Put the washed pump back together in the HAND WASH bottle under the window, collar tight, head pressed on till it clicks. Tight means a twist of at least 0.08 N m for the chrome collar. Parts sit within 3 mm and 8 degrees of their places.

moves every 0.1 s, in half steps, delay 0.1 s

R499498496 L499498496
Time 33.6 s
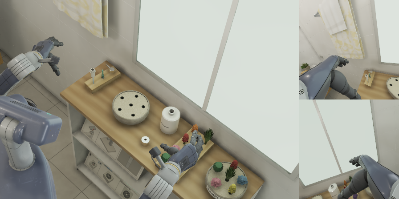C552 R549804443488551585592473529096t515488623i521606624m504606625r487607622l472604602e506858379 L437801524535588533505534406096t515512623i521394624m504394625r487393622l472396602e372826493

B504502505
B515506519
B528511536
L505504509 B539516550
R506506513 B546519558
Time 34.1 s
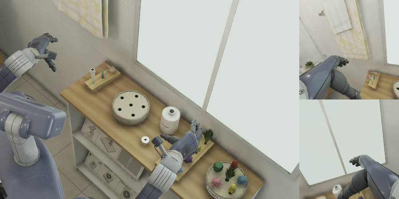C552 R549803458482551584589473536096t515488623i521606624m504606625r487607622l472604602e510858389 L431800530532587536513534407096t515512623i521394624m504394625r487393622l472396602e370826495

B547519559
B542517554
B532514543
B520508527
hold
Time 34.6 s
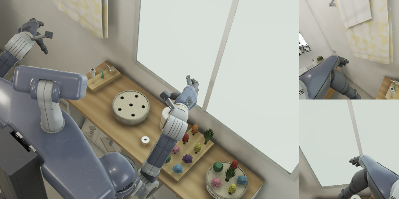C552 R546805504466552578581474553096t515488623i521606624m504606625r487607622l472604602e521858427 L416802551525588541530533411096t515512623i521394624m504394625r487393622l472396602e362826502

hold
hold
hold
hold
hold
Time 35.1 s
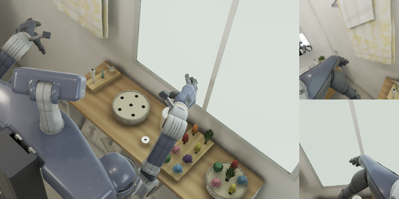C552 R546804503465551578580473553096t515488623i521606624m504606625r487607622l472604602e522858429 L415801549524588542531534411096t515512623i521394624m504394625r487393622l472396602e362826502

hold
hold
hold
hold
hold
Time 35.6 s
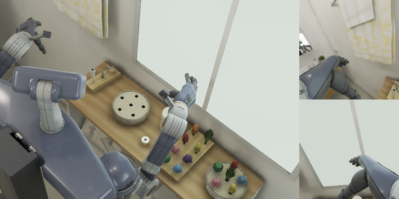C552 R546804503465551578580473553096t515488623i521606624m504606625r487607622l472604602e522858430 L415801550524588542531534411096t515512623i521394624m504394625r487393622l472396602e362826502

Li499500500m500510500r500504501
Li497500500m500534493r500524499l501512505
Li495500500m501555471r501558481l505543504
Li495500500m502549457r502559455l507563480
Lm502527462r502538451l505550456
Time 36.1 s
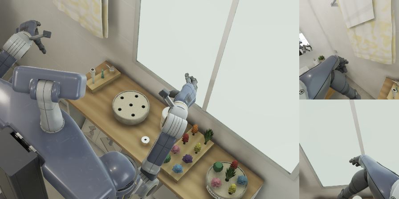C552 R546804503465552578580473553096t515488623i521606624m504606625r487607622l472604602e522858430 L415801550524588542531534411079t515512623i517395624m505441608r488438613l475426609e362826502

Lm501508480r502511468l503522458
Lm500502492
Lm500500495
Lm500500496r500500498l501500498
Rr500499500 Lr500500498l500500498
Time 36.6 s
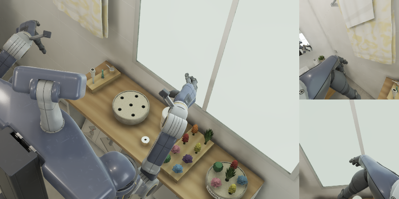C552 R546804503465552578580473553096t515488623i521606624m504606625r487607622l472604602e522858430 L415801550524588542531534411072t515512623i515395624m506457576r490461570l479462563e362826502

Ri501500500m501500500r500482501l500495503 Lr500500498l500500498
Ri502500500r501452490l503467506 Lr500500498
Ri502500500m502500500r502438461l507440489 Ll500499499
Rr502456449l507443460
Rl502471455 Lr500499499l500499499
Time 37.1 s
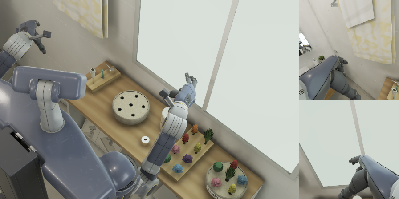C552 R546804503465552578580473553096t515488623i523605624m506606625r489547598l477555601e522858430 L415801550524588542531534411072t515512623i515395624m506457575r490461568l479461561e362826502

Rr501498481
Rl501501489 Lr500499499
Rr500500495l501500495
R502504496t500501500i500496501m500499500 L502500498500502502500t500494502i500512502
R507514491500500504500t500510503i500492503m500495501r500500497l500500498 L508506497502508504500t500488502i500517502
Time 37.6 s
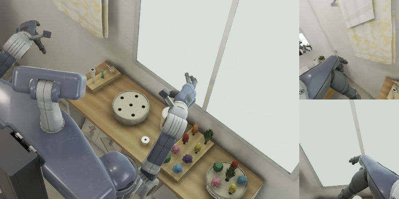C552 R546804503465552578580473553096t515488623i523605624m506606625r490540567l479539560e522858430 L415801550524588542531534411071t515512623i515395624m506457575r490460566l479461560e362826502

R519530486501500508500t500501500i500497501m500499500r501500500l501500500 L516512499505516510500t500489501i500515501
R530550481501502512500t500502501m500497500r500500501l500500501 L524520500505526516500t500489500i500511500
R540566474501502516500r500500501 L530530501508534519500t500491499i500511500
R544578470500502520500 L536534503510538523500t500490500i500511500e528558477
R548584470500502522500 L541536504510542525500t500489500i500510500e547564488
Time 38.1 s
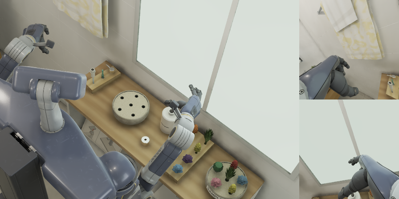C552 R553817499461547579583482552095t515492624i523601626m506602626r490540566l479539560e517863421 L421807551522589541505541409042t515495624i515418626m506457575r490460566l479461560e364833498

R550586470502502522500l500500499 L541538504508544527500t500489500i500505500e560570495
R546586472502502520500 L541540504508544527500t500495500i500501500e564564494
R534588481499502516500 L540538502510544525500t500495500i501509499m500500499r500500499l500500499e553552487
R521586490499502512500 L538538503510544525500t500501500i500501500m500499500r499500500l501500500e549544488
R508580499501502508500 L538538503510544527500t500499500i500502500l501500500e541534490
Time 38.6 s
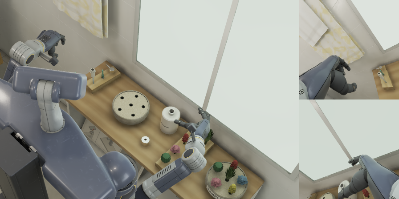C552 R564841493454539580586498551095t515492624i523601626m506602626r490540566l478539559e509868410 L433818553516590541457543421026t515483625i516429625m506457574r490460566l479461559e379850495

R499568508500500504500 L539538505510542527500t500497500i499496500m500500501e527520490
R495550510 L539538505510542527500
R495530507 L538540503508544525500
R496512502 L538538503508544525500r501500500
L538538503510544525500
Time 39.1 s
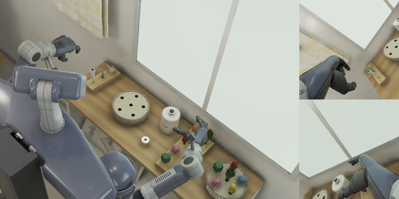C552 R564856495453537580586500551095t515492624i523601626m506602626r490540566l478539559e504869405 L443830554510590543420533450025t515481625i515426625m506457575r490460566l479461560e385856493

L538538503510544527500
L538538503510542527500
L539538505508542525500e492484525
L537540505508542523500
L531544509508536521500
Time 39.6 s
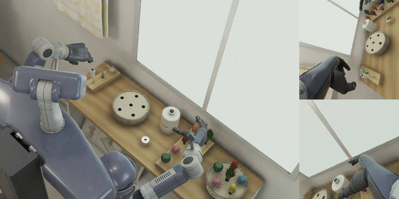C552 R564856495453538580586500551095t515492624i523601626m506602626r490540566l478539559e504869405 L454841556506588548401512490025t515481625i515426625m506457575r491460566l479461560e385853498

L527548516506530518500
L520552522505520512500
L512548523503510506500
L506538518
L501524512
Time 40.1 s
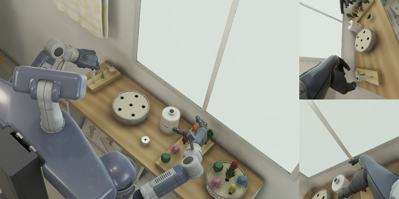C552 R564856495453538580586500551095t515492624i523601626m506602626r490540566l478539559e504869405 L460854562505587550401500511025t515481625i515426625m506457575r491460566l479461560e387853500

L498510504502500500500
hold
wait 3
R500498496
L500496496
hold
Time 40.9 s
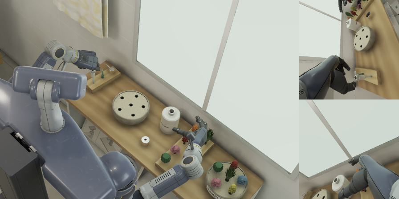C552 R564856495453538580586500551095t515492624i523601626m506602626r490540566l478539559e504869405 L460857563506586550401500511025t515481625i515426625m506457575r491460566l479461560e388854499

hold
hold
L503508506
L503518516
L504530522
L504536524e502502500
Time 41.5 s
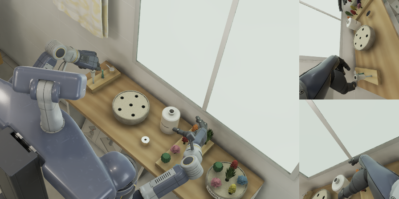C552 R564856495453538580586500551095t515492624i523601626m506602626r490540566l478539559e504869405 L461858565506586550401500511025t515481625i515426625m506457575r491460566l479461560e388854499

L504532520
L501524514
L500512504
hold
L500498498
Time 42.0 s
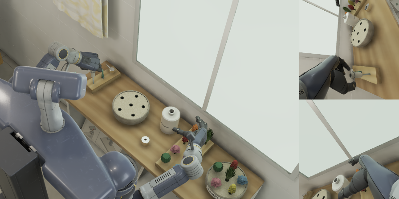C552 R564856495453538580586500551095t515492624i523601626m506602626r490540566l478539559e504869405 L461866570506586550401500511025t515481625i515426625m506457575r491460566l479461560e389855499

hold
Lt500495500i500504500
Lt500494500i500505500
hold
Lt500495500i500505500
Lt500495500i500505500
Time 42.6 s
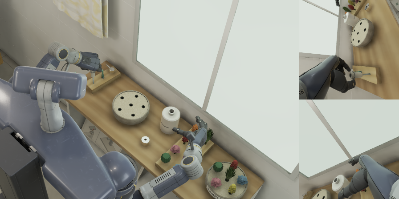C552 R564856495453538580586500551095t515492624i523601626m506602626r490540566l478539559e504869405 L462866570506586551401500511017t515475625i515430625m506457575r491460566l479461560e389855499

Lt500495500i500505500
Lt500495500i500505500
Lt499495500i500505500
Lt499495500i500505500
Lt500500499
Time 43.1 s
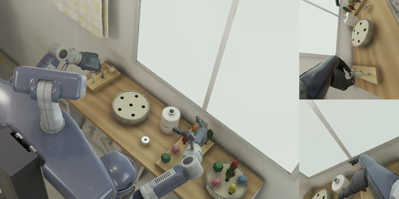C552 R564856495453538580586500551095t515492624i523601626m506602626r490540566l478539559e504869405 L462866570506586551401500511007t515468625i515436626m506457575r491460566l479461560e389855499

Lt501496498i501505498m500500499r500500499
Lt501491497i501509497m500500497r500500497l500500498
Lt501488497i501509497
L500484498m500500497r500500497l500500497
L500468498m500500497r499500497
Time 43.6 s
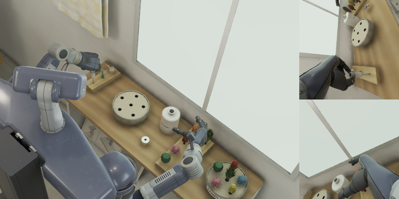C552 R564856495453538580586500551095t515492624i523601626m506602626r490540566l478539559e504869405 L462866570506586550401500511004t516467624i515438625m506457572r491460564l479461558e389855499

L500452498i501510497m500500497l501500497
L500438498i502510497m500500497r500500497
L500426498m500500497l500499498
L500422496m500500497r500499497l500500498
L500438496m500500497l500500498
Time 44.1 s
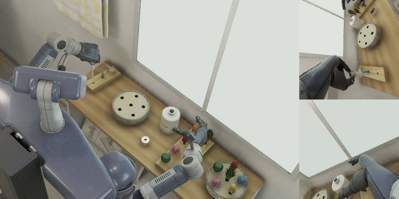C552 R564856495453538580586500551095t515492624i523601626m506602626r490540566l478539559e504869405 L461850570505586551401500511004t516466624i516438625m506456568r490460560l479460554e387849507

L500460498e492472525
L500480498m500500497r500499498l500499498
L498494498
L500498498
L500498498m500499499r499499499l500499499
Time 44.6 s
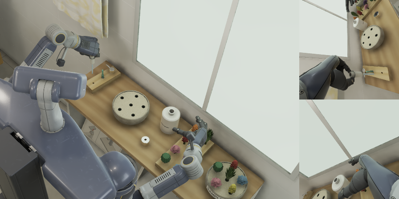C552 R564856495453538580586500551095t515492624i523601626m506602626r490540566l478539559e504869405 L461843570506586550401500511004t516466624i516438625m506456563r490458557l478459551e386843513

L502496496
L505486493500504500500
L515472489500508500500
L528458481500512500500
L544448472500516500500
L561456463500520500500
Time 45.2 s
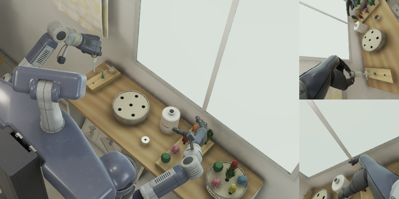C552 R564855495453538580586500551095t515492624i523601626m506602626r490540566l478539559e504869405 L465837568508586550401500517005t516466624i516438625m506455563r490458556l478459551e387840517

L574468455500524500500
L584482448500524500500e541476537
L588494446500524500500e545482532
L590498446500524498500e555486529
L592498446500524498500e561488527
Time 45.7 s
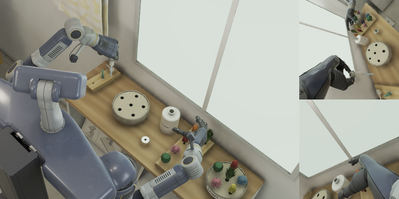C552 R564856495453538580586500551095t515492624i523601626m506602626r490540566l478539559e504869405 L486830556518586547407499538005t516466624i516438625m506455563r490458556l478459551e397832528

L592498446502526500500e564484524
L590500446502526500500e568482522
L590498446500524498500e570484518
L590498446500524498500e573484514
L592498446500526498500e577480509
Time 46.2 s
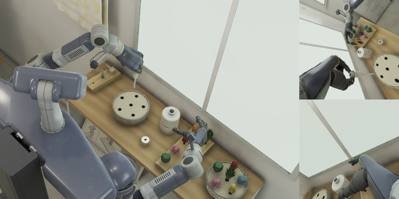C552 R564856495453538580586500551095t515492624i523601626m506602626r490540566l478539559e504869405 L512830541529586541419499558005t516466624i516438625m506455563r490458556l478459551e416828534

L592500446500526500500
L590498446500524500500
L586500446500522498500
L576506453500518498500
L563514462500512498500
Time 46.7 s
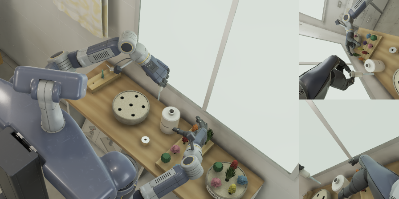C552 R564856495453538580586500551095t515492624i523601626m506602626r490540566l478539559e504869405 L538830526538587533435500576005t516466624i516438625m506455563r490458556l478459551e438822535

L544516472502506498500e535494491
L528514481
L513506491
hold
hold
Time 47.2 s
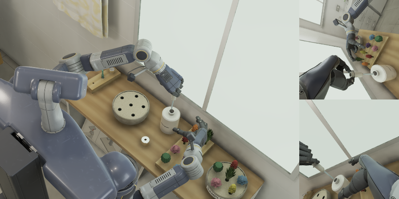C552 R564856495453538580586500551095t515492624i523601626m506602626r490540566l478539559e504869405 L550834520540586531439499579005t516466624i516438625m506455563r490458556l478459551e447821532

hold
hold
L498500498
L496500498
hold
hold
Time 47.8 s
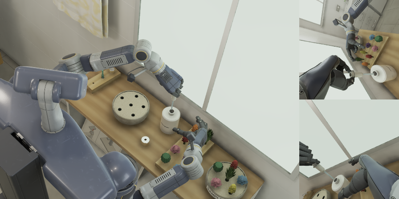C552 R564856495453538580586500551095t515492624i523601626m506602626r490540566l478539559e504869405 L550834520540586531439500579005t516466624i516438625m506455563r490458556l478459551e447821532

hold
L500508504496502500500
L503520508492502501500
L503538506492500501500
L502556502
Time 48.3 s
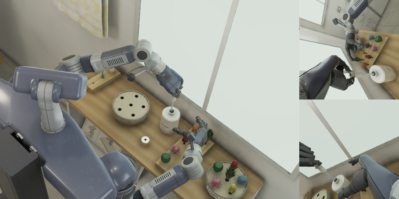C552 R564856495453538580586500551095t515492624i523601626m506602626r490540566l478539559e504869405 L550837521540587528440502580005t516466624i516438625m506455563r490458556l478459551e447822532

L500560500
L498556500
L496554498
L498554498e489522491
L498554498
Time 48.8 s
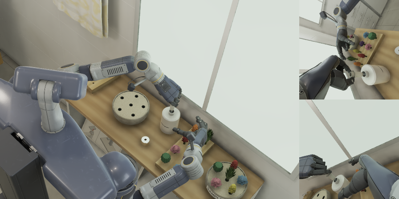C552 R564856495453538580586500551095t515492624i523601626m506602626r490540566l478539559e504869405 L550854521540588527439503580005t516466624i516438625m506455563r490458556l478459551e444831528

L498550498
L498540498
L498526498
L498512498
hold
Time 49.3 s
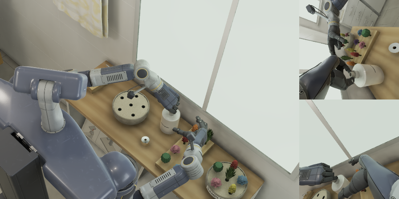C552 R564856495453538580586500551095t515492624i523601626m506602626r490540566l478539559e504869405 L550865521540588527439503579005t516466624i516438625m506455563r490458556l478459551e442837526

Lt502490497i501511497r500499500
hold
Lt501493498i501508498
L500498500498498500500t500498499i501503499
L500498500498496500500t499501500i500499500r500501500
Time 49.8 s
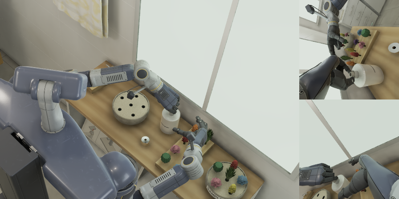C552 R564856495453538580586500551095t515492624i523601626m506602626r490540566l478539559e504869405 L550865521540588527439503579005t516466624i515438625m506455563r490457556l478459551e442837525

L498500498500496500500t499502500i500498500
L498498496502496500500t500503500i500497500
L496484496t500504500i500496500
L492468497500498500500t500506500i500495500m500501505r500501504l501502502
L482452502500496500500m500502507l501502505
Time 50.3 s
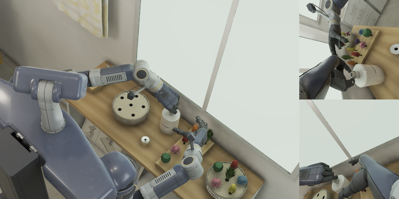C552 R564856495453538580586500551095t515492624i523601626m506602626r490540566l478539559e504869405 L550862521539588528437503577011t516471624i516434626m506455563r490458556l478459551e442837526

L469446509500494500500m500502508r500501507l500501504
L444468527500486500500m500500506l500501503e453498514
L422496545502480500500m500499504r500501505l500499503
L412508552502476500500m500500502r500500502l500500503
L410508552502476500500i499501500m500500502r500500502
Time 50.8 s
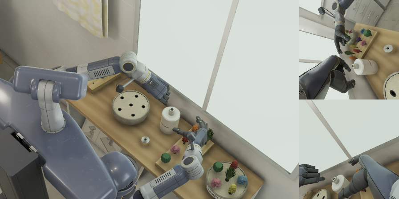C552 R564856495453537580586500551095t515492624i523601626m506602626r490540566l478539559e504869405 L536855528535587534428503569016t515475624i516431626m506457573r490460565l478460557e432837528

L410510552502476502500l500500502
L412510554502476502500l501500501e428522480
L412510554502476502500l501500501e432518476
L412510554502474502500e437520469
L412510552502476500500e443520465
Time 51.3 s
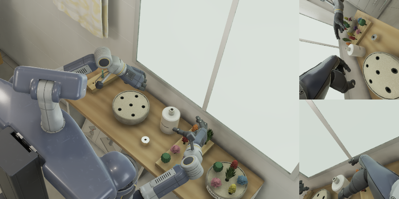C552 R564855495453538580586500551095t515492624i523601626m506602626r490540566l478539559e504869405 L511858544526587543413502550015t515475624i515431626m507457574r490460566l479461559e411844522

L412508552502476500500
L412508554502476502500
L412510554502476502500
L412510554502476502500
L416512554502476502500e467508469
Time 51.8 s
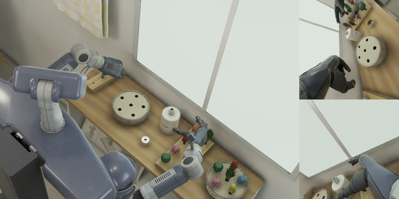C552 R564856495453538580586500551095t515492624i523601626m506602626r490540566l478539559e504869405 L486861560515586549404501528015t515475624i515431626m507457574r490460566l479461559e396850511

L428524551502480502500e474508474
L444532547502488502500e484508477
L465532535500494500500e495506486
L482524522e497504492
L493512509
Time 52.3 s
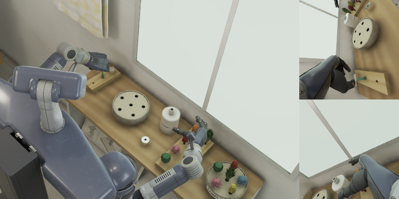C552 R564856495453538580586500551095t515492624i523601626m506602626r490540566l478539559e504869405 L470868573509586551401500516015t515475624i515431626m507457574r490460566l479461559e391853504

L498502500
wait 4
L502498496
hold
hold
hold
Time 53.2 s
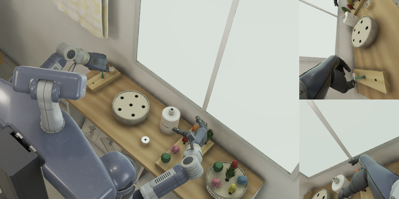C552 R564856495453538580586500551095t515492624i523601626m506602626r490540566l478539559e504869405 L470869573508585551401500516015t515475624i515431626m507457574r490460566l479461559e391853504

L501508506
L503520514
L504530520
L504534524
L504530522
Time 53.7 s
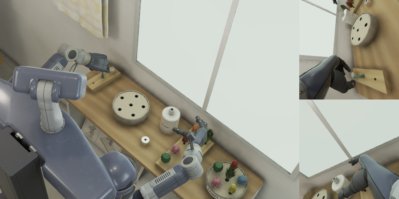C552 R564856495453538580586500551095t515492624i523601626m506602626r490540566l478539559e504869405 L471875577508586551401500516015t515475624i515431626m507457574r490460566l479461559e392853505

L503522516
L501512506
L500502500502498500500
hold
hold
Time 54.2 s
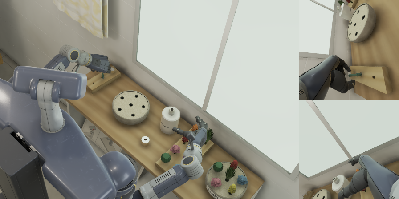C552 R564856495453538580586500551095t515492624i523601626m506602626r490540566l478539559e504869405 L471879580508585551401500515015t515475624i515431626m507457574r490460566l479461559e393854505

Lt500497500i500505500
Lt500496500i501506500
Lt500496500i501506500
Lt500496500i501506500
Lt500497500i500506500
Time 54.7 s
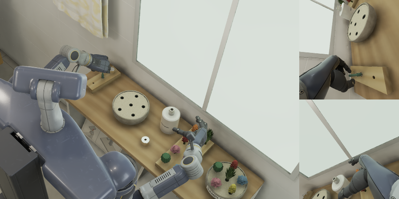C552 R564856495453538580586500551095t515492624i523601626m506602626r490540566l478539559e504869405 L471879580508585552401500515009t515471624i516437626m507457574r490460566l479461559e393854505

Lt499497500i500506500
Lt499496500i500506500
Lt500496500i501506500
Lt500496500i501506499
Lt500498500i500504499
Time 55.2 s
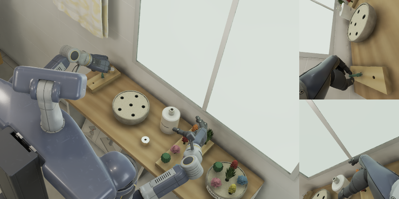C552 R564856495453538580586500551095t515492624i523601626m506602626r490540566l478539559e504869405 L471879580508585552401500515000t515466624i516445626m507457574r490460566l479461559e393854505

Lt501496499i501506498m500500499r500500499
Lt501494498i501507498m500500497r500500497l500500498
Lt501493498
L500488498i501507498m500500497r500500497l501500497
L500476498m500500497r500500497
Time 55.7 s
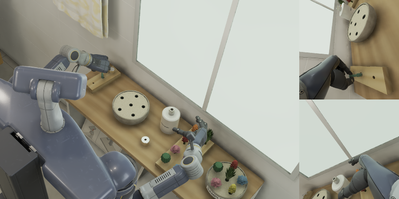C552 R564856495453538580586500551095t515492624i523601626m506602626r490540566l478539559e504869405 L471879580508585552401500515000t515466624i516447626m507457572r490460564l479460558e393854505

L500462498m500500497l500500498
L498452498
L500446498m500499498r500499498l500499498e490476527
L500444496
L500454496
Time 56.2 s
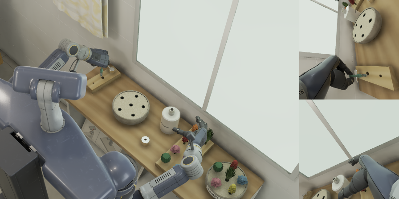C552 R564856495453538580586500551095t515492624i523601626m506602626r490540566l478539559e504869405 L471869580508585552401500515000t515466624i516448626m507457568r490460561l478460555e392850509

L500468498
L500484498
hold
L500498498
hold
L502496498500502500500
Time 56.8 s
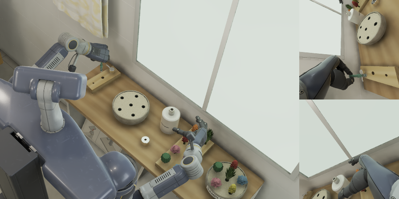C552 R564855495453538580586500551095t515492624i523601626m506602626r490540566l478539559e504869405 L471861580508585552401500515000t515466624i516448626m507456567r490459560l479459554e391847512

L505486493500504500500
L513470487500506500500
L524448480500510500500
L534432471500514500500
L545430462500518500500
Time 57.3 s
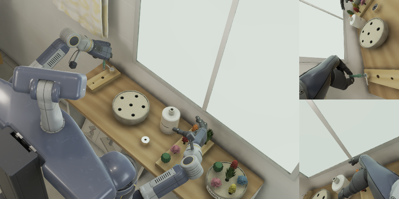C552 R564855495453538580586500551095t515492624i523601626m506602626r490540566l478539559e504869405 L476853577511585551402500522000t515466624i516448626m507456567r490459560l479459554e392844516

L556438455500522500500e520460542
L568456446500522500500
L575476441500522500500
L581490437500524500500
L583496435500524500500
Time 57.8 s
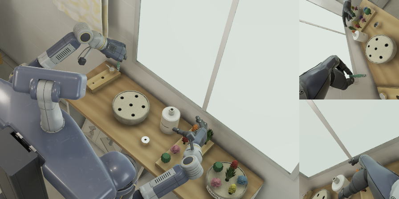C552 R564856495453538580586500551095t515492624i523601626m506602626r490540566l478539559e504869405 L494841563521585548409500541000t515466624i516448626m507456567r490459560l479459554e399836526

L584498432500524498500e550488522
L584500432500524498500
L583498435500522500500
L585498434500522500500
L584500432500524498500
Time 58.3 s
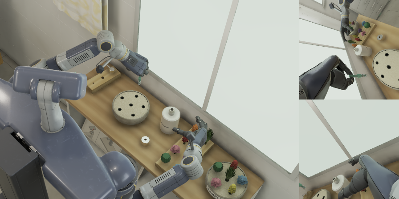C552 R564856495453538580586500551095t515492624i523601626m506602626r490540566l478539559e504869405 L518841545531586541420500560000t515466624i516448626m507456567r490459560l479459554e415832532

L584498432500524498500e569482508
L583498435500524498500e573476506
L581500435500524498500e574480497
L573504441500518498500
L562508450500512500500
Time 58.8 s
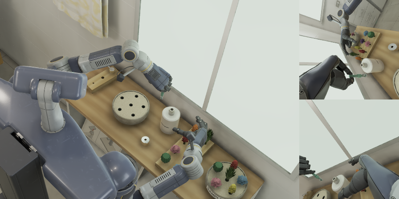C552 R564855495453538580586500551095t515492624i523601626m506602626r490540566l478539559e504869405 L541841527540586533436500577000t515466624i516448626m507456567r490459560l479459554e435827533

L545512464
L528510475502502498500
L513506487
hold
hold
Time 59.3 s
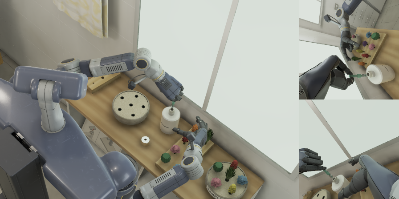C552 R564856495453538580586500551095t515492624i523601626m506602626r490540566l478539559e504869405 L551844519541585532439500579000t515466624i516448626m507456567r490459560l479459554e445826531

hold
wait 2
L496498500t502493498i501505498m500500499r500499499
hold
hold
L498500498
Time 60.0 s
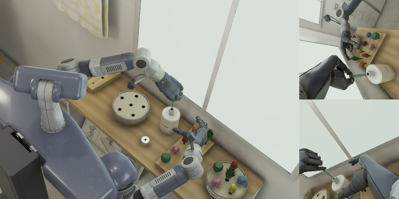C552 R564856495453538580586500551095t515492624i523601626m506602626r490540566l478539559e504869405 L551844520542585532439500579000t515466624i517449625m507456567r490458559l479459554e445826531

hold
hold
L500506498498500500500
L502514496496500498500
L500516496
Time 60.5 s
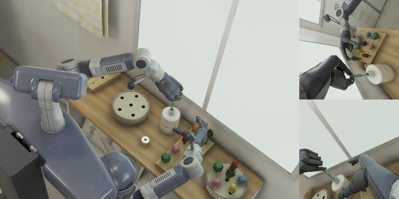C552 R564856495453538580586500551095t515492624i523601626m506602626r490540566l478539559e504869405 L551845520541585531439500579000t516467625i517449625m507456566r490458559l479459554e445827530

L498514498
L498508498
hold
hold
L498510500
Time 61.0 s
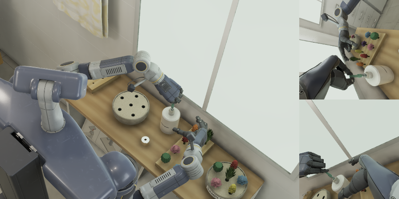C552 R564856495453538580586500551095t515492624i523601626m506602626r490540566l478539559e504869405 L551848519542585530439502579000t516467625i517449625m507456566r490458559l479459554e444829529

L498520500502500498500
L498532500
L498536498e493514495
L498532498
L498522498
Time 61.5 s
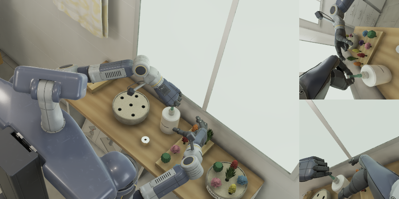C552 R564856495453538580586500551095t515492624i523601626m506602626r490540566l478539559e504869405 L551855520543585531439502579000t516467625i517449625m507456566r490458559l479459554e442832528

hold
hold
L500498498
hold
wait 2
L498500500500502500500t500496499i500502500
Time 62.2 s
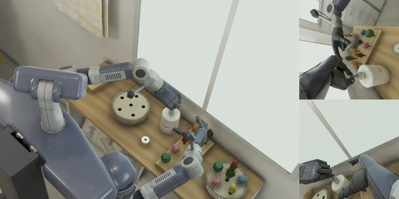C552 R564856495453538580586500551095t515492624i523601626m506602626r490540566l478539559e504869405 L551858519543585531439502579000t516467625i517449625m507456566r490458559l479459554e442834527

L498500500500504500500t500501500i500499500
L498498498500506500500t500502500i500499500
L498496498t500503500i500498500
L496484496500502500500t500504500i499497501
L489468493t500507500i498490501m500500502r500500502l500500501
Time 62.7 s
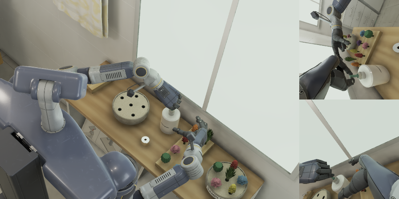C552 R564856495453538580586500551095t515492624i523601626m506602626r490540566l478539559e504869405 L551857519544585529442502581003t515469625i517447626m507456566r490458559l479459554e442834527

L477460484500502500500t500514500i498482500m500501505l500501503
L461462469t500520500i499478500m500500506l500501504
L442486453500504502500t500514500i500479499m500500505r500500502l500501504e462510505
L424512440500506504500t500505499i500489498
L418522433500506504500t500497499r500500502
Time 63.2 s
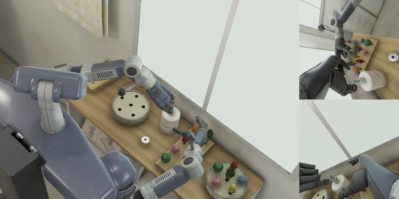C552 R564856495453537580586500551095t515492624i523601626m506602626r490540566l478539559e504869405 L541851511544585528444501583035t515489625i515421627m507456573r490458562l478461558e437833529

L418526433500506504500t500497500m500500501r499500502l501500501
L428534440
L439544451498504502500r500500502e447538471
L459560465498504502500
L476574478r500501501
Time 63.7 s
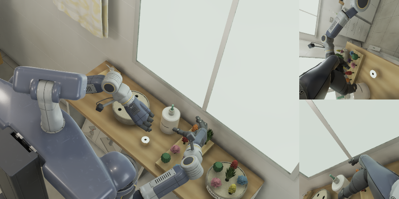C552 R564855495453538580586500551095t515492624i523601626m506602626r490540566l478539559e504869405 L521863495543586526448500585033t515486625i515420625m507456574r490458565l479461559e419847521

L489584487r500501501
L493584493
L496566496
L498542496
L498520498
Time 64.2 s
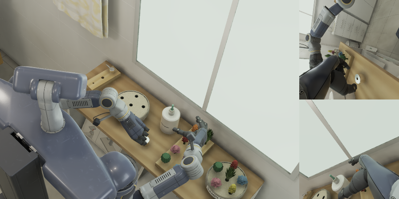C552 R564856495453538580586500551095t515492624i523601626m506602626r490540566l478539559e504869405 L519881493543586526448500585033t515486625i515420625m507456574r490459566l479461559e412855511

hold
hold
hold
L506506503
L515518511
L519530514
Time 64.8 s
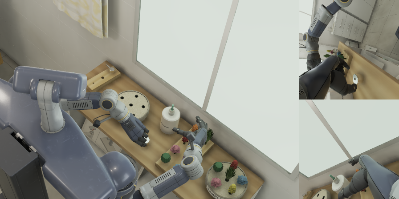C552 R564856495453538580586500551095t515492624i523601626m506602626r490540566l478539559e504869405 L519883494543586526448500585033t515486625i515420625m507456574r490459566l479461559e412856510

L519536514
L517532511
L513524507
L506514503
hold
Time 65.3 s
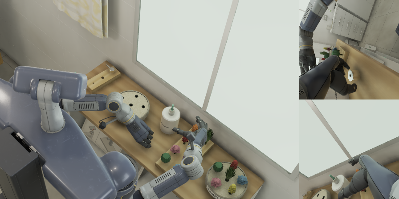C552 R564856495453538580586500551095t515492624i523601626m506602626r490540566l478539559e504869405 L525892497543587526448500585033t515486625i515420625m507456574r490459566l479461559e416856510

hold
hold
Lt500495500i500505500
hold
Lt500495500i500505500
Lt500496500i500505500
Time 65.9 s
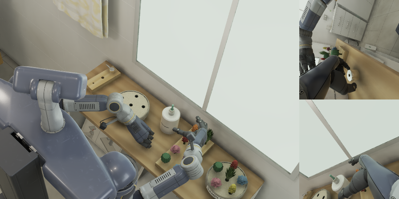C552 R564856495453538580586500551095t515492624i523601626m506602626r490540566l478539559e504869405 L525892497543586526448500585028t515483625i515424625m507456574r490459566l479461559e416856510

Lt500496500
Lt500496500i500504500
Lt500495500i500504500
Lt500495500i500504500
Lt500495500i500505500
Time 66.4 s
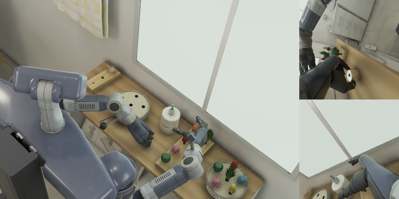C552 R564856495453538580586500551095t515492624i523601626m506602626r490540566l478539559e504869405 L525892497543586526448500585019t515477625i515430625m507456574r490459566l479461559e416856510

Lt500497499i501503499
Lt500493498i501507498m500500498r500500499l500500499
Lt501488497i502512497m500500497r500500497l500500497
L498494498t501487497m500500497
L498482498t501487497i501512497m500500497r500500497e503490514
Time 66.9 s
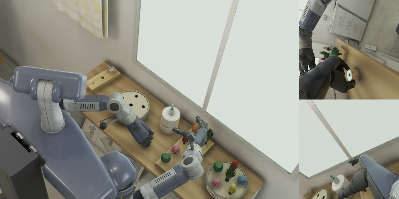C552 R564856495453538580586500551095t515492624i523601626m506602626r490540566l478539559e504869405 L525892497543586526448500585016t515475624i515432625m507456572r490459564l479461558e416856510

L498470500t501486497i501513497m500500497r500500497l501499498
L500458498m500500497l501499498
L500448498m500500497r500500497l501499498
L498444498m500500497l500500498
L498450498m500500497r500499497l500500498
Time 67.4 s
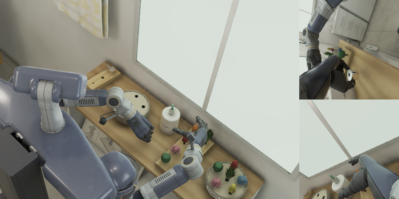C552 R564856495453538580586500551095t515492624i523601626m506602626r490540566l478539559e504869405 L525882498543586526448500585015t515474624i515432625m507456567r490459560l479460554e417853514

L500464498m500500497l500500498
L500478500
L498490498m500499498r499499498l500499499
hold
hold
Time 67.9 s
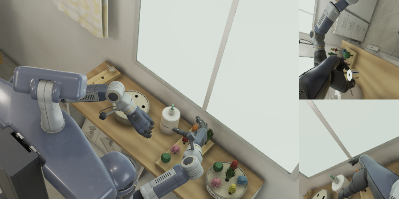C552 R564856495453538580586500551095t515492624i523601626m506602626r490540566l478539559e504869405 L525875497543586526448500585016t515474624i515432625m507455563r490458557l478459552e419850517

L502488502500502500500
L507472505
L511452511500502500500
R498500498500502500500 L515434515500504500500
R494500501500508500500 L520418518500504502500
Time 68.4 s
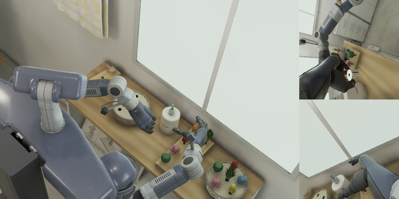C552 R564856495453538580586500551095t515492624i523601626m506602626r490540566l478539559e504869405 L527867499543586525449500586016t515474624i515432625m507455563r490458556l478459552e422847521

R488502505500514500500 L524412522500506502500e546438544
R479506510500524500500 L531420527500506500500e546438538
R471508513500534500500 L537436535500506500500
R469508513500536500500 L542462539498506500500
R473506512500534500500 L544484538498506500500
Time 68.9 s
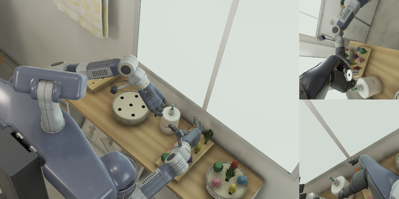C552 R560857498471538588595501531095t515492624i523601626m506602626r490540566l478539559e497870397 L536847507544587522454500589016t515474624i515432625m507455563r490458556l478459552e434832531

R475506514500532500500 L542494539500506500500
R473506514500532500500 L537500535
R473508512500532500500 L533506529500502500500
R475506512502532500500 L528508526
R473508514500536500500 L524508522
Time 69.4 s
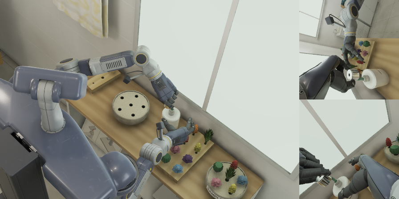C552 R554860502499538592600501501095t515492624i523601626m506602626r490540566l478539559e495869389 L547847517544588520458500591016t515474624i515432625m507455563r490458556l478459552e444827531

R470508519500542500500 L520510518
R468508523502546500500 L511506511
R466510523500548500500 L502502504
R468512523500546500500
R474514524500540498500
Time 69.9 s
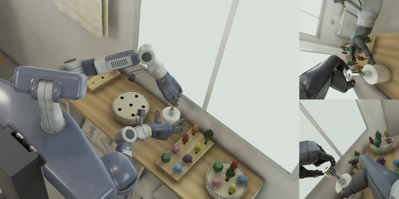C552 R546863508536538585592500461095t515492624i523601626m506602626r490540566l478539559e501870399 L550849521544588520458500591016t515474624i515432625m507455563r490458556l478459552e447826530

R488524527500528500500
R504536528500516500500 L500498498
R516540527
R520538526
R518532524
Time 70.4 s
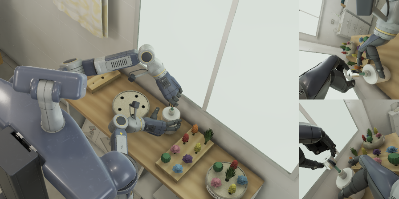C552 R547871516552537577583500445095t515492624i523601626m506602626r490540566l478539559e503868415 L550849521544588520458500591016t515474624i515432625m507455563r490458556l478459552e447826530

R514522521
R509512513
hold
hold
hold
hold
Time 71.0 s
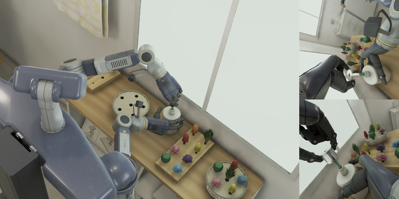C552 R550875520551537577583500445095t515492624i523601626m506602626r490540566l478539559e504866419 L550849521544588520458500591016t515474624i515432625m507455563r490458556l478459552e447826530

R502500500 L502512500e500500500
R504502502 L502524500502502498500e498506498
L502532500
L502536498
L500530496
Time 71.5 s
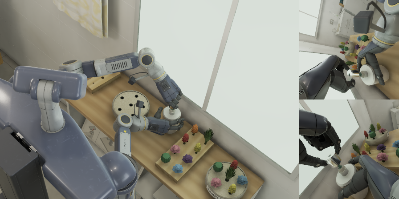C552 R550876520551537577583500445095t515492624i523601626m506602626r490540566l478539559e504866419 L551854521545587520459500591016t515474624i515432625m507455563r490458556l478459552e447827529

L500518498
L498508498
L498506498
hold
hold
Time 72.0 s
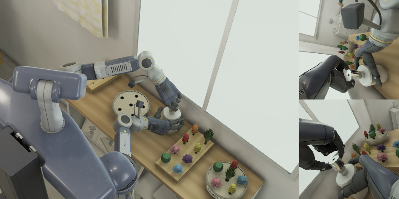C552 R550876520551537577583500445095t515492624i523601626m506602626r490540566l478539559e504866419 L551858521545587520459500591016t514474624i515432625m507455563r490458556l478459552e446829528

L500498498
L500492498
L500492498
hold
hold
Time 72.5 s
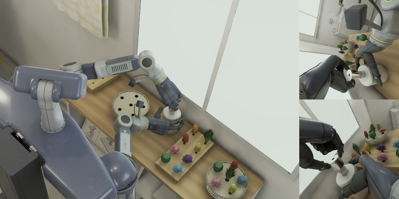C552 R550876520551538577583500445095t515492624i523601626m506602626r490540566l478539559e504866419 L551857521545587520459500591016t515474624i515432625m507455563r490458556l478459552e447829529

hold
L500498500498500500500
L500500502
Rr499501500 L500502500498500498500
L498504498
L498506500
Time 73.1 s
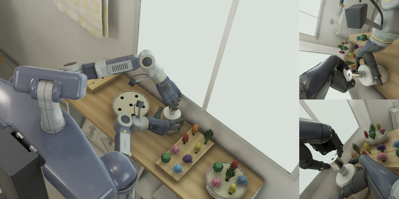C552 R550876520551537577583500445095t515492624i523601626m506602626r490540566l478539559e504866419 L551857521545587519459502591016t515474624i515432625m507455563r490458556l478459552e447829528

L500506498
L500504498
hold
Rr501500500
hold
Rt500504500i500497500m500496500
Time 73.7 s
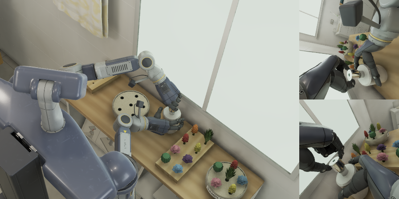C552 R550876520551537577583500445095t515492624i523601626m506602626r490541566l478539559e504866419 L551858522546587519459502591016t515474624i515432625m507455563r490458556l478459552e447830528

Rt500505500i500496500 L500506496
Ri501496500m500496500 L500514496
Rt500504500i501497500m500495500 L500516498
Rt500505500i500497500 L500516498
Rt500505500i500497500m500495500 L500514496
Rt500505500i500497500m500495500 L498510498
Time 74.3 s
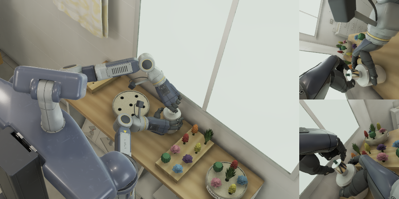C552 R550876520551537577583500445081t515499624i524595626m506595625r490541566l478539559e504866419 L551862521545587519459502591016t515474624i515432625m507455563r490458556l478459552e446832527

Rt499500500i500497500m500495500 L498504498500510500500
Rt500499500i500497500m501500500 L498502498500520500500
Ri500497500m500501500 L498502500500532502500
Ri500497500 L498502500500540502500
Rt500503500i500501500m500499500 L498502500500536500500e536468499
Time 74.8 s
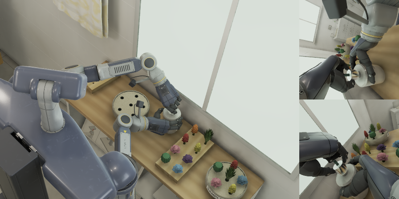C552 R550876520551537577583500445076t515500624i524591626m506592626r490541566l478539559e504866419 L551863521548587512472502596016t514474624i515432625m507455563r490458556l478459552e450830527

Rt500509501i500498500m500496500r500500499l501500499 L498502500500526500500
Rt500514500i499495500m500493499r500500497l501500497 L498502498500514500500
Rt500515500i499493500m500492499
Ri499492500m500492499r500500497l501500497
Rt501515500m500492499r500500497l501500498
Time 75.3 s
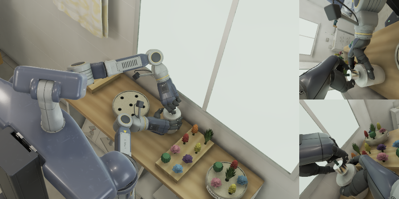C552 R550876520551537577584500445073t515503624i523591625m506591625r490541563l479539557e504866419 L551863521550587502492502600016t514474624i515432625m507455563r490458556l478459552e455825526

Rl500500498 Lt502490498i502510498r500499500l500500499
Rr499500497l500500498 L498502498500498502500t501497499i501504499l500499500
L500502498500496502500t500501500i500499500r500501500l500500501
Rm500492500r500501497l500501498 L500502498500490504500t500502500i500498500r500501500l500500501
L500500498499482506500t500503500i500497500
L500498496497468512500t500504500i500496500
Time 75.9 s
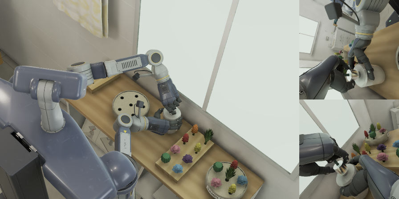C552 R550876520551537577584500445073t515503624i523590625m506591625r490541559l479540553e504866419 L552863521548588504488502599018t514476624i515430625m507455563r490458556l478459552e455826526

Rt500515500i500493500r500501498l500501499 L502496496496456520500t501506500i500495500m500501505r500500503l501502503
L504494496489442531500t501504500m500501506r500501504l501501503
L506494497481432540500m500500506r500501507l501503504
L506496499477424536500m499500506l501502503e510480505
L504498500476416526500m499500505r500500504l501501503
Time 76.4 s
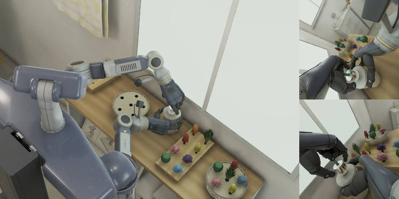C552 R550876520551537577583500445073t515503624i524590625m506591625r490542556l478541551e504866419 L552863521521597512444501583026t515482624i515425625m507456569r490459561l478460555e455824527

L500498500481412516500r500500502
L498496500489412507500m500500502r500500502
L500498496494414503500l500500501e480520500
L500498496496412500500
L500498498496410498500l500500501
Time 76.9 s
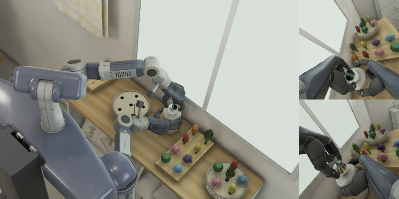C552 R550876520551537577583500445073t515503624i524590625m506591625r490542556l478541551e504866419 L551863521500600504401500516027t515482624i515424625m506456574r490460565l479461558e450826529

L500498500496410498500l500499501
L500498498498408500500
L500498496498406500500
L500498498500408500500
L498500498500408500500
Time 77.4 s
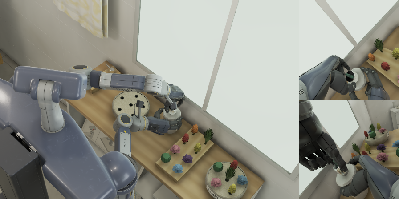C552 R550876520551537577583500445073t515503624i524590625m506591625r490542556l478541551e504866419 L551863521500600500424500435027t515482624i515424625m506456574r490460566l478461560e457829524

L498500498500408500500e573470457
L498500498500406502500
L498496498500406502500
L498498496500410502500
L498498496500422502500
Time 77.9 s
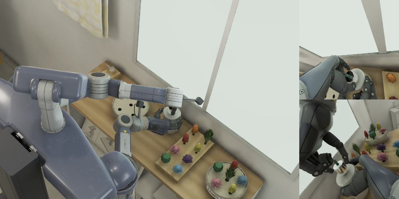C552 R550876520551537577583500445073t515503624i524590625m506591625r490542556l478541551e504866419 L552863522501600500502500400027t515482624i515424625m506456574r490460566l478461560e475823510

L498498496500438502500
L496498496500462500500
hold
hold
hold
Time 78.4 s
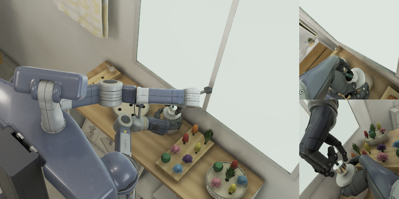C552 R550876520551537577584500445073t515503624i524590625m506591625r490542556l478541551e504866420 L551863521500600500548500412027t515482624i515424625m506456574r490460566l478461560e486815497

Lt500495500i500505500
hold
Li500505500
Lt500496500i500505500
Lt500496500i500505500
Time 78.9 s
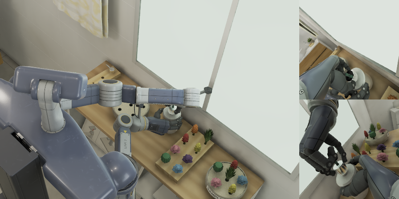C552 R550876520551537577583500445073t515503624i524590625m506591625r490542556l478541551e504866419 L551863521500600500548500412020t515478624i515428625m506456574r490460566l478461560e486815497

Lt500501500i500505500
Lt500497499
Lt501491498i501509498m500500498r500500498l501500498
Lt501484496i502513496m500500497r500500497
Lt501485497i502513496m500500497l501500497
L498498498500508500500t502484496i502514496m500500497r500500497
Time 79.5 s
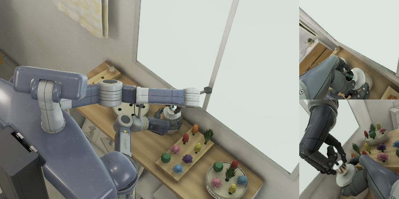C552 R550876520551537577583500445073t515503624i524590625m506591625r490542556l478541551e504866419 L551863521500600500548500412017t515476624i515432625m506456572r490460564l479461558e486815497

L498498498500532500500t502485497m500500497r500500497l501500498e477516534
L498500500500558500500m500500497l500500498
L498500502500582500500t501485497m500500497r500500497l500500498
L498500500500596500500e426536575
L498500500500600498500m500500497r500499497l500499498
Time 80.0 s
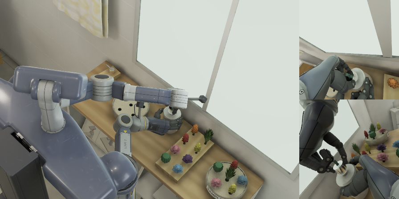C552 R550876520551537577583500445073t515503624i524590625m506591625r490542556l478541551e504866419 L551863521500600500499500400017t515476624i515432625m506456567r490460560l479461554e477822508

L498500500500602498500
L498500500500602500500m500500497r500499498l500499498e420516553
L498500502500602500500
L498500502498602500500
L498500502498598498500t500485496m500499499r500499499l500499499e452500526
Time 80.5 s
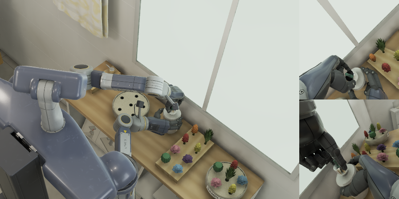C552 R550876520551537577583500445073t515503624i524590625m506591625r490542556l478541551e504866419 L551863521499600500411499454016t516475624i515432625m506456563r490459557l478459552e453828526

L498500502500592498500e470488523
L498500502500586498500
L500500502498584498500t499486496r499499499e508486503
L500500502498584500500
L500498502498578500500
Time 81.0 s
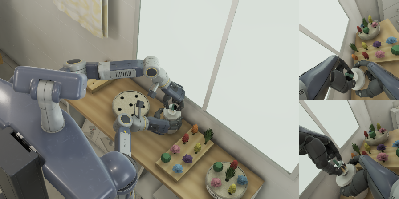C552 R550876520551537577583500445073t515503624i524590625m506591625r490542556l478541551e504866419 L551863521500600500404499527017t516475624i515431625m506455563r490458556l478458551e450825529

L500500502498568498500
L500498500500548498500
L500498500500522500500
hold
L500498500
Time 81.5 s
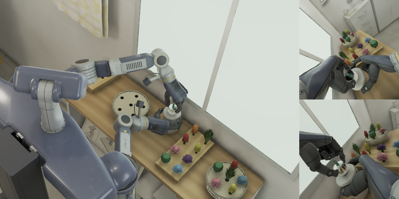C552 R550876520551537577583500445073t515503624i524590625m506591625r490542556l478541551e504866420 L551863521500600500425500566017t516475624i515432625m506455563r490457556l478458551e459821526

hold
Lt499493499i501508499
L500498500500496500500t500499500i500501500
L500500500500492500500t500501500i500499500
L498500500500486500500t500502500i500497500
L498498500500472500500t500503500i500496500e479506510
L500498498500452500500t500504500i500497500
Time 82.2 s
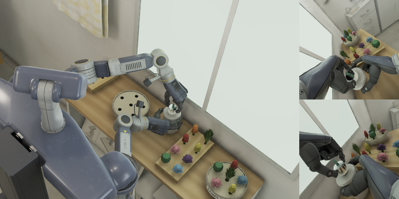C552 R550876520551537577583500445073t515503624i524590625m506591625r490542556l478541551e504866419 L551863522500600500421500561020t517477624i515429626m506455563r490457556l478458551e458822526

L498500496500434500500m500500501r500500501e464530505
L497500494500420500500t499502500i500498500m500501505r500503503l500500503e475558484
L500498496500410500500m500502507r500502506l500501504e491562469
L500498498500406500500t499501500m500502508r500501504l501503504
L500498498500406500500m500500506r500500503l501502504
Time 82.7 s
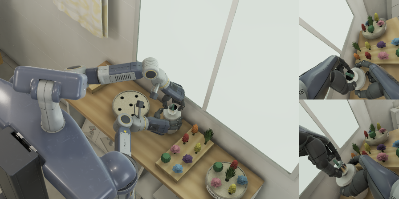C552 R550876520551537577583500445073t515503624i524590625m506591625r490542556l478541551e504866419 L551863521500600500400500501025t516481624i515425626m506456567r490460559l478459554e450832525

L500500498502404502500m500499504r500500502l500500503
L500500498502402502500l500500503
L500500496500402502500r500500502
L500500496500400502500m500500501r500500502e573478457
L498500498502400502500r500500502l501500501
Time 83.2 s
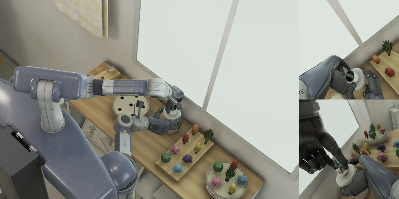C552 R550876520551537577583500445073t515503624i524590625m506591625r490542556l478541551e504866419 L551863522500600499439499421026t516481624i515425626m506456573r490460563l478461558e460834517

L498498498502402502500r500500502
L498498496500402502500
L498498496500408502500
L498498496500426502500
L498498496500450502500
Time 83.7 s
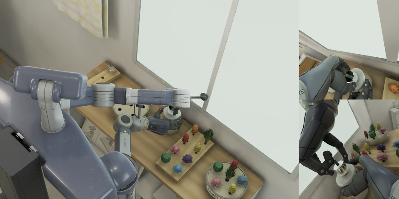C552 R550876520551537577583500445073t515503624i524590625m506591625r490542556l478541551e504866420 L551863522501600500526500403026t516481624i515425626m506456574r490460566l479461559e481824501

L496498496500476502500
hold
hold
Lt500498500i500503500
Lt500495500i500505500
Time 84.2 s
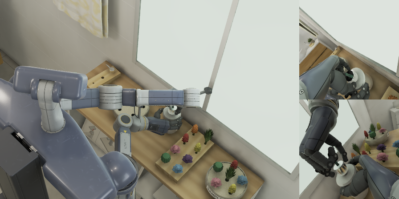C552 R550876520551537577583500445073t515503624i524590625m506591625r490542556l478541551e504866419 L551863521500600500548500412026t516481624i515425626m506456574r490460566l479461559e486818495

Li500505500
Lt499496500i499506500
Lt499496500i499506500
Lt499500500i500502500
L498500498t500495499i501506498m500500499l500500499
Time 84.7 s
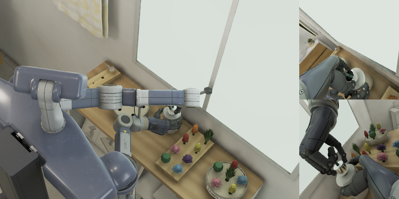C552 R550876520551537577583500445073t515503624i524590625m506591625r490542556l478541551e504866419 L551863521500600500548500412019t515477625i515431626m506456574r490460566l479461559e486818495

Lt501490498i502510497m500500497r500500497l500500497
Lt501486497i502513497
L498498498500520498500m500500497r500500497l501499497
L498498498500546498500t501486497i501514497m500500497r500500497l501499498e464538545
L496500500500568500500m500500497l501499498
L496500500500586500500i502514496m500500497r500500497l500500498
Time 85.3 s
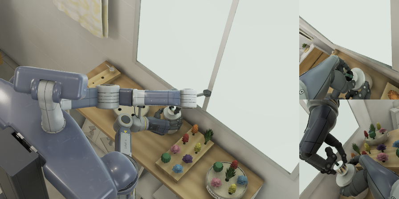C552 R551876520551537577583500445073t515503624i524590625m506591625r490542556l478541551e504866419 L552863521500600500532500405017t515476624i516432626m506456570r490460562l479460556e482822500

L498500500500596500500i502514496m500500497r500499497l500500498e425542565
L498500500500600500500t500485496m500500497l500500498
L496500500500602500500t500486496m500500497r500499498l500499498
L496500500500602500500e426522547
L498500500500602500500m500499498r500499498l500499498
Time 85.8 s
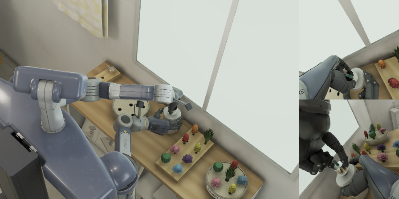C552 R550876520551537577583500445073t515503624i524590625m506591625r490542556l478541551e504866419 L551863521499600500445500416017t516476624i515433625m507456565r490459558l478459553e463833515

L498500502498602498500
L498500502498598498500
L498500502498594500500t499486497m500499499r500498499e482482522
L498500502498592500500
L498500504498592498500e519464512
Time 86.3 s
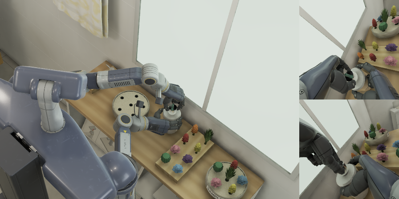C552 R550876520551537577583500445073t515503624i524590625m506591625r490542556l478541551e504866419 L551863521499600500400499496017t516476624i515432625m507455563r490458556l478458551e451833524

L498500504498586498500
L500498504500574500500
L500498502500554500500
L500498500498526498500
hold
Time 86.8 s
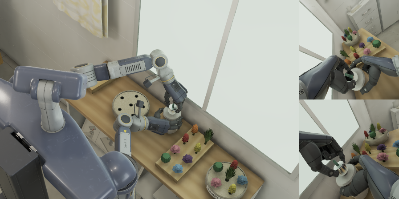C552 R550876520551537577583500445073t515503624i524590625m506591625r490542556l478541551e504866420 L551863521500600500423500564018t516476624i515432625m506454563r490457556l478458551e459825524

L498498500500500500500
L500498502
hold
hold
L500498502500496502500t499491498i501509498
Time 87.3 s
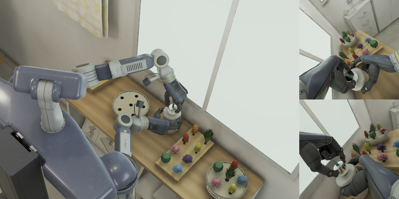C552 R550876520551537577583500445073t515503624i524590625m506591625r490542556l478541551e504866420 L551863521501600500425501566018t516476624i515432625m506454563r490457556l478458551e460824524

L500500502500494502500t500499500i500501500
L500500500500488500500t500501500i500499500
L500498502500480500500t500502500i500498500
L498500502500462500500t500503500i500497500
L498500498500442500500t499505500i500495500m500501502r500501501l500501501e463522511
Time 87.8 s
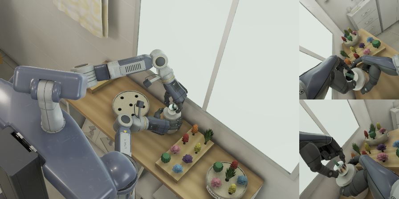C552 R550876520551537577583500445073t515503624i524590625m506591625r490542556l478541551e504866419 L551863521500600500420500560021t517478624i515430626m506454563r490457556l478458551e458826524

L498498496500426500500t499503500m500501505r500501502e464530503
L500498498500414500500m500500506r500502506l500501504e477538488
L500498498500406500500m500500506r500501504l501501504
L500498496500406500500m500500505r500502507l501501506
L500500496500406500500t499500500m500501505
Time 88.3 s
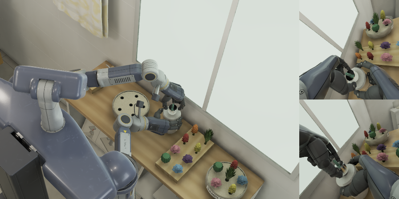C552 R550876520551537577583500445073t515503624i524590625m506591625r490542556l478541551e504866419 L551863522500600500400500492027t516482624i515425626m506455569r490459560l478460554e450834523

L500500498500402502500r500501504l500501504
L500498498502400502500l500500502
Rt501514500i500492501m499492499r499501499l500501499 L500498498502402502500l500500501e571480464
L500500498500402502500
L500500498500400502500
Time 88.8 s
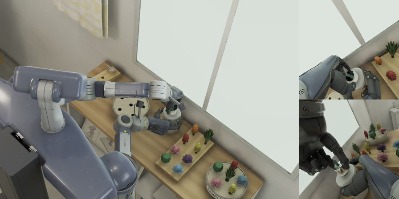C552 R550876520551537577583500445073t515503624i524590625m506591625r490542556l478541551e504866419 L551863521501600499446500416026t515482624i515425626m506456574r490460566l479461559e462834516

L498498498500400502500
L498498496500402502500e579442435
L498498496500418502500
L498498496502436502500
L496500496500462502500m500500501
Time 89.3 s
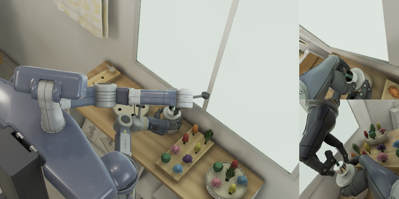C552 R550876520551537577583500445073t515502624i524589626m506590625r490543556l478542551e504866419 L552863522501600500532499405026t515482624i515425626m506456574r490460566l479461559e482822500

hold
L498498498500498500500
L498498498
Lt500498500i500503500
Lt500495500i500506500
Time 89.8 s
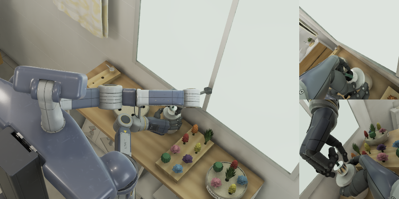C552 R550876520551537577583500445073t515502624i524589626m506590625r490543556l478542551e504866419 L551863521500600500548500413026t515482624i515425626m506456575r490460566l479461559e486817495

Li500506500
Lt500496500i500506500
Lt500496500i500502500
hold
Li500506499m500500499
Lt500493498i501512497m500500497r500499498l500500498
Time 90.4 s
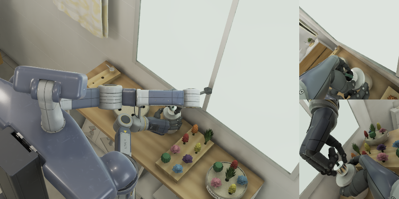C552 R550876520551537577583500445073t515502624i524589626m506590625r490543556l478542551e504866419 L551863521500600500548500412019t515476624i515429626m507456575r490460566l479461559e486818495

Rt500515500i500493500m500493500 L498500500500502500500t501487497i502517496r500500497l501500497
L498500498500520500500m500500497
L498498498500546500500t501491498i502512497m500500497r500500497l501499497
L496500500500570500500t500493499i501509498m500500497r500500497
L498500500500586500500t500495499i501507498m500500497l500500498
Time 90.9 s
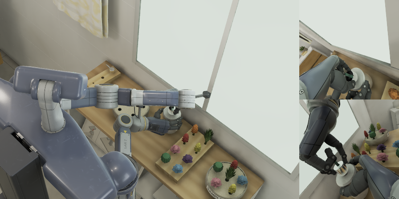C552 R550876520551537577583500445073t515502624i524590626m506590625r490543556l478542551e504866419 L551863521500600500526500403017t515476624i515432626m507456570r491460562l479460556e483822499

L498500498500596500500t500494499m500500497r500500497l500500498e425544565
L498500498500600500500t500492498i501508498m500500497l500500498
L498500498498602500500t500490498i501510498m500500497l500499498
L498498498498602498500t500488498i501511498m500500497r499499498e426520547
L498498500500600498500t500487497i502513497l500499499
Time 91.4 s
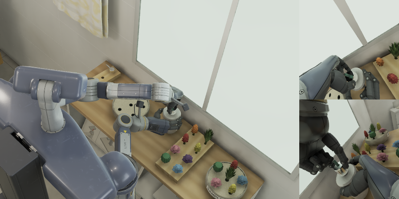C552 R550876520551537577583500445073t515502624i524590626m506590625r490543556l478542551e504866419 L551864521499600500437499422018t515477624i515432625m507456565r491460558l479460553e463834515

L498500500500600500500t500486497i502514496m500499498l500499499
L498500500498598500500i502515496r500499499l500499499
L498500502498594498500
L498500502498594498500r500498499
L498500502498592500500
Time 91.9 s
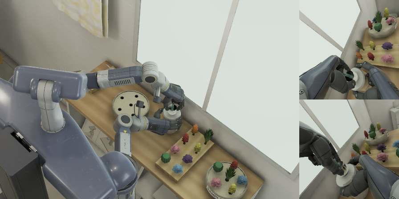C552 R550876520551537577583500445073t515502624i524589626m506590625r490543556l478542551e504866419 L551864521499600501400499504018t516476624i515432625m507455563r490458556l478458551e451834523

L500498502498586500500
L500498502498574498500
L500498500498554498500
L500498500500526500500
hold
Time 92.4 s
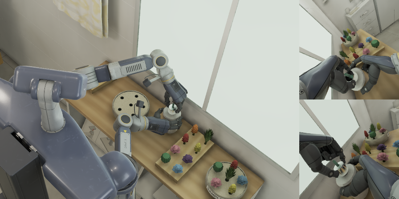C552 R550876520551537577583500445073t515502624i524590626m506590626r490543556l478542551e504866420 L551864521500600500424500565018t516476624i515432625m507455563r490457556l478458551e460826523

hold
Lt499488497i502512497
L500498500500494502500t500495499i501505499
L500500500500488502500t500501500i500499500e495496507
L500500500498480500500t500502500i500498500
L498498500498462500500t500503500i500497500
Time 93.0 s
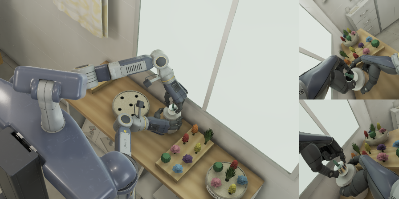C552 R550876520551537577583500445073t515502624i524589626m506590626r490543556l478542551e504866420 L551864521500600500421500561020t516477624i515431626m507455563r490457556l478458551e460826523

L498498498500442500500t500504500i500496500
L498498498500424500500t500504500i500495500m500501504r500502503l500502502
L500498498500414500500t499502500m500501506r500503504l500501503
L500500496500408500500t499501500m500500506r500502506l501502506
L500498496500406500500m499500506
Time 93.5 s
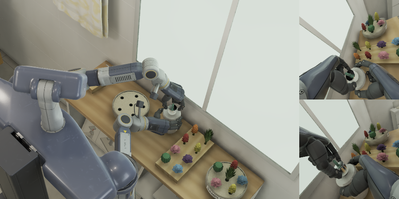C552 R550876520551537577583500445073t515502624i524590626m506590626r490543556l478542551e504866419 L551864522500600500400500501026t516482624i515425626m507456567r490460559l478459554e451833524

L500498496500404500500m499501505l500500503
L500500496500404502500m500501504r500500502l500500502e544496476
L500500498502402502500m500500502r500500502l500500502
L500498500502400502500r500500502
L500500498500400502500m500500501r500500502e576474453
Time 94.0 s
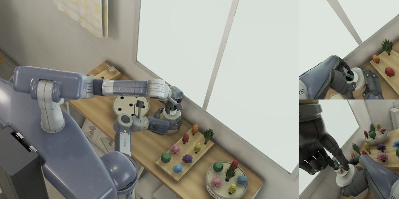C552 R550876520551537577583500445073t515502624i524590626m506590626r490543556l478542551e504866419 L551864522501600500439500421026t515482624i515424626m506457574r490460564l478460559e458834518

L500500496500402502500
L498498496500402502500
L498498496500402502500
L498500496500416502500
L498500496500436502500
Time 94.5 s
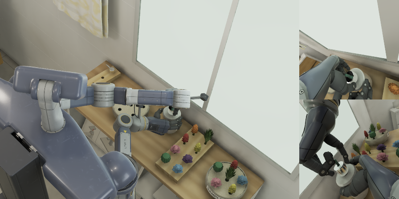C552 R550876520551537577583500445073t515502624i524590626m506590626r490543556l478542551e504866420 L552864522501600500526500404026t515482624i515424626m506457574r490460566l478460559e479825503

L496500496500462502500
hold
hold
L498498498
Lt500498500i500503500
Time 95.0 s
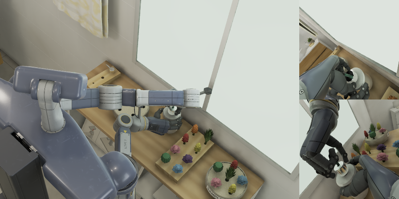C552 R550876520551537577583500445073t515502624i524590626m506590626r490543556l478542551e504866419 L551864522500600500548500412027t515482624i515424626m506457574r490460566l478460559e486818495

Lt500495500i500506500
hold
Lt500496500i500506500
Lt500496500i500506500
Lt500501500i500506500
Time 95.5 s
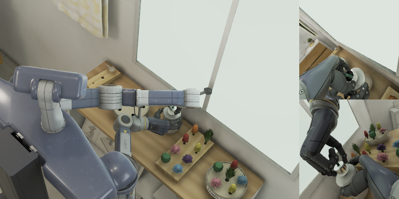C552 R550876520551537577583500445073t515502624i524590626m506590626r490543556l478542551e504866419 L551864522500600500548500412019t515478624i515430626m506457575r490460566l478460559e486818495

Lt500497499i501505499m500500499
Lt500491498i501509497m500500497r500500498l501500498
Ri499493500m500493499 Lt501489498i502510497r500500497
L498498498500520500500m500500497l501500497
L498498498500546500500t501490498i501510498m500500497r500500497e464534545
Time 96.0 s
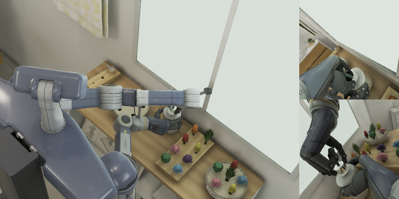C552 R551876520551537577583500445073t516502624i524590625m506590625r490543556l478542551e504866419 L551864521500600500546500411017t515477624i515432625m506456572r490460563l479460557e486818495

L498500500500570500500t500492498i500509498m500500497r500500497l500500498
L498500500500586500500t500494499i500507499m500500497l500500498
L498498498500596498500m500500497r500500497l500500498
L498498498500600498500t500491499i501508498m500500497l500499498e421536561
L498500498500600500500t501490498i502510497m500500497r500499498l500499498
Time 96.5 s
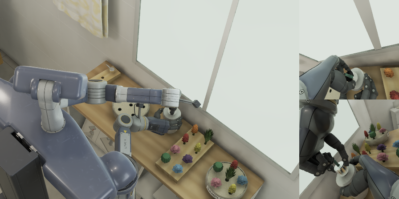C552 R550876520551537577584500445073t515502624i524590625m506590625r490543556l478542551e504866419 L551864521500600500472500404018t515477624i515432626m507456567r490460560l479460554e471830510

L498500498498602500500t500488498i502511497m500500497r500499498l500499498
L498500498498602500500t500487497i502512497e435512540
L498498500500600500500t500486497i502514497m500499498r500499498
L498498500500598498500t500486497i502514496l500499499
L498500502498594498500i502515496r499499499
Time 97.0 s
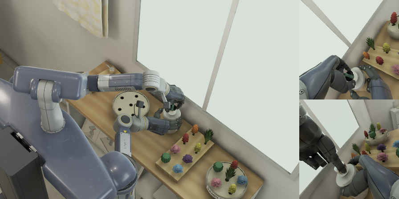C552 R550876520551537577583500445073t515502624i524589625m506590625r490543556l478542551e504866419 L551864521499600501405499469017t516476624i515432626m507456563r490459557l478459552e453835522

L500500502498592500500r499498499
L500498502498592500500e523460512
L500498502498588500500
L500498502498574498500
L500498500498554498500
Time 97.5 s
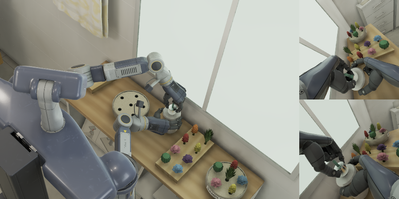C552 R550876520551537577583500445073t515502624i524589625m506590625r490543556l478542551e504866420 L551864521500600501414499552017t516476624i515433625m507455563r490457556l478458551e455828525

L500498498500526500500
hold
L498498500498500500500
hold
hold
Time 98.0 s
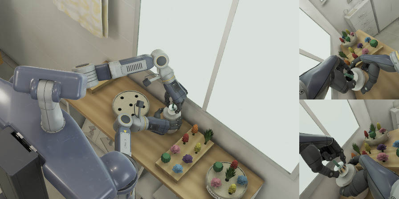C552 R550876520551537577583500445073t515502624i524589625m506590625r490543556l478542551e504866420 L551864521501600500425501566017t517476624i515433625m507455563r490457556l478458551e460824524

L500498500500498502500t499492498i501509498
L500498500500494502500t500499500i500502500
L500500500500488502500t500501500i500499500
L500500500500480500500t500502500i500498500
L498498498500462500500t500503500i500497500e473514510
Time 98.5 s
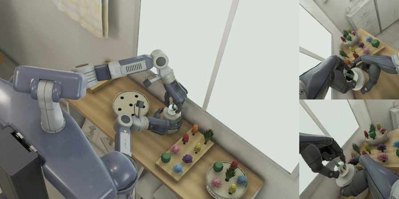C552 R550876520551537577583500445073t515502624i524589625m506590625r490543556l478542551e504866420 L551864521500600500421500562020t517477624i515431626m507455563r490457556l478458551e459825524

L498498498500442500500t499506500i500494500m500500502r500501501l500501501
L498500498500424500500t499504500i500494500m500501506r500501502l500500503e468538497
L500500496500412500500t499502500i500496500r500502506l500501504
L500498496500408500500i500499500m500500506r500501504l501502506
L500498498500408500500m500500506r501503504
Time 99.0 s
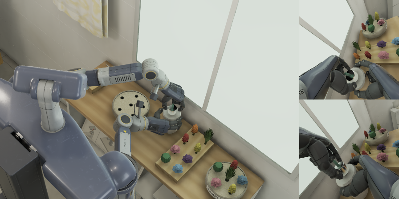C552 R550876520551537577583500445073t515502624i524590625m506590625r490543556l478542551e504866419 L551864521500600500400500500027t516482624i515424626m507456568r490459560l478459554e451833524

L500498498500404500500r500502503l500500502
L500498496500402502500r500501503l500500502
L500500498500402502500
L502498498502402502500l501501502
L500500498502402502500r500499501
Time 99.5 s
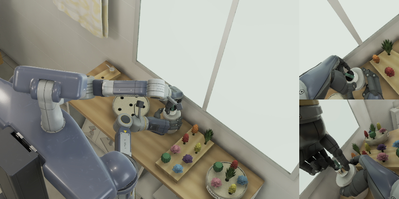C552 R550876520551537577583500445073t515502624i524590625m506590625r490543556l478542551e504866419 L551864522500600499439500421027t516482624i515424626m507456574r490461564l478460559e458835518

L498500498500400502500t499500500r500499501e580466447
L498498496500400502500r500499501
L500496496502402502500
L498498496500416502500r500500501
L498500496500436502500
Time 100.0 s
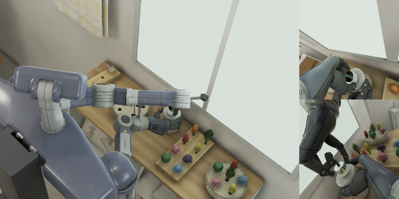C552 R550876520551537577583500445073t515502624i524590625m506590625r490543556l478542551e504866420 L552864522500600500527500404027t515482624i515424626m507456574r490460566l479461560e479826502

L498500496500464502500
L496498496500488500500m499501501
hold
hold
Lt500497500i500504500
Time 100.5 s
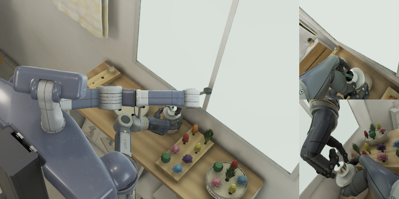C552 R550876520551537577583500445073t515502624i524590625m506590625r490543556l478542551e504866419 L551864522500600500548500412027t515482624i515424626m506457575r490460566l479461560e486818495

Lt500495500i500506500
Lt500495500i500507500m501500499
Lt500495500i500507500
Lt500496500i500507500
Lt500499500i500503499
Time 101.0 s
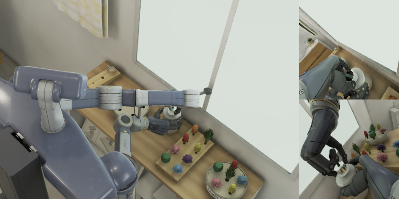C552 R550876520551537577583500445073t515502624i524590625m506590625r490543556l478542551e504866419 L551864522500600500548500412019t515478625i515431626m507457574r490460566l479461560e486818495

Lt501494499i501508498m500500499r500500499l500500499
Lt501489498i501511497m500500497r500500497l501500497
hold
L500498498500520500500t501489497i501512497m500500497r500500497
L500500498500546500500m500500497r500500497l501500497e465536541
Rt498515500 L498500500500570500500t500489498m500500497
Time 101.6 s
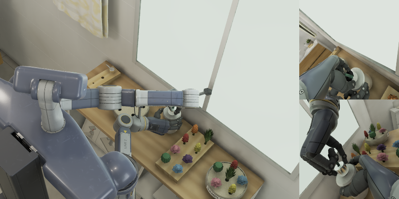C552 R551876520551537577583500445073t516502624i524590625m506590625r490543556l478542551e504866419 L551864521500600500542500409017t516477624i515432626m507456571r490460563l479461557e485820496

L496500500500586500500i502513497m500500497r500500497
L498500498500596500500t499486497i502514496m500500497r500500497l500500498
L498500498500600500500t500484496i503515496m500500497l500500498e423534559
L498500498500600500500m500500497r500499498l500500498
L498500498498600500500m500500497l500499498
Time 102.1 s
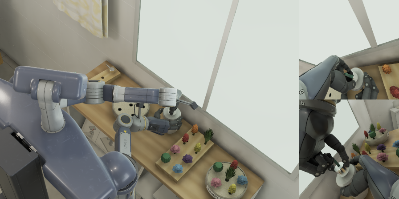C552 R550876520551537577583500445073t515502624i524590625m506590625r490543556l478542551e504866419 L551864521500600500463500407017t515477624i515433625m507456567r491460559l479461553e467833512

L498498500498602500500r499499499e435512540
L498500500500602498500m500499498r499499499
L498500500500598498500
L498498502498594500500r500499499l500499499
L500498502498592500500
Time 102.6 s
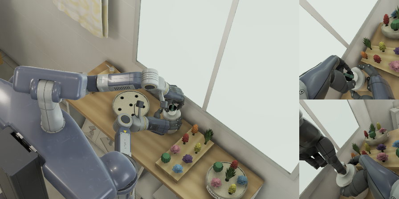C552 R550876520551537577583500445073t515502624i524590625m506590625r490543556l478542551e504866419 L551864521500600501402500478017t516476624i516433626m507455563r490459557l479460552e451835522

L500500502498592500500e521460514
L500500502498588500500t499485497r500498499l500499500
L500498502498574498500
L500498500498554498500
L500498500498526500500
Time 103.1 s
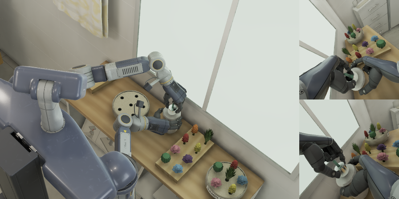C552 R550876520551537577583500445073t515502624i524590625m506590625r490543556l478542551e504866420 L551864521500600500418500557017t516476624i516433626m507455563r490457556l478458551e457827524

hold
Rt500515500
hold
Lt499491498i501510498
Lt500498500i500502500
L500500500500492502500t500501500i500499500
L500500500500486502500t500503500i500498500
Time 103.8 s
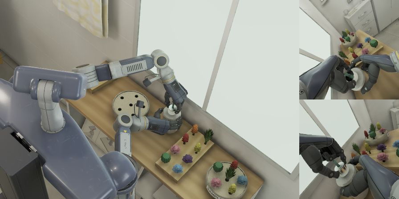C552 R550876520551537577583500445073t515502624i524590625m506590625r490543556l478542551e504866420 L551864521500600500425501566018t516477625i516432626m507455563r490457556l478458551e460825523

L498498500500474500500t499504500i500497500
L498498498500456500500t499506500i500493500m500500502r500501501l500501501e467518511
L498498498500438500500t500503500i500494499m500501506r500501502l500500503
L500500496500422500500t499501499m500502507r500502506l500501504e469538495
L500500496500410500500t499499500i499499500m499501507r500501504l501503504
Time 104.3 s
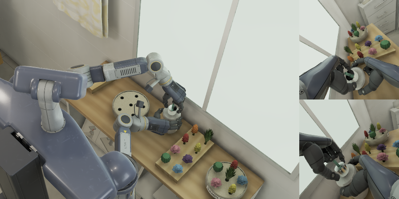C552 R550876520551537577583500445073t515502624i524590625m506590625r490543556l478542551e504866419 L551864522500600500407500537028t516483625i516425626m507456565r490458557l478459552e453829525

L500498498500406500500i499500500m499500505r500501507l501502505
L500498498500406500500m500500504r500501505l500500503
L500498496500404502500r500501503l500500503
L500500496502402502500r500500502
L500498498502402502500
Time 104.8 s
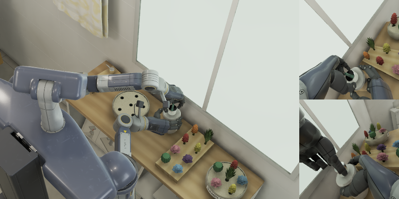C552 R550876520551537577583500445073t515502624i524590625m506590625r490543556l478542551e504866419 L551864521500600499412500452026t515482625i515424625m506457574r490460565l478460558e453836521

L500498498500402502500
L500500498500402502500
L500500498502400502500
L498498498502400502500e581450439
L498498496500406502500
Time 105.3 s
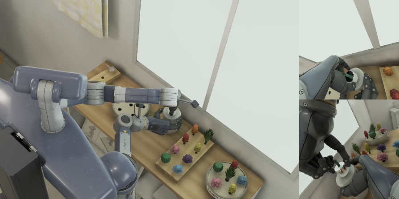C552 R550876520551537577583500445073t515502624i524590625m506590625r490543556l478542551e504866420 L551864522501600500487500401026t515482625i515424625m507457574r490460566l478461559e472831508

L498498496500422502500
L497498494500444502500
L497500494500470502500m499500500
hold
L498500498500500500500
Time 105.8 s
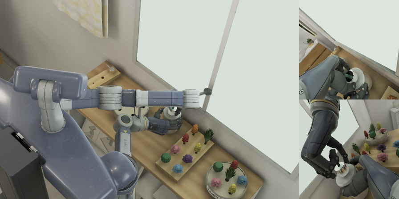C552 R551876520551537577583500445073t515502624i524590625m506590625r490543556l478542551e504866419 L551864522500600500548500412027t515482625i515424625m506457574r490460566l478461559e486818494

hold
L498498498t500494500i500505500
hold
Lt500494500i500505500
Lt500495500i500505500m501500500
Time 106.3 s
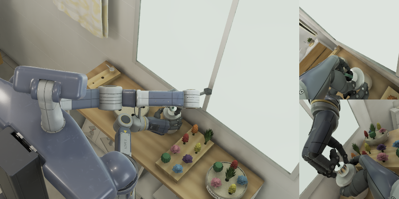C552 R550876520551537577583500445073t515502624i524590625m506590625r490543556l478542551e504866419 L551864521500600500548500412021t515478625i515427625m506457574r490460566l478461559e486818494

Lt500500499i500505500
Li500503500
Lt500493499i500505499m500500499r500500499
Lt501487498i501509498m500500497r500500497l501500497
L498498498500506500500i501510498
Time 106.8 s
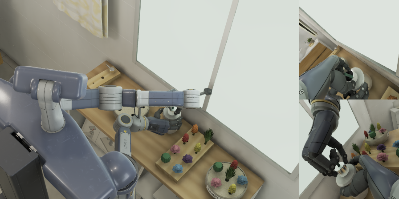C552 R550876520551537577583500445073t515502624i524590625m506590625r490543556l478542551e504866419 L551864521500600500548500412019t515477624i515430626m507456574r490460566l478461559e486818494

L498498498500528500500t500488497m500500497r500500497
L496500500500552500500i501510497m500500497r500500497l501499497
L496500500500574500500m500500497e441550561
L498500500500590500500t500487497i501512497m500500497r500500497
L498500500500600500500t500485496i502512497m500500497r500500497l500500498
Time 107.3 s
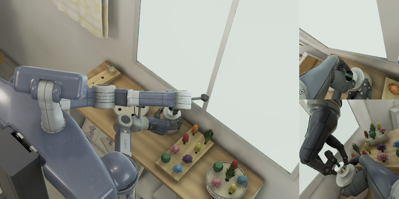C552 R550876520551537577584500445073t515502624i524590625m506590625r490543556l478542551e504866419 L551864521500600500513500401017t516476624i515431625m507456570r490460561l479460555e478827503

L498498500500602500500t500483496i502513497m500500497l500500498
L498498500500602500500m500500497r500499497e424524551
L498500502500604500500t500484496m500500497l500499499
L498500502500604500500m500500497l500499499
L498498502498602498500i502514496r499499499
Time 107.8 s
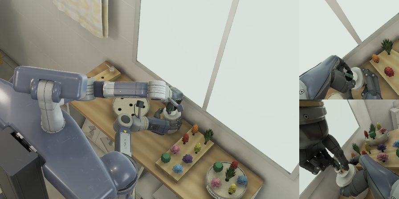C552 R550876520551537577583500445073t515502624i524590625m506590625r490543556l478542551e504866420 L551865521499600500419499441017t516475624i516431625m507456565r491459557l479460552e454837519

L500500502498598498500e470488527
L500500504500594498500m500499499r499499499l500499499
L500498504500592498500
L500498502498592500500e531458509
L500498502498584500500
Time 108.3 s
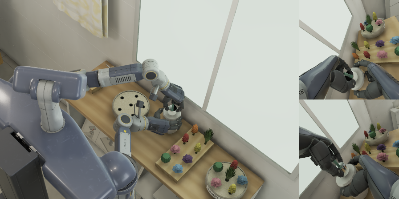C552 R550876520551537577583500445073t515502624i524590625m506590625r490543556l478542551e504866420 L551865521499600501402499520017t516475624i516431625m507455563r490458556l478458551e452833524

L502498502498570498500
L502498500498546498500
L500498500498520498500
L500498500500504500500
hold
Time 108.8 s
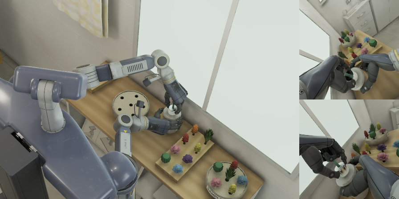C552 R551876520551537577583500445073t515502624i524590625m506590625r490543556l478542551e504866420 L551865521500600500427500568017t516475624i516431625m507455563r490458556l478458551e461825523

Lt499485497i501513497r500499500
Lt499493499i500506499
L500498500500496500500t500501500i500499500r500501500
L500498500500490500500t500502500i500499500r500501500
L500500500500484500500t500503500i500497500
L500500500498470500500t499503500i500497500
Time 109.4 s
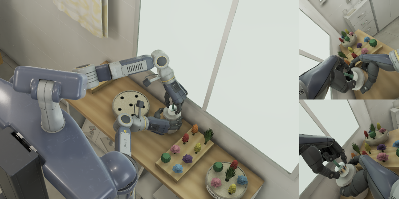C552 R550876520551537577583500445073t515502624i524590625m506590625r490543556l478542551e504866420 L551865521500600500425500566020t517477625i516429625m507455563r490458556l478458551e460825523

L500498500498450500500t500503500i501497500e467520511
L500498498500430500500t500503500i500498500m500501503r500501502l500501502
L498498496500416500500t499503500m500502507r500501503l500501503e469542491
L498498496500408500500t499502500i499499500m500502507r500501507l501503504
L500498498500406500500m500501507l501502505
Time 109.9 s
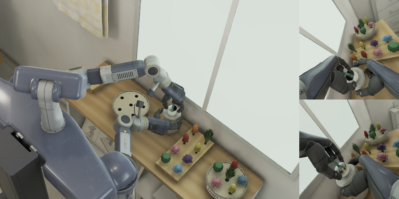C552 R550876520551537577583500445073t515502624i524590625m506590625r490543556l478542551e504866419 L551865522500600500402500519025t516481625i516426625m507456566r490459558l478459552e451833524

L500500498500404500500i499499500m500500505r500500504l500500503
L500500496500402502500r500500502l500500503
L500500498502402502500r500500502
L502500498502400502500m500500501r500500502
L500500498500400502500l501500502e575474459
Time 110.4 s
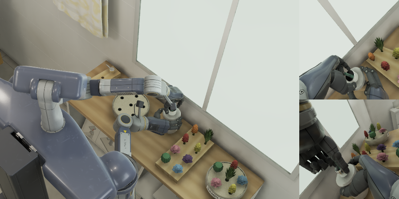C552 R550876520551537577583500445073t515502624i524590625m506590625r490543556l478542551e504866419 L551865522500600499425500433026t515482625i515425625m507457573r490460564l478461558e457837517

L498498498500400502500r500500501
L498498498502400502500l500500501
L500498496500400502500
L498498496500408502500
L498500496500426502500
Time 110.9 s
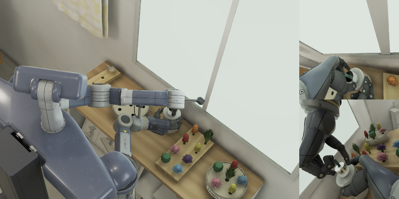C552 R550876520551537577583500445073t515502624i524590625m506590625r490543556l478542551e504866420 L552865522501600500511499401026t515482625i515425625m507457574r490460566l479461560e477828503

L497500494500452502500
L495500494500478502500m499500500
hold
hold
L498498498
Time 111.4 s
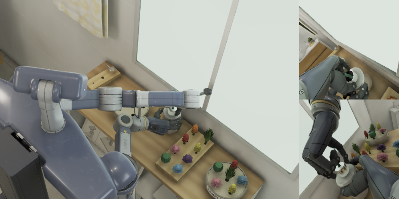C552 R550876520551537577583500445073t515502624i524590625m506590625r490543556l478542551e504866419 L551865522500600500549500413026t515482625i515425625m506456574r490460566l478461560e486819494

Lt500494500i500505500
hold
Li500505500
Lt500495500i500505500
Lt499500500i500505500
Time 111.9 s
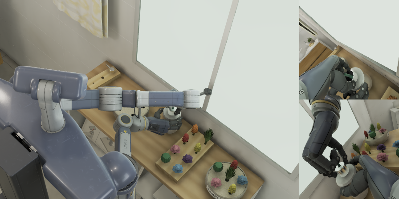C552 R550876520551537577583500445073t515502624i524590625m506590625r490543556l478542551e504866419 L551865521500600500548500412020t516477625i515429625m506457574r490460566l478461560e486819494

Li500503500
Lt500492498i500506498r500500499
Lt501484496i501513496m501500497r500500497l501500497
Lt502479494i503518494
Lt501486497i502512497m500500497r500500497
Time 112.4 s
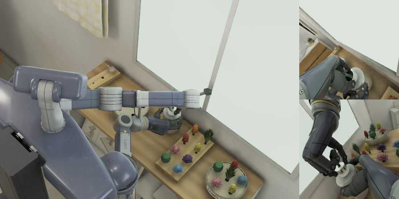C552 R550876520551537577583500445073t515502624i524590625m506590625r490543556l478542551e504866419 L551865521500600500548500412017t515476624i515432625m506456573r490460564l479461558e486819494

L498498498500512500500m500500497r500500497l501499497
L498498498500536500500m500500497
L498498500500560500500m500500497r500500497e452544552
L498498500500584500500m500500497r500499497l500500498
L498500500500598500500t501485497i501513497m500500497l500500498
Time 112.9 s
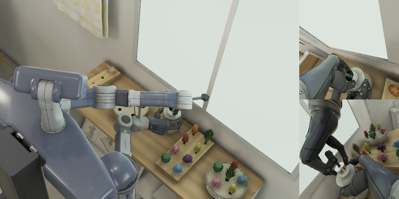C552 R551876520551537577584500445073t515502624i524590625m506590625r490543556l478542551e504866419 L551865521500600500516500401017t516476624i516432625m506456568r490460560l479460554e480825500

L498500500500604500500t501484496i502515496m500500497r500499497l500500498
L498500498500606500500t501481495i502516496m500500497l500499498e419532557
L498500500498608500500i502516495m500500497
L498500500498608500500i502517495m500499498r499499499
L498498500500604498500l500499499e445504535
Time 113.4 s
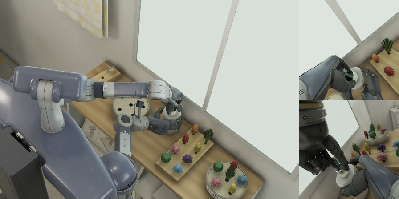C552 R550876520551537577583500445073t515502624i524590625m506590625r490543556l478542551e504866419 L551865521499600500425499434016t516475624i515432625m506456564r490459557l479459551e459836516

L498498500498598498500
L500498502498586498500
L500498502498576498500
L500498500498564498500t496481494r500499499
L500498500498556498500
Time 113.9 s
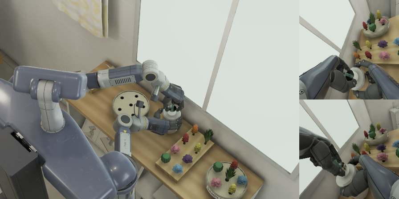C552 R550876520551537577583500445073t515502624i524590625m506590625r490543556l478542551e504866420 L551865521500600500401500511017t520475624i515432625m506455563r490458556l478458551e451835523

L500498500500548500500
L500498502500542500500t493483495
L500498502500542500500
L500500502500542500500t489484496i503518495
L500500500500540502500
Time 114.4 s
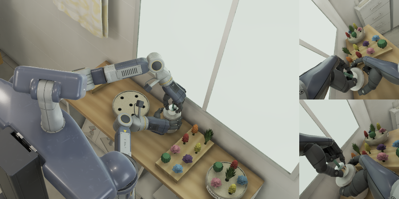C552 R550876520552537577583500444072t516502624i524589625m506590625r490543556l478542551e504866420 L551865521500600500415500552015t523473624i515432625m506455563r490457556l478458550e456830523

L500500502500532500500t486484495
L502500502500518500500
hold
hold
L500500504500502500500t492486496i503515495m500500501
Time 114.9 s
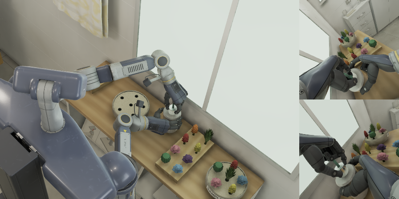C552 R550876520552537577583500444072t516502624i524589625m506590625r490543556l478542551e504866420 L551865521500600500426500568013t524472624i515434625m506454562r490457556l478458550e461826522

L500500504500504500500t494494498i502507498
L500500502502504498500t500501500i500499500
L500498502502504500500t499502500i499498500
L500484502t498503500i499497500
L500464500t498504500i500497500e505476508
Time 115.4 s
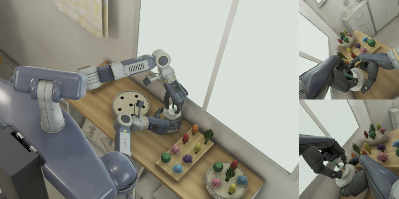C552 R550876520551537577583500445072t515502624i524589625m506590625r490543556l478542551e504866420 L551865521500600500429500570017t525475624i515431625m506454563r490457556l478458550e462825522

L498438498t495507500i500495500m500501503r500501502l500501501
L492422503500498500500t493506500i500495500m500501506r500502506l501502505
L470442519506490497500t493504500r500501504l500501504
L445472539512482495500i500498500m500500506r500502504l500500505
L427494557514476495500t497500500m500501505r500501505l500501504e419528533
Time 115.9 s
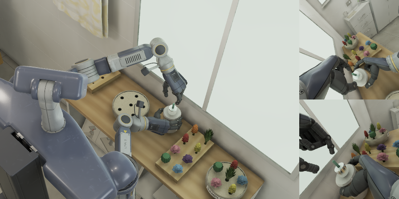C552 R550876520551537577584500445072t515502624i524589625m506590625r490543556l478542551e504866420 L547850525501600504425498566026t517482624i515425625m506456568r490459560l478460555e460820526

L419504563516472495500m500501505l501501504
L415510564516470495500r500499503
L415512564518470494500r500500502
L417512566518472494500r500500501l500500501
L417510566518472494500e419528495
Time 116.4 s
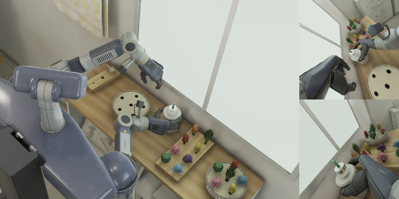C552 R550876520551537577583500445072t515502624i524590625m506590625r490543556l478542551e504866419 L525852544504598520410495543026t515482624i515424625m506457574r490460566l479461559e435831531

L417510564518470494500
L417510564518472494500
L417510566518472494500
L417512566518470494500
L421514563518472494500e445526469
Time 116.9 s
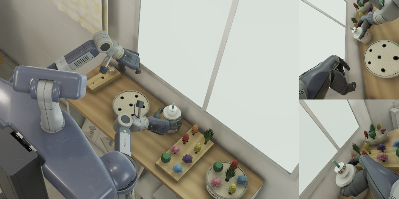C552 R550876520551537577583500445072t515502624i524590625m506590625r490543556l478542551e504866419 L501855564502593537401496516026t515482624i515424625m506457574r490460566l478461560e414840527

L425518561516474497500
L436532552514478497500
L450548545510484497500
L467564533506492499500
L480572524
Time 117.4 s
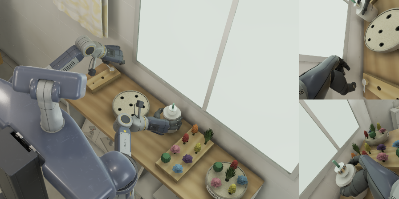C552 R550876520551537577583500445072t515503624i524590625m506590625r490543556l478542551e504866419 L484864580498588548400500495026t515482624i515424625m506457574r490460566l478461560e402848516

L489560515502498500500
L493540509
L496520502
hold
hold
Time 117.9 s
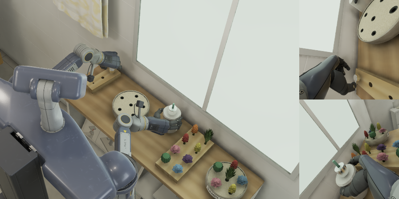C552 R550876520551537577583500445072t515503624i524590625m506590625r490543556l478542551e504866419 L481877583497587548400500494026t515482624i515424625m506457574r490460566l478461560e402853511

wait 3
L502496498
hold
hold
L500498496
hold
L500500498
L500508504
L499518510
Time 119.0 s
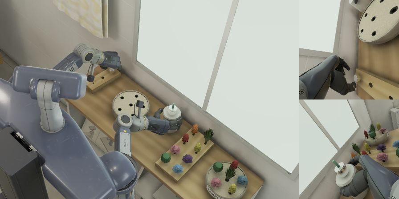C552 R550876520551537577583500445072t515503624i524590625m506590625r490543556l478542551e504866419 L482876583497587548400500494026t515482624i515424625m506457574r490460566l478461560e402853511

L499530516e501496506
L500536520
L500530518
L499522512
L500512504
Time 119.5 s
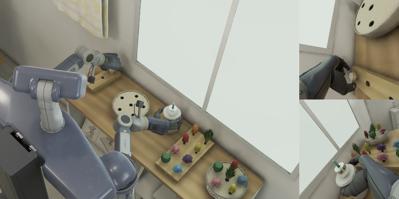C552 R550876520551537577583500445072t515503624i524590625m506590625r490543556l478542551e504866419 L482884588497588548400500494026t515482624i515424625m506457574r490460566l478461560e403852512

hold
hold
hold
Lt500496500i500504500
hold
Lt500496500i500504500
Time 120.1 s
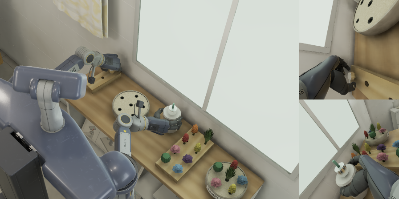C552 R550876520551537577583500445072t515503624i524590625m506590625r490543556l478542551e504866419 L482886589497587548400500494024t515480624i515426625m506457574r490460566l478461560e403853512

Lt500497500i500504500
Lt500497500i500504500
Lt500497500i500504500
Lt500497500i500504500
Lt500497500i500504500
Lt500497500i500504500
Lt499497500i500504500
Lt499496500i500504500
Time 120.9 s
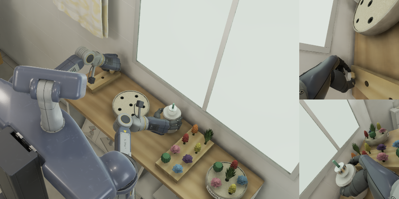C552 R550876520551537577583500445072t515503624i524590625m506590625r490543556l478542551e504866419 L482886589497587548400500494012t515473624i515435625m506457574r490460566l478461560e403853512

Lt499500500i500501500
Lt502488497i502512496m500500499r500500499l501500499
Lt503476491i504524490m500500497r500500497l501500497
Lt504468487i505531486
Li506529487m500500497r500500497l501500497
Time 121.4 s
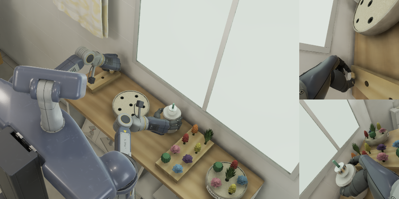C552 R550876520551537577583500445072t515503624i524590625m506590625r490543556l478542551e504866419 L482886589497587548400500494009t515471624i515437625m506457572r490460564l479461558e403853512

L500490498t504469487i506530486m500500497r500500497l501500497
L500476498m500500497
L500462498t504469487m500500497r500500497l500500498
L500448498m500500497r500499497l500500498
L500446498
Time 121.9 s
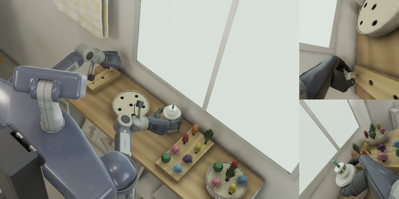C552 R550876520551537577583500445072t515503624i524590625m506590625r490543556l478542551e504866419 L481880589497587548400500494008t515470624i515437625m506456568r490460560l479461554e403852513

L502456496m500500497r500499498l500499498
L502472496
L500486498
Lm500499498r500499499l500499499
hold
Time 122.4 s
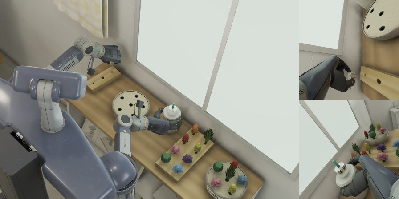C552 R550876520551537577583500445072t515503624i524590625m506590625r490543556l478542551e504866419 L482872589497587548400500494008t515470624i515437625m507456564r490459557l479460552e403849516

hold
L505486492r499499499l500499499
L513468485
L524444476
L531428467500498500500e509474531
L539420460500498498500
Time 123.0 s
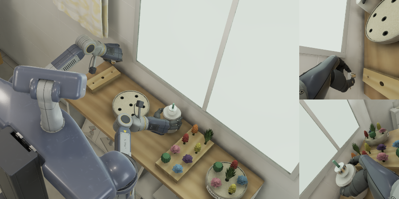C552 R550876520551537577583500445072t515503624i524590625m506590625r490543556l478542551e504866419 L484866586497587548400500494009t515470624i515437625m507455563r490458556l478458551e404847518

L546420454
L555436445498498498500
L563456438
L570476432500498500500
L576490425500498498500e551492510
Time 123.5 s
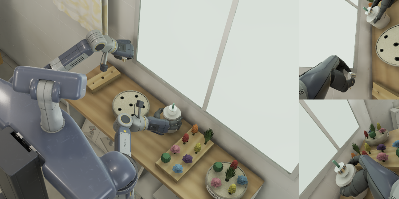C552 R550876520551537577583500445072t515503624i524590625m506590625r490543556l478542551e504866420 L498848573497588548400501492009t515470624i515438625m507455563r490458556l478458551e411840526

L577498421500498498500e555492507
L577498421500498498500e563492505
L577498421500498498500e568492502
L579500421500498498500e572488500
L580500423
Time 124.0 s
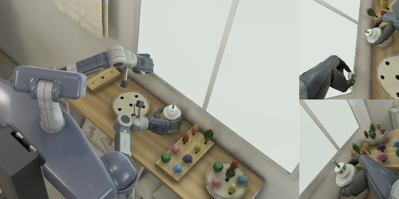C552 R550876520551537577583500445072t515503624i524590625m506590625r490543556l478542551e504866419 L520847552498588547401503490009t515470624i515438625m507455563r490458556l478458551e427838528

L578498423500498498500
L577498421
L576500423500498498500
L568504432
L557510441e556484479
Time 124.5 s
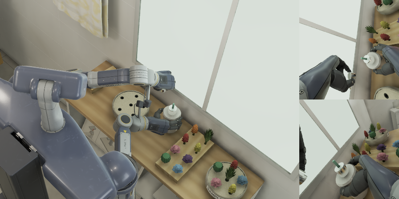C552 R550876520551537577583500445072t515503624i524590625m506590625r490543556l478542551e504866420 L542847531498589546401504488009t515470624i515438625m507455563r490458556l478458551e449834524

L542512456e541486484
L526510472
L511506487
hold
L500500498
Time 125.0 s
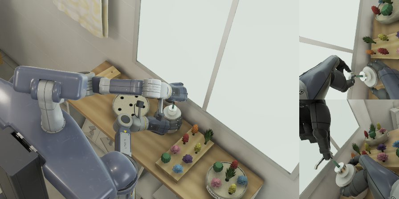C552 R550876520551537577583500445072t515502624i524590625m506590625r490543556l478542551e504866420 L552850521498588547401504488009t515470624i515438625m507455563r490458556l478458551e459832520

L498498498500498500500
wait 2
L500498498
hold
L498502498502500500500
L496506498504500498500
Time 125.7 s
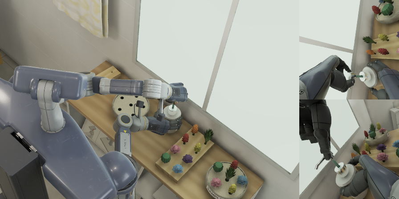C552 R550876520551537577583500445072t515502624i524590625m506590625r490543556l478542551e504866419 L552850521497589546401504487009t515470624i515438625m507455563r490458556l478458551e459832520

L494510499
L496510498
L498508496
L500506498
L500506498
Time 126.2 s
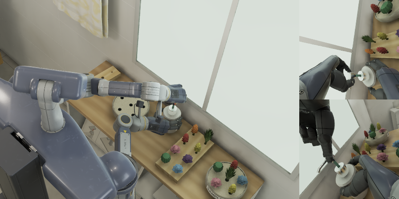C552 R550876520551537577583500445072t515502624i524590625m506590625r490543556l478542551e504866419 L551852521498588548401505487009t515470624i515438625m507455563r490458556l478458551e458834519

hold
hold
L500508498t506468487r500499500
L500512498
L498516498
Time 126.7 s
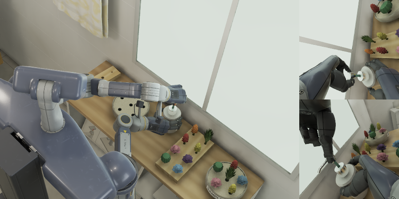C552 R550876520551537577583500445072t515503624i524590625m506590625r490543556l478542551e504866420 L551853521498588548401506487009t515470624i515438625m507455563r490458556l478458550e458834519

L498520498500500502500
L498522500
L498524500
L498522500
hold
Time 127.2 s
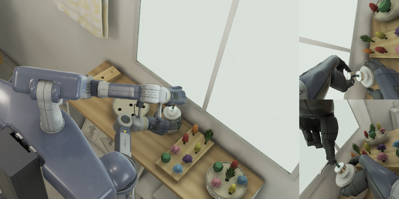C552 R550876520551537577583500445072t515503624i524590625m506590625r490543556l478542551e504866420 L552855521499587549401506487009t514470624i515437625m507455563r490457556l478458550e457835519

hold
L498508500t507471488i505527489
L498500500t507476491i504522492
L498494500t506479493i503519493
L498488498t504482494i502517494
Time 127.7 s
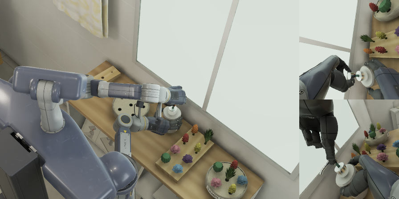C552 R550876520551537577583500445072t515502624i524590625m506590625r490543556l478542551e504866420 L551854521498588548401505487009t516470624i516437625m507455563r490457556l478458550e457835519

L500488498t502484495i502516495
Lt501485496i502514496
L500498498t500486496
L498504498t500486496i502513496
L498508496t500487496
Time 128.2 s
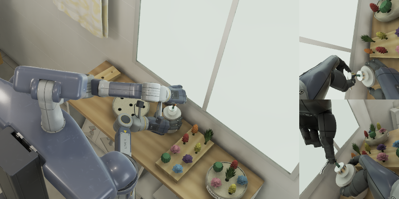C552 R550876520551537577583500445072t515503624i524590625m506590625r490543556l478542551e504866419 L551853521498588548401505487010t517471624i515437625m507455563r490457556l478458550e458834519

L500510496i502512496
L500506498
hold
Lt501488497
Li502512497
Rt500511500i500495500m500495500 Lt501491498i501509498
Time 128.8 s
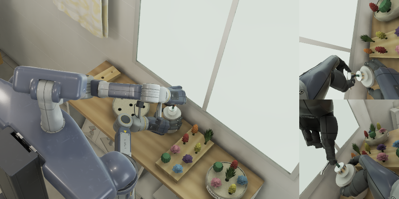C552 R550876520551537577583500445072t515503624i524590625m506590625r490543556l478542551e504866420 L551854521498587548401505487010t516471624i515437625m507455563r490457556l478458550e457835519

Rt500504500i500498500m500498500 Lt500497499i500503499
R500498498500498500500t500499500i500501500m500501500 Lt500501500i500499500
Rt500498500i500502500m500502500 Lt500502500i500498500
R498498498500498500500t500497500i500503500m500503500 L498502498500498500500t500503500i500497500
R498498498500496500500t500496500i500504500m500504500 L498486498t500504500i500496500
R498498496t500491500i500508501m500510500r500498504l500498503 L497470494t500512500i500488500m500501505r500502503l500502504
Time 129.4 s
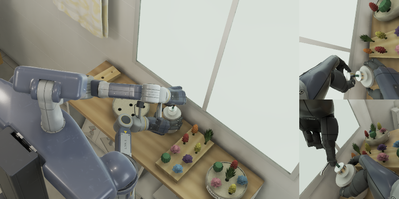C552 R550876520550538578584500446077t515500624i524592625m506592625r490543556l478542551e504866419 L551855521498588548401505486014t516473624i515434625m507455563r490457556l478458550e457835518

R493490489500500500500r500499503l500499503 L497452494t500514500i500485500m500502507r500503504l500501503
R486480479500504500500i500506500r500498507l501498506 L492440497500502500500m500502508r500501505l501502506e511468515
R475472466r500499504l501499503 L472436502t499506500m500500506r500501503l501501503
R470464454500504500500l501498503 L451438508m500499504l500500502
R471452444r500500502l501499503 L435436514m500499503r500500502l500500502
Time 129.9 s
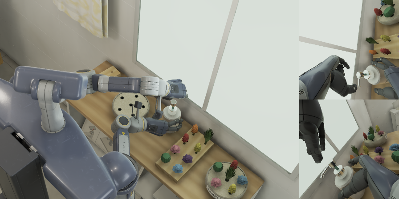C552 R547872516550538578584500446096t515491624i524601626m506602625r490540562l478540556e503868415 L549842521498588548401505487035t515488624i515418625m507458571r490459561l478461556e459829522

R474444438 L425436517r500500502
R482442437r500500502 L427442516r500500502
R493442442r500500502l500500501 L435448516r500500502l501500502
R498454454r500500502 L453462512r500500502
R499470470 L468476507r500500502
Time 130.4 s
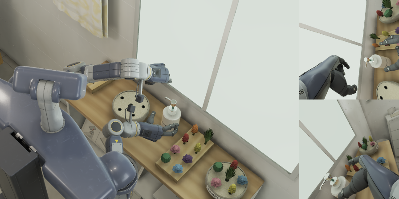C552 R542857500551538577583500445096t515491624i524601626m506602625r490540565l479539559e502869405 L530826525499588548401506487037t515489624i515418625m507457574r490460564l478461558e451827528

R499486486 L484488501
hold
L500498498
R500498498
hold
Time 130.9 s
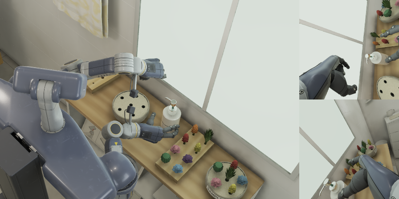C552 R542854496551538577583500445096t515491624i524601626m506602625r490540566l479539559e501870403 L526822526498588548401505487037t515489624i515418625m507457574r490460566l479461559e449826529

hold
hold
hold
hold
hold
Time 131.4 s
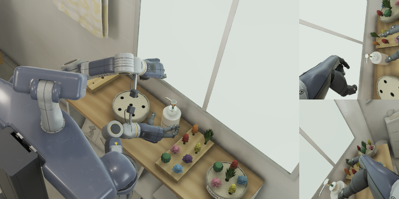C552 R542853496551538577583500444096t515491624i524601626m506602625r490540566l479539559e501870403 L526822526498588548401505487037t515489624i515418625m507457574r490460566l479461559e449826529

hold
hold
hold
hold
hold
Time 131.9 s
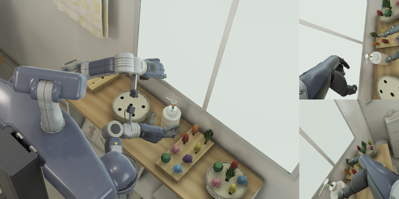C552 R542853496551538577583500444096t515491624i524601626m506602625r490540566l479539559e501870403 L526822526498588548401505487037t515489624i515418625m507457574r490460566l479461559e449826529

done
